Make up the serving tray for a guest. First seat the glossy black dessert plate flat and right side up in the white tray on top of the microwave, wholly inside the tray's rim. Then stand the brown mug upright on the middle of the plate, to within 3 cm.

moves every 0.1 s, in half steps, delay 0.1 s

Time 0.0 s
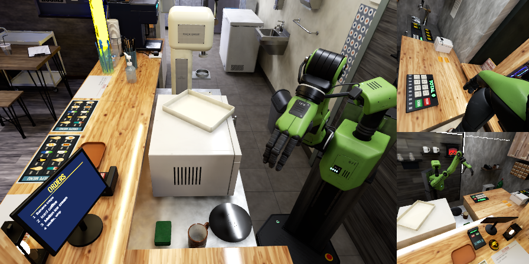C538 R560603364500600500432500427096t515488623i521606624m504606625r487607622e598614419

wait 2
Ri501500500r500489501
Ri502500500m501500500r500458494
Ri502500500m502500500r502437467
Rm502500500r503449447
Rr502477457
Rr501496479
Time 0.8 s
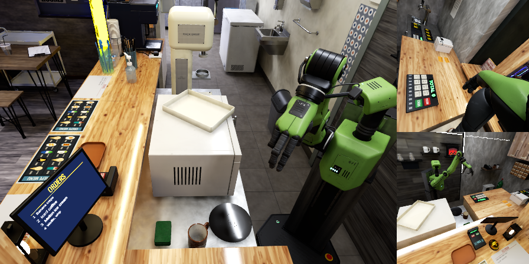C538 R560604364500600500432500427096t515488623i523605624m506606625r489543591e598614419

Rr500499493
Rr500500495
R500496500e500498500
R500488500r500501498e500488500
R500478500e500478500
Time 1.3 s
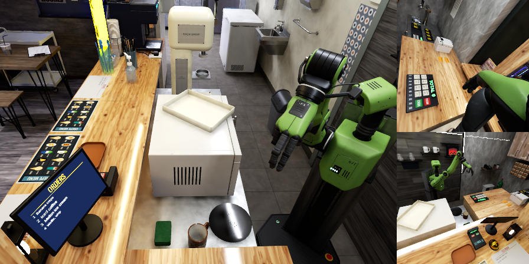C538 R560603364500600500432500427096t515488623i523606624m506606625r490540566e599612419

R500466500e500466500
R500456500e505452504
R500446500e517428518
R502444499e520424521
R503446501e514436513
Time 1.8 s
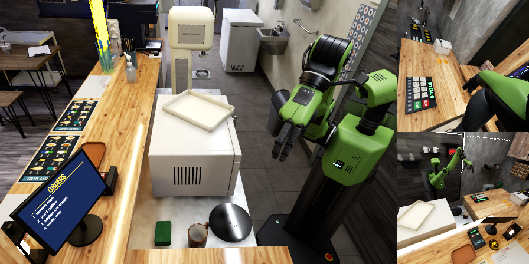C538 R559594364500600500432500427096t515488623i523606624m506606625r490540566e600602420

R501448497e506446506
R498452496e501452502
R499454498e496458497
R500450500e501452502
R500450500e502450504
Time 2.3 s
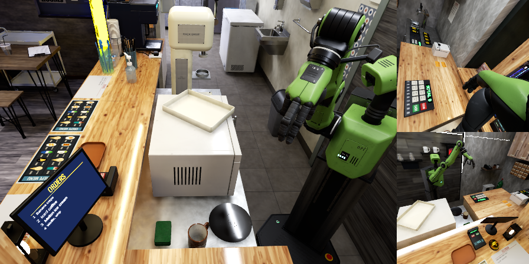C538 R560581364500600500432500427096t515488623i523606624m506606625r490540566e602588422

R500452500e499454498
R499452498e500454500
R499452498e501450502
R500450500e501452502
R500450500e500454500
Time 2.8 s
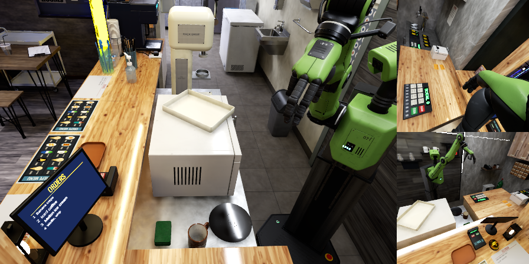C538 R560568364500600500432500427096t515488623i523606624m506606625r490540566e602575422

R500452500e496458497
R499454498e496458497
R499460498e488470486
R500466500e478490476
R500478500e483496482
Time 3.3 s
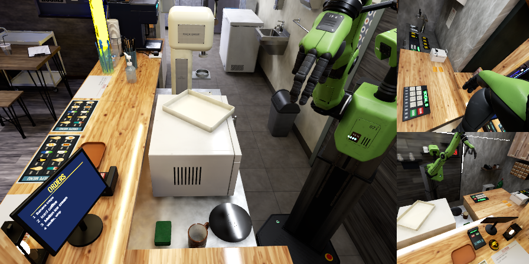C538 R560556364500600500432500427096t515488623i523606624m506606625r490540566e601564421

hold
hold
hold
hold
hold
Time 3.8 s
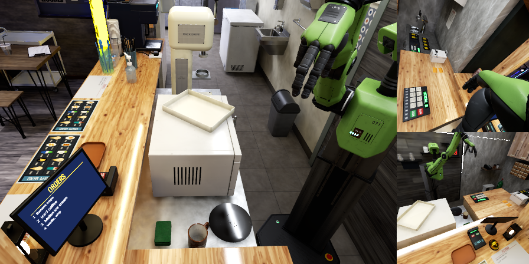C538 R560554364500600500432500427096t515488623i523606624m506606625r490540566e598564419

R487516493t500503501i500494501m500497500
R474534487501500497500t500511501i500485501m500488500
R459556479503500496500t500512501i501486501m500488500
R450568475503500496500t500512500i501489500m500488500
R445582473503502496500t500511500i500489500m500488500
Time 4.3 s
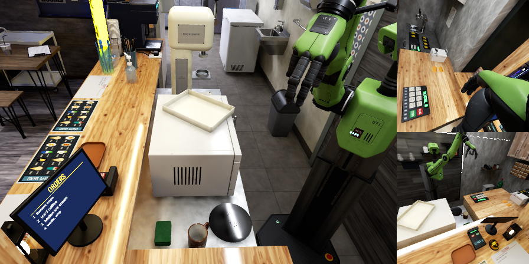C538 R555560362501600501432501427082t515497625i523592626m506596625r490540566e595569416

R445592475503502496500t500513500i500489500m500488500
R447600479503502496500t500514500i500489500m500488500
R450602484503502496500t500512500i500490500m500488500
R453604489503504496500t500509500i500495500m500495500
R458606493t500502500i500496500m500495500
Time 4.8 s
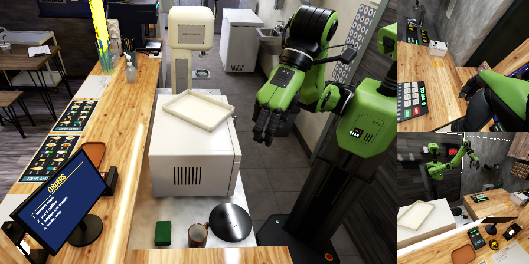C538 R542584356505600503431505428046t515516624i524576626m506578625r490540566e584589410

R463608499504504498500t500502500m500497500
R468610504504504498500t500506499i500495499m500495499r500500499
R473610510504504498500t500502500i500500499m500499500r501500500
R478612514502504499500i500501500r500500501
R483610518502506499500r500500501
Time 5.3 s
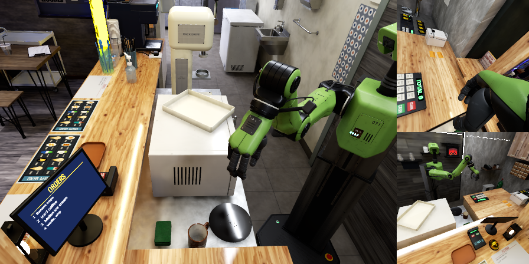C538 R532614357507600505429508430034t515522624i524571625m506572625r490540566e577621409

R487610523504506498500
R491610530504506500500
R496610534504506500500
R500608538506506499500
R502604542506506499500
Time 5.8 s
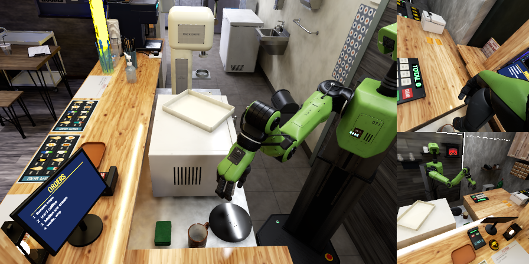C538 R529640363507600507425510434036t515521624i524573625m506573625r490540566e577642413

R505604547506508499500
R507602551506508499500
R509600554508510498500
R508600557508510498500
R507598560508510498500
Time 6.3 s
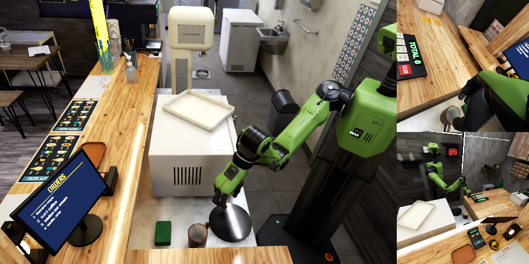C538 R531670377509599512420515441036t515521624i524573625m506573625r490540566e581669427

R504596562509512500500
R498596563509514500500
R489594563509516500500
R474588562508516502500
R464580560507516505500
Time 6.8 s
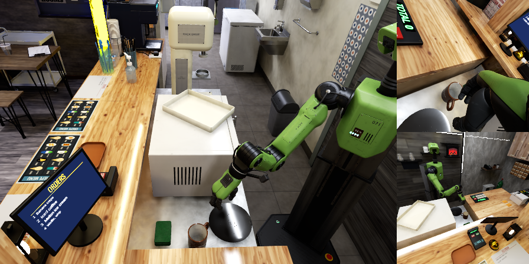C538 R531692391511598518415518451036t515521624i524573625m506573625r490540566e585682440

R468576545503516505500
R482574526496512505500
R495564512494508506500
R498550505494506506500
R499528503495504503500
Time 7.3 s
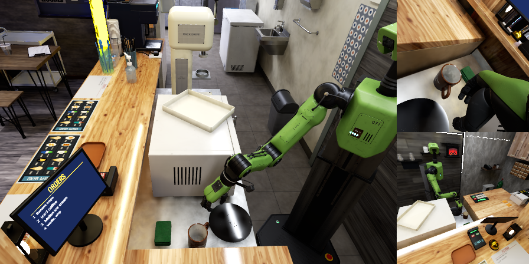C538 R525713401509598517409515462036t515521624i524573625m506573625r490540566e589689453

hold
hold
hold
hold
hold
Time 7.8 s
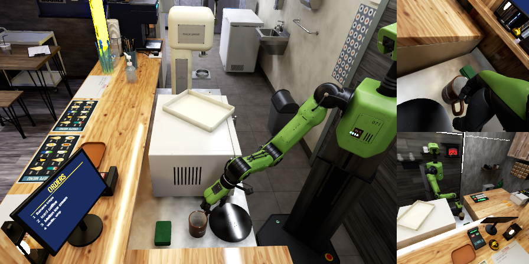C538 R525715401508599515408513463036t515521624i524573625m506573625r490540566e590690454

R500490500e500492500
R500476500e501476502
R500460500e500460500
R502448499e500454500
R502444499e497454499
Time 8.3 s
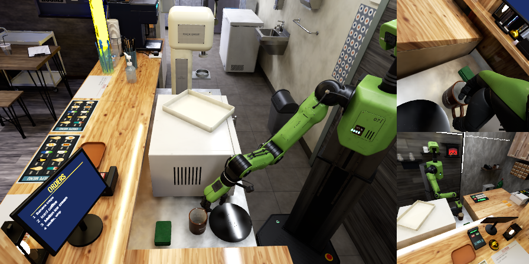C538 R525709401508599515408513463036t515521624i524573625m506573625r490540566e590683454

R500450500e497456499
R500454500e500458500
R500460500e501458502
R500458500e501456502
R500458500e501456502
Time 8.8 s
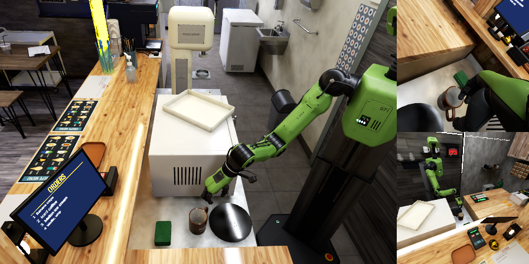C538 R525698401508599515408513463036t515521624i524573625m506573625r490540566e589674454

R500460500e501458502
R500474500e504466503
hold
hold
hold
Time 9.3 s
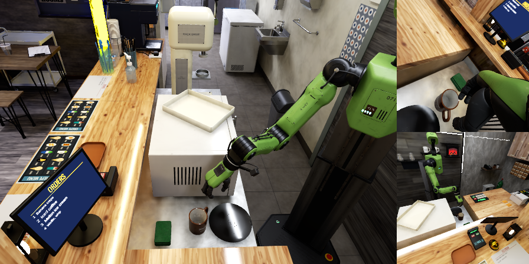C538 R525690401508599515408513463036t515521624i524573625m506573625r490540566e590665454

hold
hold
R504502500497506499500
R510504501495514496500
R514508504492522493500
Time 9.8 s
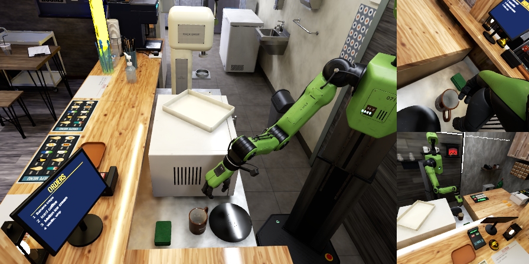C538 R526691401509599513407513465036t515521624i524573625m506573625r490540566e590665454

R515508503491526491500
R516510505491530491500
R519510506488534491500
R522510506488536491500
R522510506488536491500
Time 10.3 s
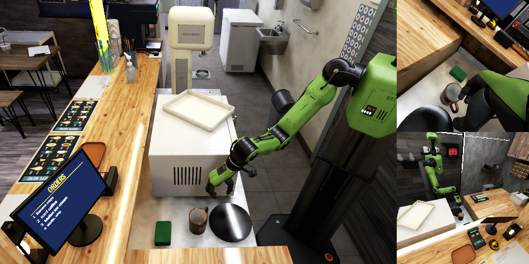C538 R531693402519598499402519492036t515521624i524573625m506573625r490540566e592667456

R522512506490536490500
R523512505491536491500
R524512503491536491500
R524512503491536491500
R523514505491536491500
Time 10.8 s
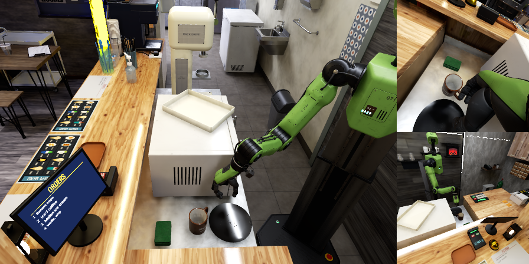C538 R537696402524595483406528521036t515521624i524573625m506573625r490540566e596669457

R523514505492536493500
R523514505492536493500
R525514505492538493500
R525514505492538493500
R524514503492538493500
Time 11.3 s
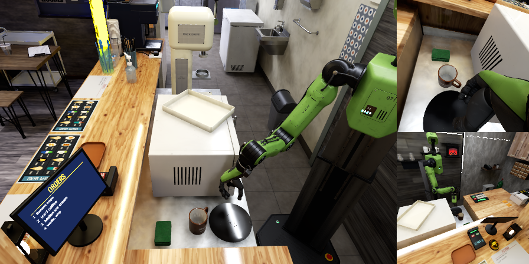C538 R542699403523592469418535545036t515521624i524573625m506573625r490540566e599671459

R525514505493536492500
R525514505493536492500
R523514505494538494500
R523516505494538494500
R523516505494538494500
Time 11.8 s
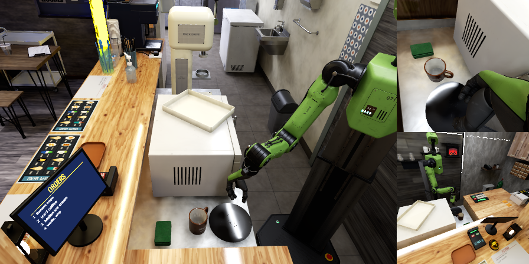C538 R549703404514588455442544569036t515521624i524573625m506573625r490540566e604674460

R523518505494538494500
R523518508497538495500
R521518509497538495500
R521518509497538495500
R519518510497538495500
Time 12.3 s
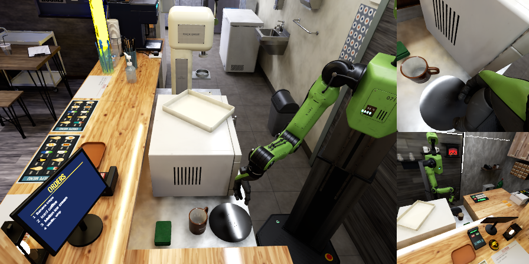C538 R553708406503586449468549581036t515521624i524573625m506573625r490540566e608675461

R518520513500538496500
R518522516502538495500
R516524516502538495500
R511522517503538496500
R505522518505538497500
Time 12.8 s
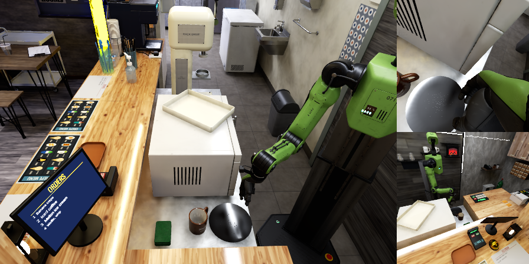C538 R557714410488586451502550587036t515521624i524573625m506573625r490540566e613677462

R503522521507536496500
R503528526511536494500
R502536529513536495500
R496540527515532494500
R493538524517528493500
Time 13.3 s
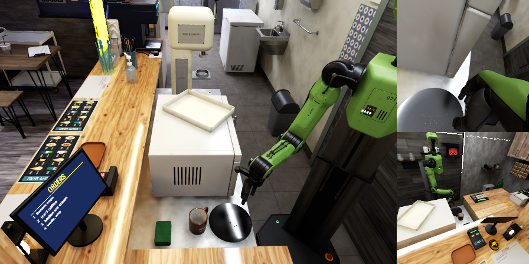C538 R558721416479591463530542586036t515521624i524573625m506573625r490540566e612677462

R491536521516524491500
R492534518516520491500
R493532513515514490500
R498530508512508489500
R498528501509502488500
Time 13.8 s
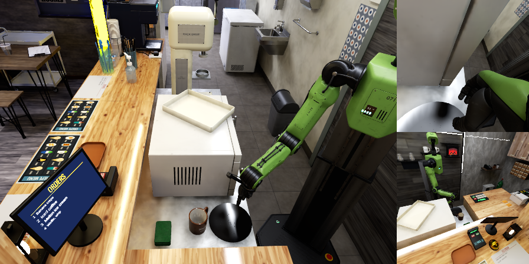C538 R556731421482597481548525584036t515521624i524573625m506573625r490540566e606674456

R501522497506500490500
R501512497
hold
hold
hold
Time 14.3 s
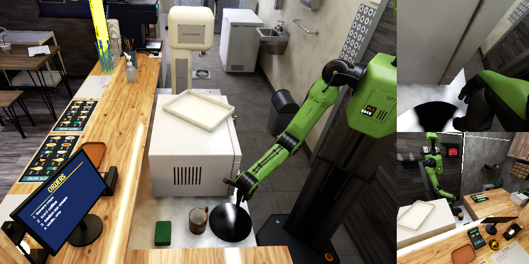C538 R556734421486598484549521584036t515521624i524573625m506573625r490540566e605673454

R499502498
R498506496
R499510494
R499510494
R500510496498500501500
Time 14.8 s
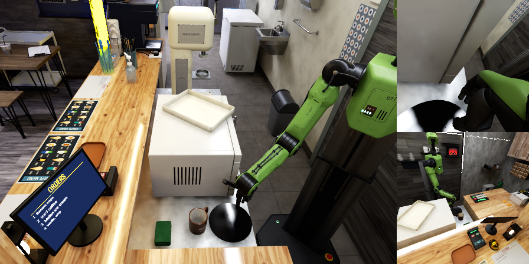C538 R556736420487598483549521584036t515521624i524573625m506573625r490540566e604672453

R501510497
R502512499
R499512498
R499512498
R500512500
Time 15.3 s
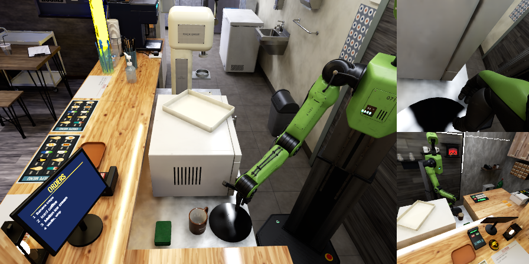C538 R556738420486598482549522584036t515521624i524573625m506573625r490540566e604672452

R500512500
R500512500500502500500
R500512500
R500512500500500500500
R500512500
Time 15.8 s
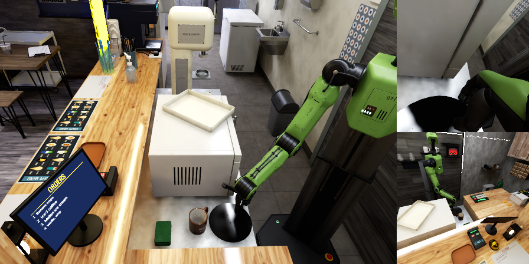C538 R556742420486598483550522584036t515521624i524572625m506573625r490540566e604672451

R500500500
hold
hold
hold
hold
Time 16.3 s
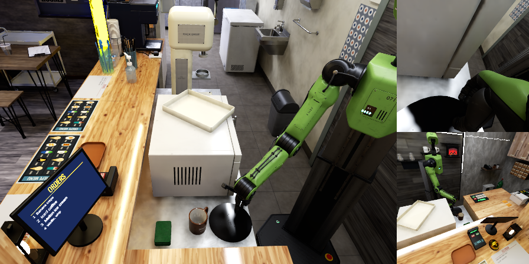C538 R555742420487598483550522584036t515521624i524572625m506573625r490540566e604672451

hold
Rt500502500i500498500m500498500
R501502497t500505500i500495500m500495500
R501504497t500505500i500495500
Rt500505500i500495500m500495500
R499504498t500504500i500495500m500495500
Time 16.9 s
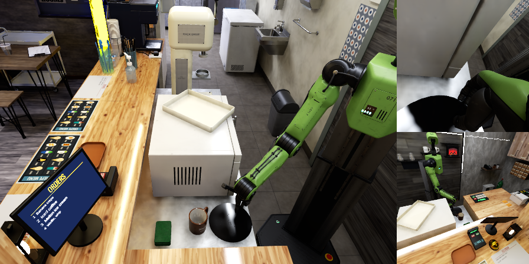C538 R556742420487598482550522584028t515525624i524568625m506569625r490540566e603672451

Rt500504500i500495500m500495500
R498504496t500504500i500495500m500495500
R498506496t500504500i500496500m500495500
R498506496500500500500t500504500i500496500m500495500
Rt500505500i500496500m500495500
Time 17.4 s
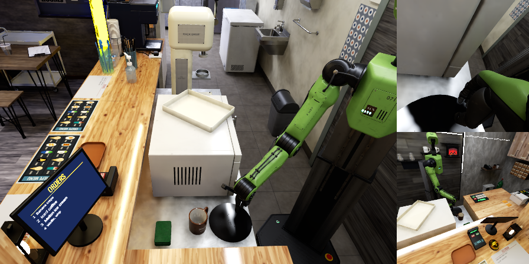C538 R555743420487598482550522584014t515531624i524560625m506561625r490540566e603671450

Rt500501499i500501500m501500500
Rt501516495i499494498m500494497r500500498
Rt503531486i497487494m499487493r500500497
Rt505540478i496481491m499481489
R500504500t505537480r500500497
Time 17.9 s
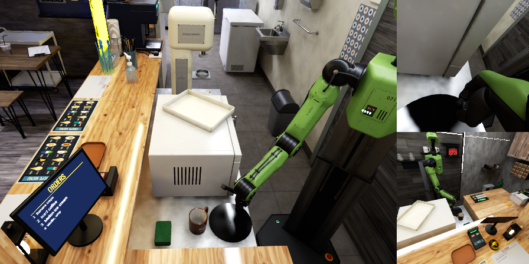C538 R555743419486597482550522584006t515537623i523558624m506558625r490540564e603671450

Ri498480491m501481489r500500497
Rt508534482
Ri502479491r500500497
R501502502
R501492502
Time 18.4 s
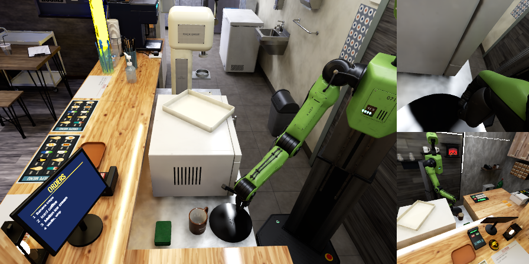C538 R555743419486597481550523584004t514538623i523557624m504557624r490540560e603671450

R501480502503500496500i497481491r500501497
R498466501
R496458497502500499500
R492450493497500504500i495483492r500501499
R489444488493498508500
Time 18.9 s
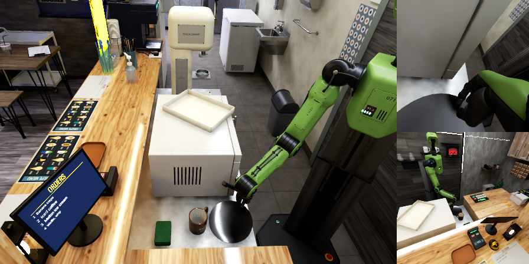C538 R555736418486597482550523584001t515539623i525554623m504555623r490541557e604672451

R486438483489498513500t506535481i496483493m501482491r500502499
R484434475484498518500
R482428467480498522500i500483492m501484492
R484424466478498526500t506536480i500483491
R499424485477500529500i500483492m500488494
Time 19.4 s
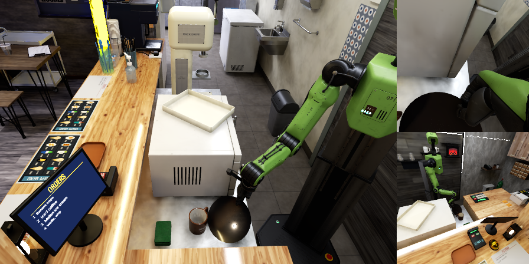C538 R550717410470589467542544580000t515538623i520552623m505549621r490543556e606673454

R509426504477500529500
R489428492481490524500t505539478i499486494m500490495
R455430468490476515500
R422436453500468509500
R404444461509466504500t504540477i501486492
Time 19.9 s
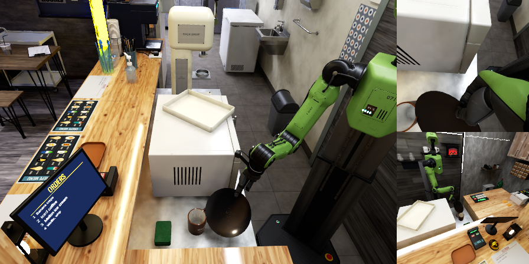C538 R542698405462579452523558578000t515537624i518550623m507550622r490543556e603672455

R396446477514466501500
R396442493515466499500
R401436502516464496500
R405432509515464494500
R407428517514464492500
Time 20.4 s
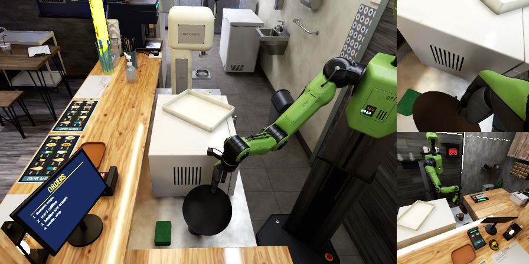C538 R517684403480586454498546589000t515537624i518550622m506550622r490543556e581655446

R412422527512466493500
R420418537509466495500
R428414544508466498500
R436412550506468499500t504540477i501485493
R442410552505470497500
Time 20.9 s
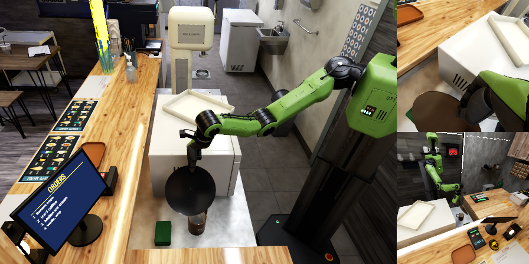C538 R498666411496591458475539588000t515537624i518550622m506550622r490543556e568639445

R446410556504470498500
R451410561504472498500t503539477i498488494m498488494
R458412566502472499500i498489495
R463412570502472499500
R468414574502472499500i498487494m499489495
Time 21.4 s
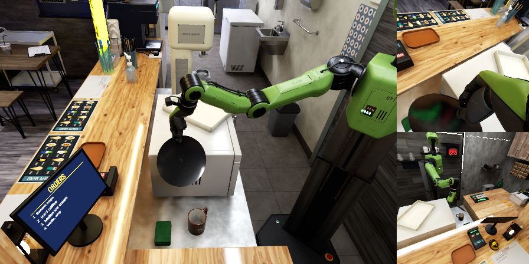C538 R486644428509592462454537581000t514538623i523551623m505551622r490543556e558621451

R471418582500472500500i497489495
R476422586501472502500
R479428591501472502500t505538478i498486493m504491496
R483432594501472502500
R489434597500472500500m503489495
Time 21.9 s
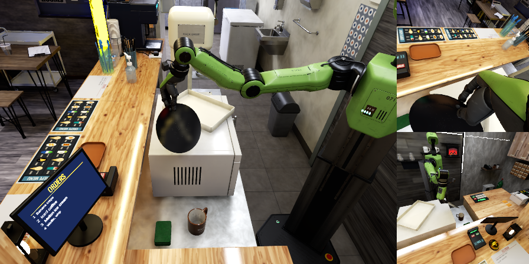C538 R479623452518593468434536566000t514539623i523551624m506553624r490543556e552603464

R494438599498472501500i497488494m499486492
R498442601498472501500m498484491
R504446605496472502500
R513448607494474501500
R521452607488474499500m500487494
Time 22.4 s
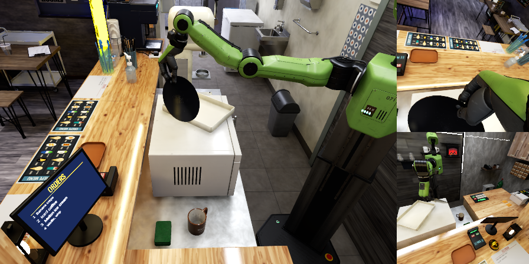C538 R479608479525592471419537546000t513539623i523552624m504552623r490543556e553589478

R530458606483474498500
R543466604476474497500
R553474598471476497500
R561486587469480497500
R562492573467484498500
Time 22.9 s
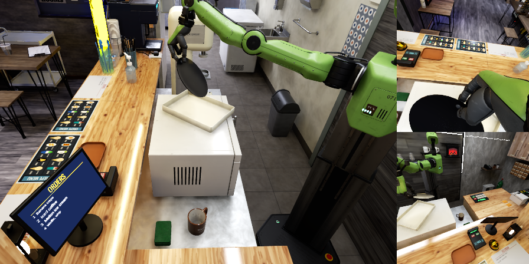C538 R489601502533585460413544522000t513539623i523552624m503552623r490543556e557577493

R558498557469488497500
R550502541473492496500t506538478i497486493m502488494
R540502528478494496500
R532502517482494496500
R520500507t506537478m496483491
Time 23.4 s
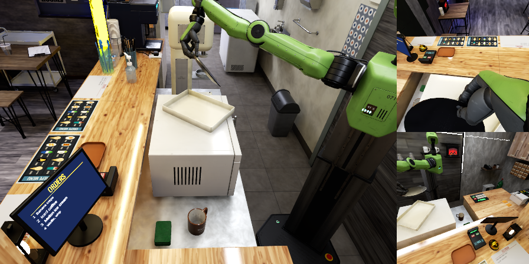C538 R502601515540572443413549501000t513540623i522551623m509554624r490543556e565574510

hold
hold
R503498496t509537478i498486493m499485493
Rm500486494
Rt509537478i499484492m499486493
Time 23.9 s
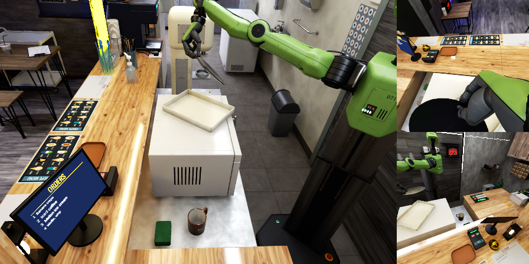C538 R502601515540571442413549500000t511539623i519550623m508553623r490543556e565574510

R504498500m496484491
R506496499499500498500
Rt511537478i498487493
hold
hold
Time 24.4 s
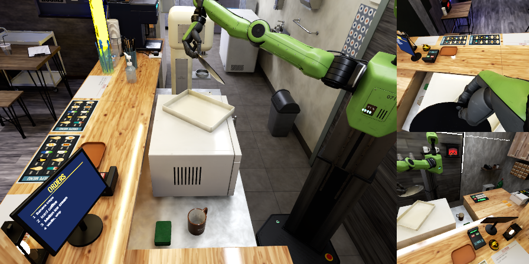C538 R503600515541571442413550500000t511539623i521550623m508554623r490543556e565574510

R504502498e499508498
R504510498t513538477i499486492e499518498
R502524499e499530498
R501538497e500536500
R502548499e501542502
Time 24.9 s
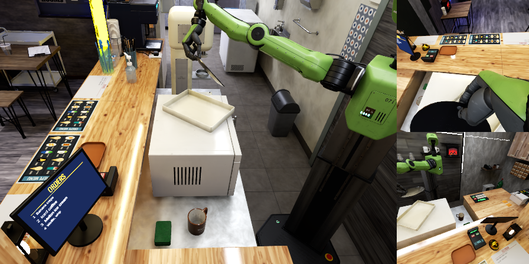C538 R503604515540571442413549500000t511539623i520550623m507553623r490543556e565577510

R504548498e501544502
R504546498e501546502
R504542498t514538477m497483490e500546500
R504542498e500544500
R504542498e500544500
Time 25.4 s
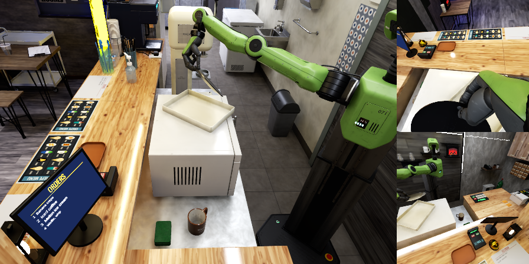C538 R503617515541571442413550500000t511539623i520550623m507553623r490543556e566589511

R504544498e500544500
R504542498e500544500
R504542498e500544500
R504540498t515538477i500484492e500544500
R504536498e499542498
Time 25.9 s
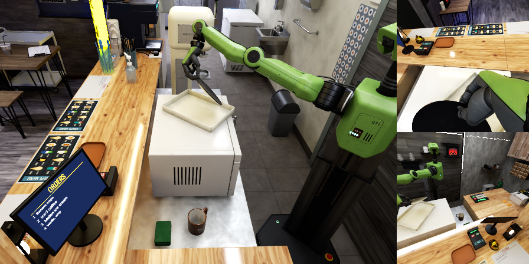C538 R503629515541571442413550500000t511539623i520550623m507553623r490543556e565603511

R504524498e499536498
Re499520498
hold
hold
hold
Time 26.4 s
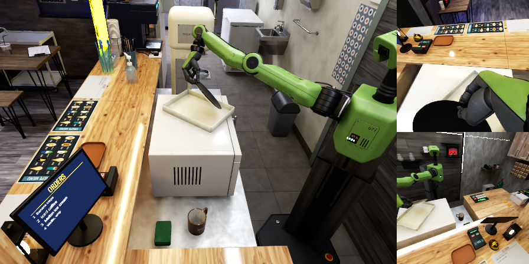C538 R503632515540571442413549500000t512539623i520550623m507553623r490543556e565607510

Rt516538477i499484491
hold
R500504496508498498500i498483490
R495508491518496495500i496482489
R491516484526494493500
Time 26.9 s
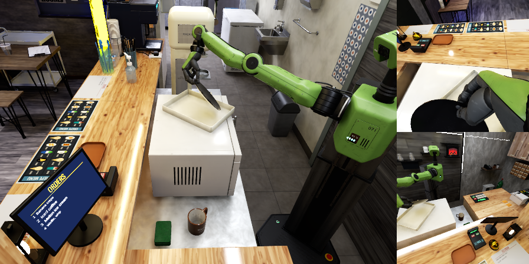C538 R502634515542574447414550502000t514539623i523550623m507553623r490543556e564608508

R488524482529494491500
R489536483533494489500
R490544485534494486500
R491552491532496487500
R490554499528498489500t515539476i496482489m498484491
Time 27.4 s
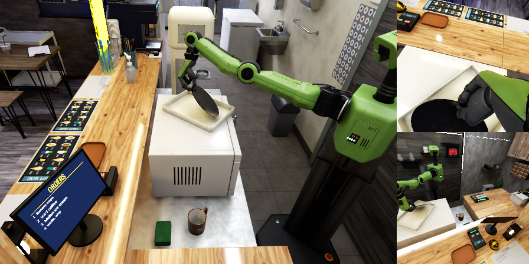C538 R499644512551581471418556513000t514539623i522550623m507553623r490543556e559614500

R483548507526502497500
R476540511521502505500
R475540509512502505500
R482544505t514537477i496479488e499510498
R488542504
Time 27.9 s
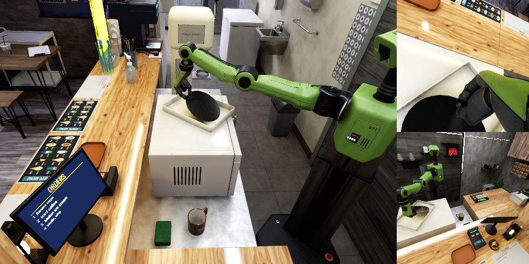C538 R495655514551584482419554522000t516540623i523552623m505552623r490543556e557618497

R492538502e500512500
R490530503504500503500t512536479m499484490e499512498
R491530500507500501500
R491522500509500500500e496510493
R495522498509502500500e496518493
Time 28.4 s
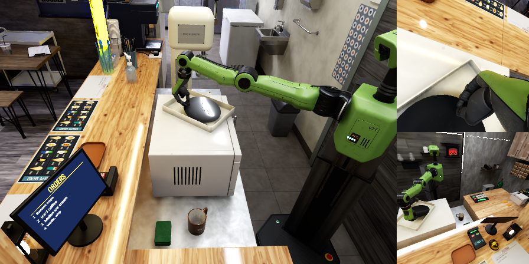C538 R492664515551585485419553523000t517540623i522553624m507553624r490543556e557619497

R497520499507502501500
R497510499504502500500t512534480m497482488
R500506500504500500500
hold
hold
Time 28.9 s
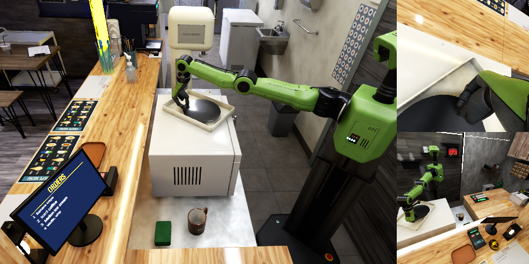C538 R492668515552585488419553526000t517541623i522553624m508555625r490543556e556621496

hold
Rt511533481
hold
R498500501
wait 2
Rt511531483i496478488m497482488
Rt506516494i498489495m498491495
R496500500501500502500t500499500i499500500m501500500
R494498501502500504500t500498500i499502500m501501500
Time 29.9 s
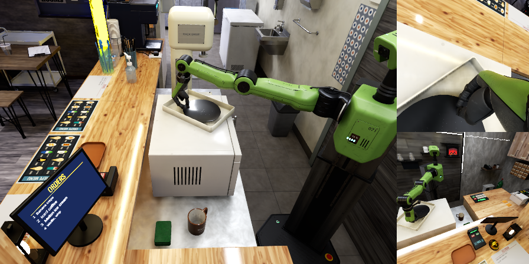C538 R492668515551585488419553526000t516540623i522554625m507556626r490543556e556622496

R494496501t501497500i500502500m501502499
R494496501500500504500t501497500i500503500m500503499
R494496501500500504500t500491500i501509500m500509499r500499503
R495494503502500504500t499485501i501518500m500516499r500497506
R496494502502500504500i501519500m499516499r500497506
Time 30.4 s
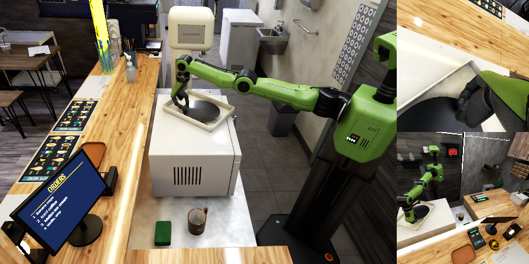C538 R490667516549587489418550526015t516533623i523562625m508564625r490543557e556621496

R496494500i501509500m498509499r500498506
R496490500500500504500i500499500m498500500r500500505
R496476500m499496501
R498460501500500504500r500500502
R501440497501500506500
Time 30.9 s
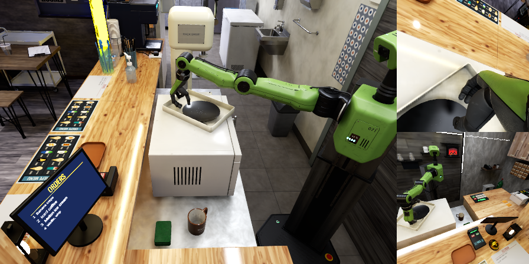C538 R489663516546588490416547527035t515522624i523572625m506573625r490541566e556621496

R501426490500498509500t500502500i500498500m500497500
R497420465503490510500t500508499i500497500m500496499r500500499
R492424436506482511500t500502501i500499501m500498500r499500500
R489438408507474508500t501509498i500496499m500495498r500500499
R490452394507470508500t500497500i501500500m500501500r500500501
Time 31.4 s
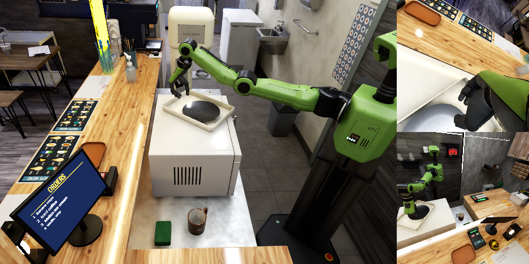C538 R488645508538592496410538521028t515526624i523570625m506569625r490540566e556621493

R491466387507470505500t500497500
R493476386507470505500i500502501m500503501
R494484385507468505500
R496490384507466505500
R500496382507468505500
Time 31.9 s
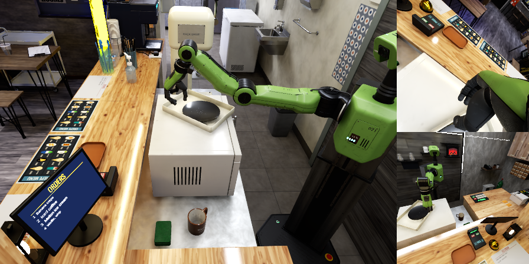C538 R485638479532594512406533497030t515524624i524570626m506570625r490540566e552624477

R503500384507468505500
R508504384507468505500
R509506383506468506500
R512510384506468506500
R518510386506466506500
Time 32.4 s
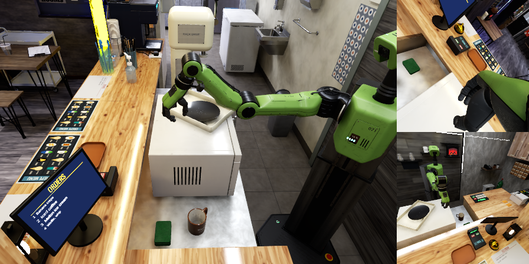C538 R486639447520594528409529469030t515524624i523570626m506570625r490540566e553630457

R520514387506466506500
R523516387504466507500
R526520388505466509500
R531522390503466510500
R532526392503466510500
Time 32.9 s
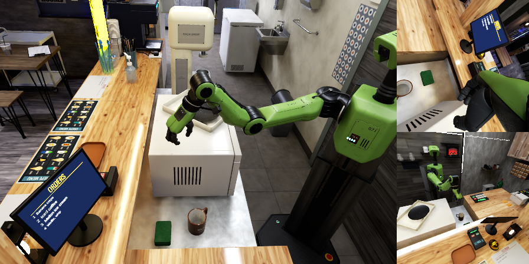C538 R492644419504593536421525444030t515524624i523570626m506570625r490540566e557639442

R535528392501466511500
R537532396501464511500
R539538399502464512500
R539542404500464513500
R540546410501464515500
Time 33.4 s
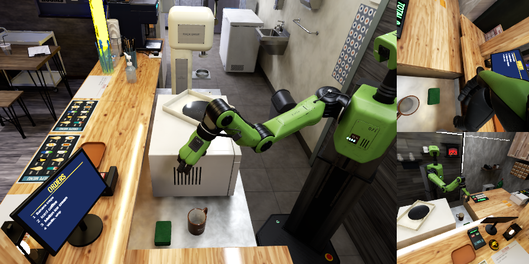C538 R501653393482592535440518422030t515524624i523570626m506570625r490540566e565650429

R538552420501464518500
R536560433500466521500
R533570448498468522500
R530576463499470523500
R524586482499474528500
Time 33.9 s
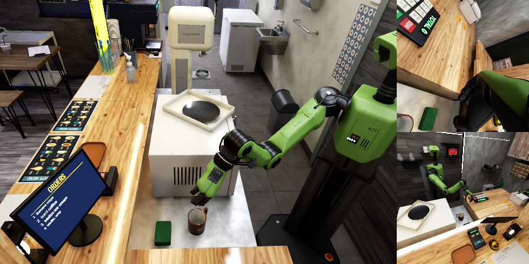C538 R508669377456586526463510408030t515524624i523570626m506570625r490540566e576669427

R515592499498476530500
R509602513501480531500
R502606524501482531500
R495604532501488527500
R488596536502494520500
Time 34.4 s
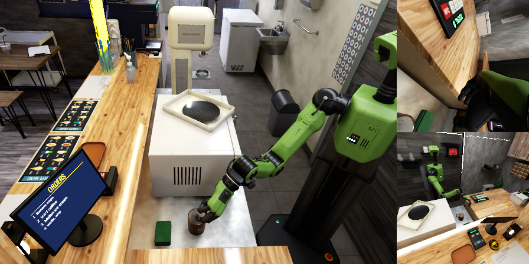C538 R509694380431571517478502403030t515524624i523570626m506570625r490540566e588692442

R484584534500496516500
R487576526499496512500
R492566515499496507500
R497556506
R500546500
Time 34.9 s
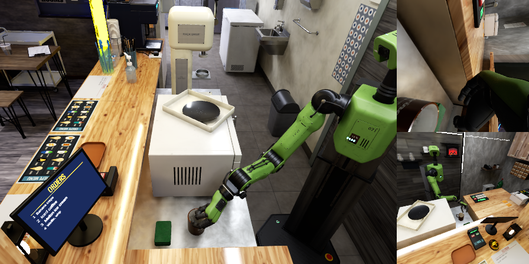C538 R506713386425564515480500402030t515524624i523570626m506570625r490540566e594699453

R502536499
R502520499499500498500
hold
hold
hold
R499514503
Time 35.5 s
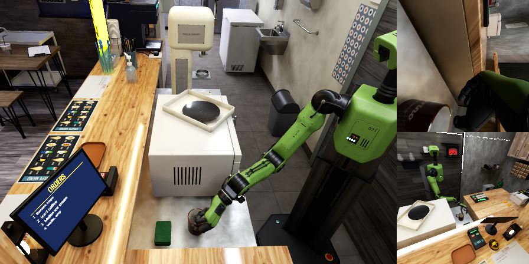C538 R506718386425565515481500402030t515524624i523570626m506570625r490540566e595700453

R497528506
R498542508
R498542505
R501540502499500498500
R501532497t500503501i500495500m500496501
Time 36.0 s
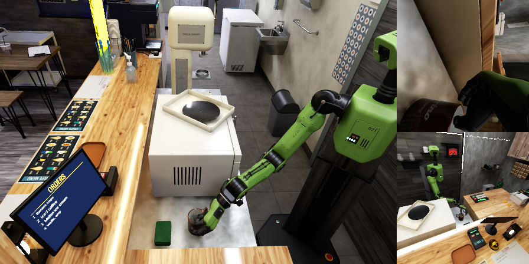C538 R506727387426565515481500402030t515524624i523570626m506570625r490540566e596701455

R501528497t500504501i500494500
R500520500t500504500i500494500m500495500
R501514502t501506500i500494500m500494500
R501510502502500499500t501506500i500494500m500494500
Ri500494500m500494500
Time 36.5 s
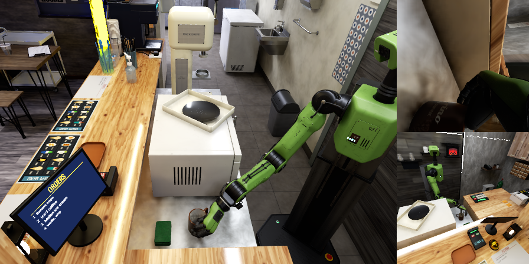C538 R506730387426566514481500402016t513530625i524561626m506562626r490540566e596701454

R498508501500500500500t502506500i500494500m500494500
R496508502t502506500i500494500m500494500
Rt503506500i500494500m500494500
Rt503506499i500495499m500494499
Rt502507499i500498499
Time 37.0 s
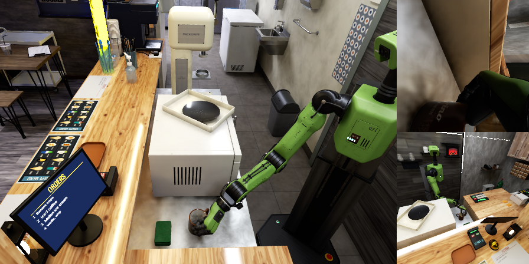C538 R506730386426566514481500402004t513535625i524554627m506554626r490540566e596701454

Rt502506500m500499499
Rt503507498i499494498m500496498r500500499
Rt505522490i496486494m499488493r500500497
Rt507535480i494478490m498481488
Rt507539477i494478489m497480487r500500497
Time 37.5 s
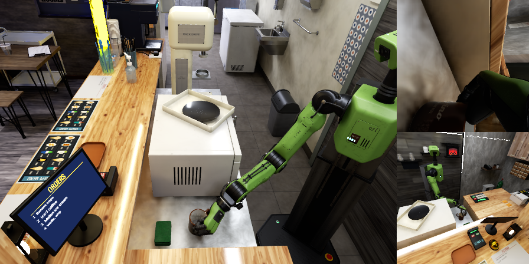C538 R506730386426566514481500402000t513538624i524552626m508551625r490540565e596701454

Rr500500497
Ri494478489
Rr500500497
Rr500500497
R496502505e500494504
R496488505r500501497e500482504
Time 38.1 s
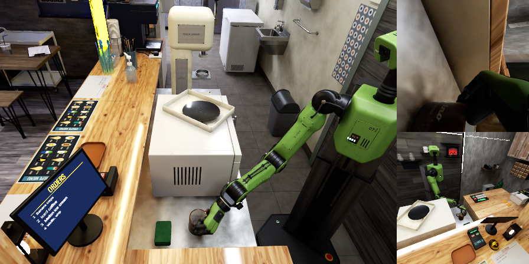C538 R506730386426566514481500402000t513539623i524552626m506551625r490540559e596701454

R496470505e500466504
R496450502e499456503
R500438500r500501499e498452501
R501440502e498454501
R500448500e498454501
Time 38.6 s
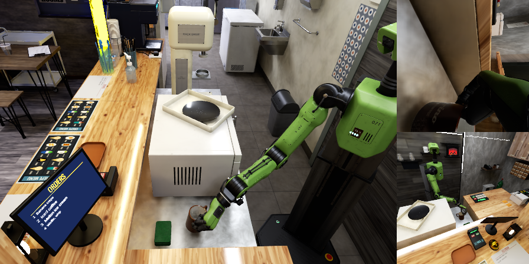C538 R506722387426566514481500402000t514539623i524552626m506550624r490542557e596693454

R500452500e500456500
R500454500t506538478m498482489r500501499e500456500
R500454500e500456500
R501456502e500456500
R500454500e500456500
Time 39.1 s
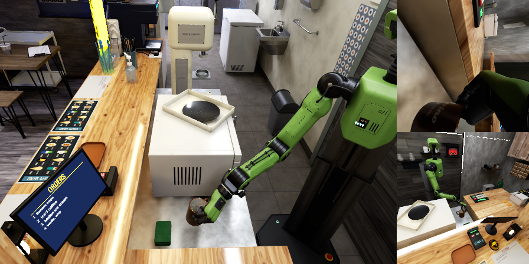C538 R506710387426566514481500402000t514539623i524552626m506550625r490543555e596681454

R500456500e500456500
R500462500e500456500
R501476502e502466499
hold
hold
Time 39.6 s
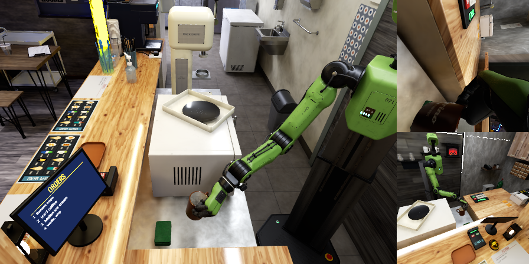C538 R506700387426566514481500402000t514539623i524552626m506550625r490543555e597670454

hold
hold
hold
R504480503
R505464504502502499500
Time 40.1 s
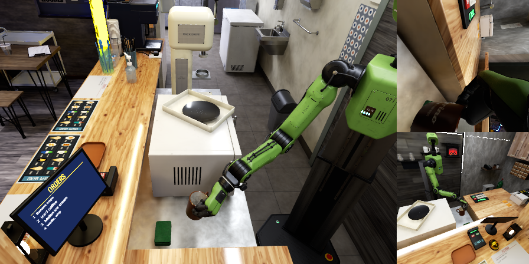C538 R506700387426566514481500402000t514539623i524552626m506550625r490543555e597670455

R504448507502504499500t505538478i493478488m498483489
R501436511502506499500
R501420518502508499500
R500410525502510499500
R498400533500512500500
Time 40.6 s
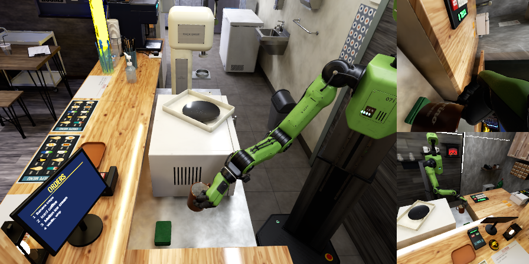C538 R506685390427567518477500403000t514539623i524551626m506550625r490543555e593668456

R494394540500514500500
R491394546500516500500
R487396552500520500500
R487402564503522501500
R485406572503524501500
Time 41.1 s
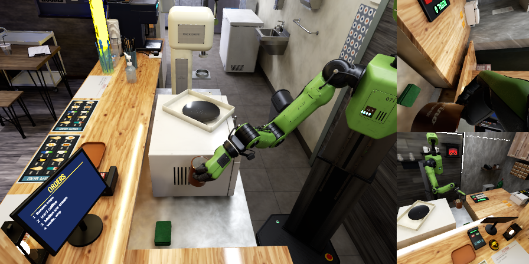C538 R505662400430567526465500406000t514539623i524551626m506550625r490543555e586664459

R484416584501528502500
R483428591500532500500
R484440600502534499500
R484450604502536499500
R483460607503538501500t504538478m498484490
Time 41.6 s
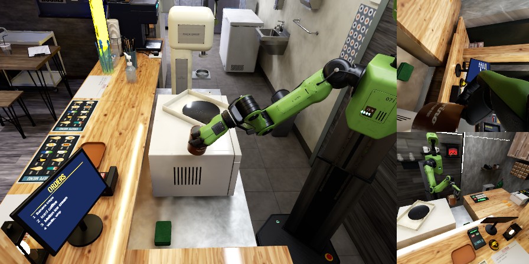C538 R501641424440566545440500420000t514539623i524551626m506550625r490543555e572652471

R483466607502540499500
R487472605502540499500
R488478604502542499500
R489484601503542501500
R490486599503540501500
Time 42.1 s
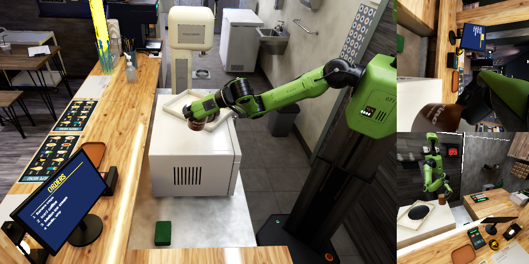C538 R498634451459566563416500446000t513539623i524551626m507550625r490543555e567642486

R492490595503540501500
R494492594502542499500
R497496590503542501500
R498498588503540501500
R498502585505538502500
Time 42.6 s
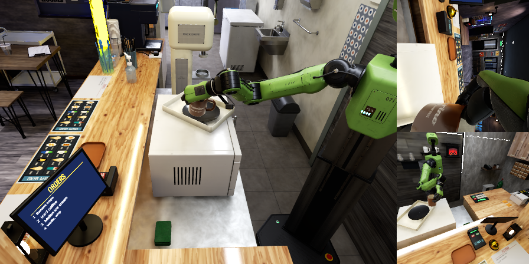C538 R497632476484566574402500478000t513539623i524551626m507550625r490543555e566633498

R500504584505536502500
R503506580506534503500
R505508577508532502500
R507510571510530501500
R509512568508530502500
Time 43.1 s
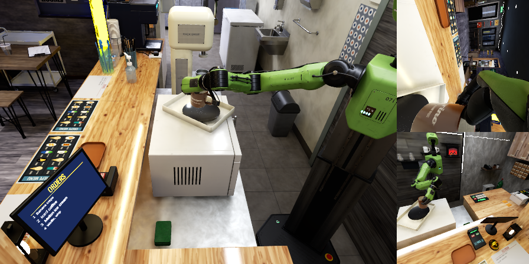C538 R498634497506562579400498509000t513539623i524551626m507550625r490543555e567626508

R511518562508528502500
R513526557507526501500
R514530551507524501500
R513530545505524502500
R509526534501520502500
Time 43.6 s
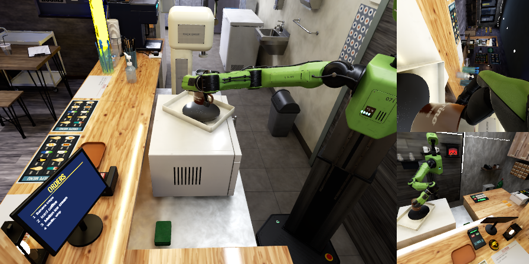C538 R501640511522557579405495530000t513539623i524551626m507550625r490543555e569624512

R505524522496518500500
R501524511491516500500
R501524502489514501500
R501526497490512499500
R503526496490510499500
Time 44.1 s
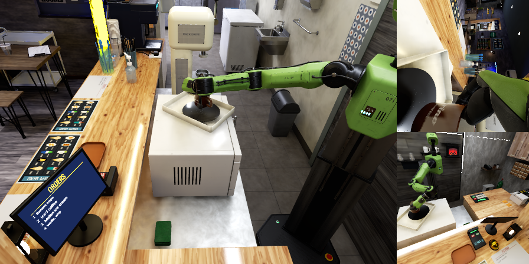C538 R502647516534561571411496546000t513539623i524551626m507550625r490543555e569627510

R504528498492508498500
R503526501495508498500
R501524502496504497500
R496520502
R496516500497500499500
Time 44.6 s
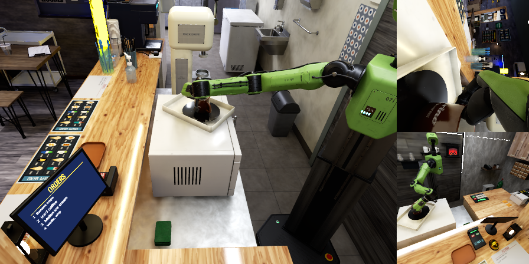C538 R502655516539565565414500552000t513539623i524551625m507550625r490543555e569630507

R497514499498500501500
R497512499
R499512498
hold
hold
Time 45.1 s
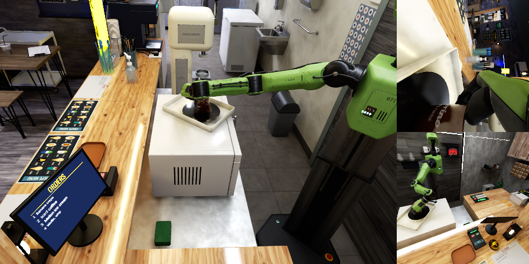C538 R502655517539566565414500552000t512539623i524551625m507551625r490543555e569630507

R503500501499510507500
R505492504497520515500
R503492505497522520500
R501496506497520520500
R503500505499514514500
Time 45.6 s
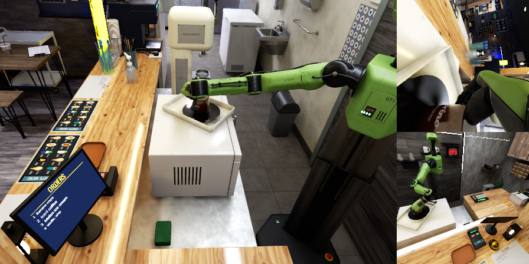C538 R502655517539570559420494560000t512539623i524551625m507551625r490543555e568630507

R504504503498508505500
hold
hold
hold
R499500498t507537479
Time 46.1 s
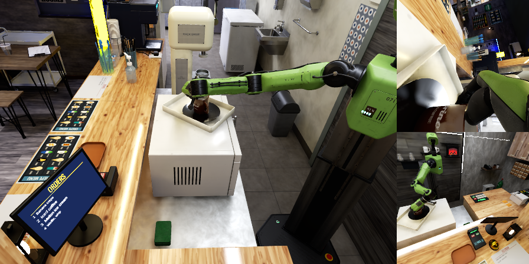C538 R502655518539574555425490566000t512539623i524550625m507551625r490543555e568629507

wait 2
R500500500
R500502500t504524489i496487494m498489494
R500504500t501504499i499498499m500498499
R502504499t500499500i500501500m501501500
Rt500498500i500503500m501502500
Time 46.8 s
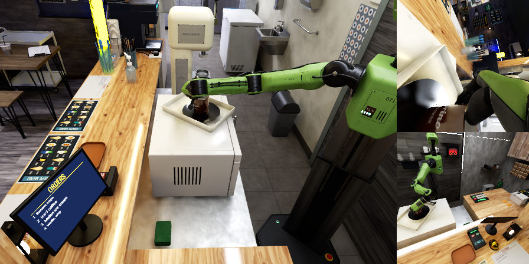C538 R502655518539574556425490565000t512538623i525550625m505552625r490543555e568629507

Rt500497500i500504500m500503500
R500504500t501494500i501509501m500507500r500499502
Rt503485500i500515500m500515500r500499505
Rt504484500i499513500r500497506
R503502501501500502500t505486500r500498507
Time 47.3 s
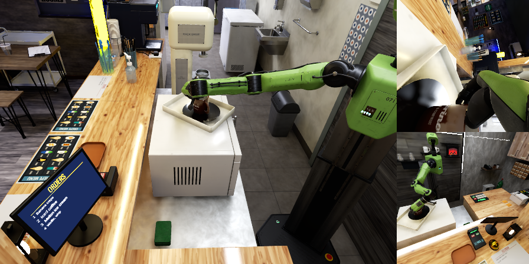C538 R502656518539574555425490566021t512528624i525563626m507564625r490542559e568629507

Rt504492500r500499505
R501500502t503496500r500500504
R500494500504496500500t502499501
R502486499507492501500
R502480499509488500500t499505501
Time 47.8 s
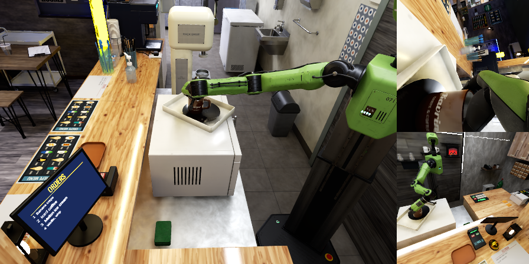C538 R502655518537573557424488564037t517517624i524569626m507569625r490540566e569629508

R504476498511486499500t498506500
R503470496513484500500t498506500
R503462496516482500500t499495500i500509500m500509500
R504456498519482501500t500485500i500520499m500517500
R504450498521480500500t500477500i500531498m499524500
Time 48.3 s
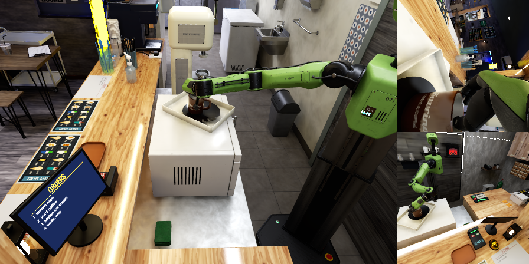C538 R502647518528565570416482551039t515520625i524574626m507574625r490540566e570625513

R503442496521480500500t500475500i500527499m499526500
R500440496522482499500t500479498i500514500m500521500
R500446496521484497500i500504500
R499454498518488495500i500501500
R499460498513492495500
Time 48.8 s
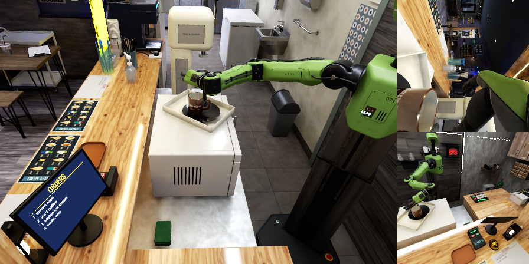C538 R502633517516551585409475532096t515489623i524604625m507606626r490540566e570616519

R500470500510494497500t500499500
R500484500
hold
hold
hold
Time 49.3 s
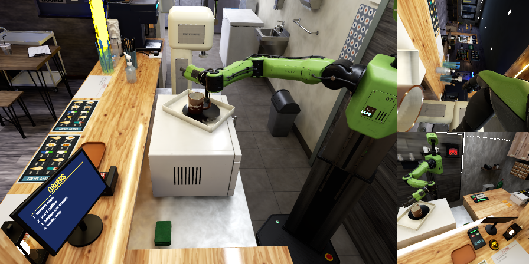C538 R501627518514545588407475528096t515488623i524604625m507606626r490540566e570613519

hold
R494498501492502498500t500502501i500497501m500498500
R488498502484506495500t500510502i500489501m500489500
R480498504476510493500t500511501i500488500
R478498505471512493500t500513500i500491499m500489499
R478498505468512492500t500510499i500491499m500489499
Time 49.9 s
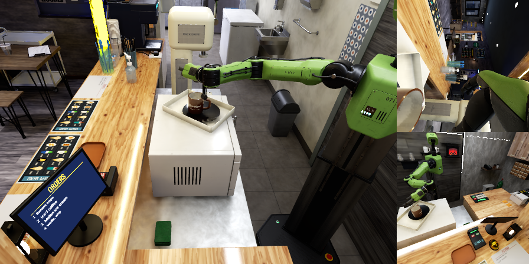C538 R499628518520556580408482535081t515498625i524592626m507596626r490540566e568617514

R481498503467512490500t500511500i500488500m500488500
R483500502467512490500t500514500i500487500m500488500
R488502502467512490500t500513500i500488500m500488500
R491506500469512489500t500511500i500488500m500488500
R495510498469514489500t500509500i500495500m500489500
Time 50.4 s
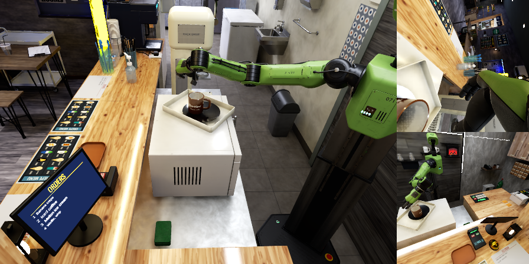C538 R495628518534574558412503548045t515517624i524576625m507578625r490540566e562618504

R498518496471514488500t500503500i500495500m500495500
R501526497475514488500t500502500m500496500
R504532495483510489500t500499500i500499500m500499500
R504534495490508490500t501510498i499496499m500495499r500500499
R502532495496506493500t500503500i500499500m500499500r500500501
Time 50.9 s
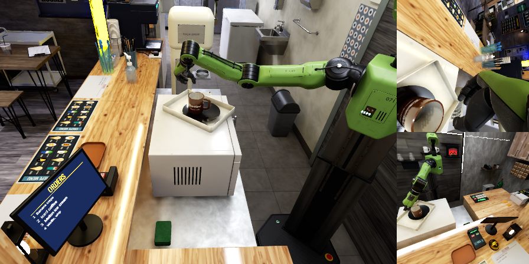C538 R495634517547580537419522555032t515522624i524569625m506569625r490540566e559616498

R501528497t500509498i499495499m500496499r500500499
R500522500502502499500t499497501i500501501m500502501r500500501
R500518500
R500510500502500499500t500496501
R500504500
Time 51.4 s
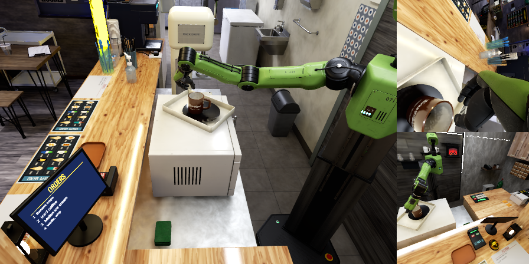C538 R495641516551579535422525557026t515526624i523567626m506568625r490540566e559617496

hold
hold
R500512500500502500500
R501528502501504497500
R501540502503504496500
R500542500
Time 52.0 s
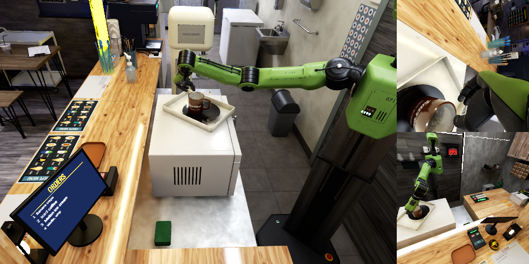C538 R496645517552578535423526558028t515525624i523568626m506569626r490540566e559619496

R500538500502502499500
R500532500502502499500t500504500i500495500m500495500
R502526499t500505500i500494500m500494500
R502520499t500505500i500493499
R500512500t500504500i500493499m500494499
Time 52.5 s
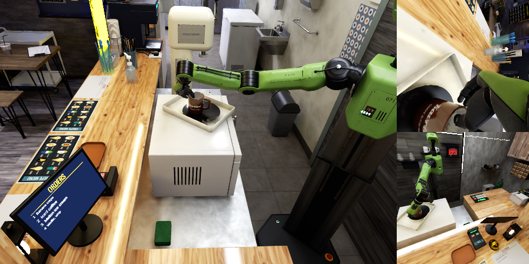C538 R496654517554577535424526560020t515529624i523563626m506564626r490540566e560622494

R500504500500500500500t500504500i500494500m500494500
Rm500495500
Rt500504500i500495500m500495500
Rt500504500i500494500m500495500
Rt500504500i500499500m500495500
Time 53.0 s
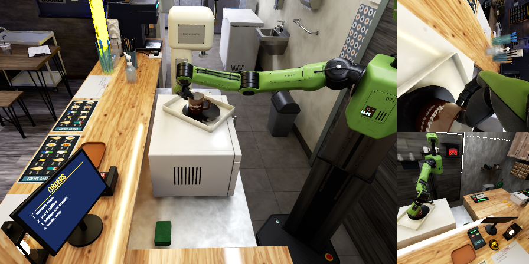C538 R496655517554576535424526560007t515534624i524556626m507556625r490540566e560622494

Rt500501500i500497499m500499500
Rt501516494i498491496m499494496r500500498
Rt503530486i496483492m499487492r500500497
Rt505538478i494478489m498483489
Rt505535480i495478489r500500497
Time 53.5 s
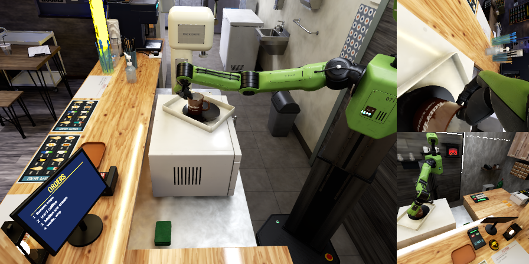C538 R495655517554576535424526560000t516539623i523554625m508551624r490540564e560622494

Rt503533483i495480491m496486492r500500497
Rt504535480i494478489m497485491
Rr500500497
hold
Rr500501497
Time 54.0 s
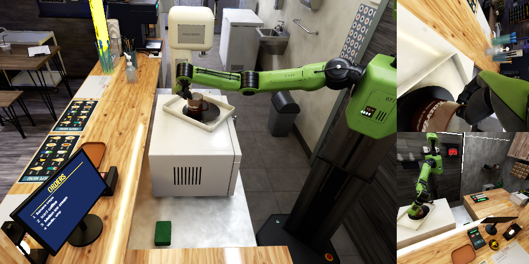C538 R495655517554577535424526560000t516540623i524553626m507550623r490540560e560622494

R502498499
hold
Rr500501498
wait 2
R505492502499502498500
R511486503499506498500
R517486507499512498500
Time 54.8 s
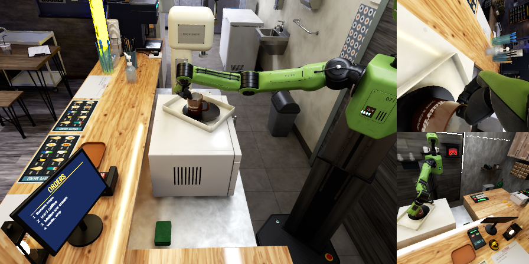C538 R496655517554576535425526560000t516540623i523554626m507550623r490542556e560622494

R522490506501518497500
R527496508500522496500
R527500508499522494500
R522504506499518494500
R516506505499512494500
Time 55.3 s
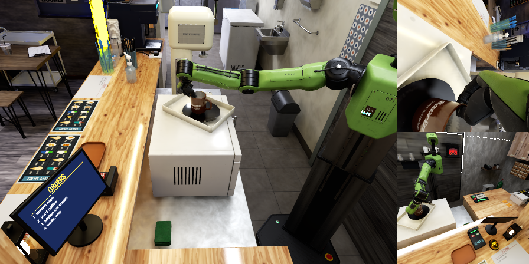C538 R501653518561575526435528571000t516540623i523554626m507550623r490542556e560621495

R510506501
R504504500
R501502497502500499500
Rt503535480i494477488m498486492r500501500e500502500
R502498499500500500500e501506502
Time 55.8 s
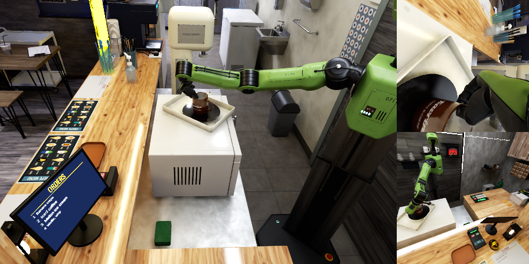C538 R503655519564574522440530574000t516540623i523554626m507550623r490542556e560620495

hold
hold
R501498502t502527486i495483492m499489493
R505502502t500510497i498494498m500496498
R507500501497500495500t500499500i501500500m500501500
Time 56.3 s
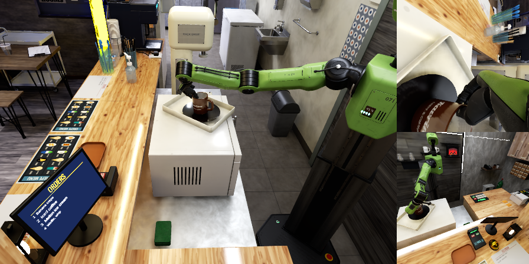C538 R503655519564574522440529574000t515540623i521554626m505550624r490543556e560621495

R509498500492502493500t501498500i504501500m501502500
R506500499488502491500t500498500i502503500m500503500
R506498499488502491500t500497499i501503499m500504500
Rt499488500i501513499m500514501r500498504
R504498500496502497500t499487501i501515499m500515501r500497506
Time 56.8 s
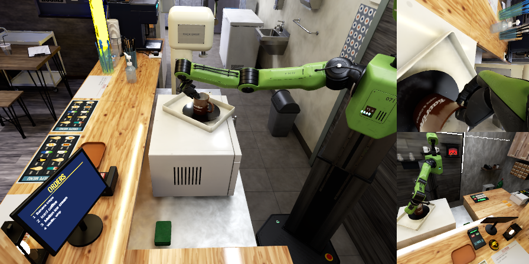C538 R505655519568571517443538573004t516536623i525558626m506553624r490543556e559618494

Rt499492501i498512499r500497507
R500500500500500500500i498503500r500499506
Ri498498500
Ri500497501
Rr500500501
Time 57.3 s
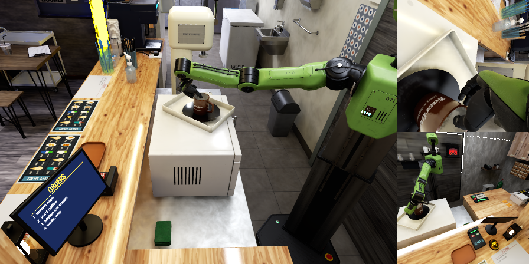C538 R505655519569571515444539573029t515525624i524570625m506568625r490540565e559618494

hold
R500494500497500499500
R501488502493500499500
R499480503487500498500
R499472503484500500500
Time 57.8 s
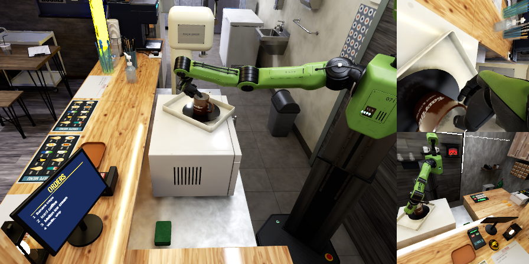C538 R505653519570571513444542571028t515525624i524568626m506568625r490540566e558617494

R496462502480498502500
R495452503480496504500
R488442504480494509500
R485434506483494514500
R481430506493492520500t500492500i500509500m500509500
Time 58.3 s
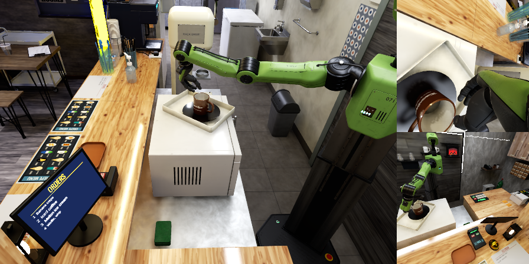C538 R503642520566575503440551561028t515525624i524568626m506568625r490540566e557608495

R476432506503490523500t500487500i500513500m500514500
R477440503511490524500
R481456499513492520500
R488474495512496514500
hold
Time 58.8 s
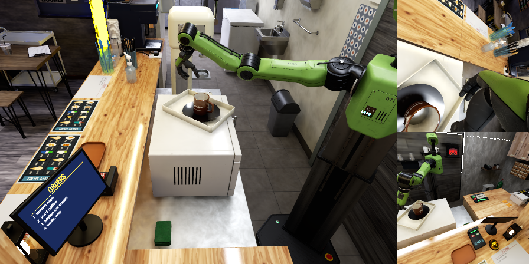C538 R497627521550586512427535558054t515512624i524581626m506582625r490540566e557605498

R499498498
hold
hold
hold
hold
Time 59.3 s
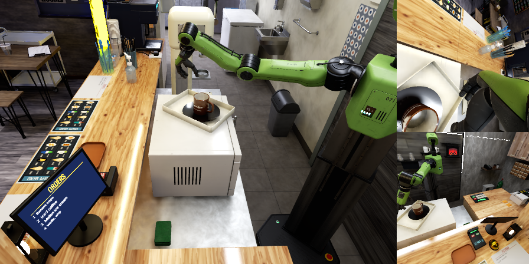C538 R496627521550586513426534559055t515512624i524581626m506582625r490540566e557606498

hold
hold
hold
hold
hold
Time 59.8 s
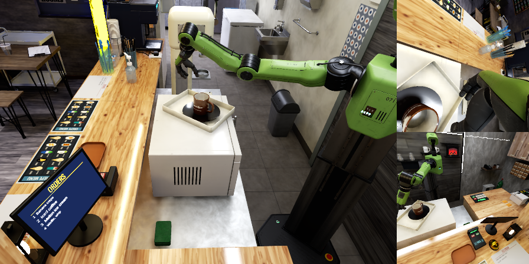C538 R496627521550586513426534559055t515512624i524581626m506582625r490540566e557606498

done
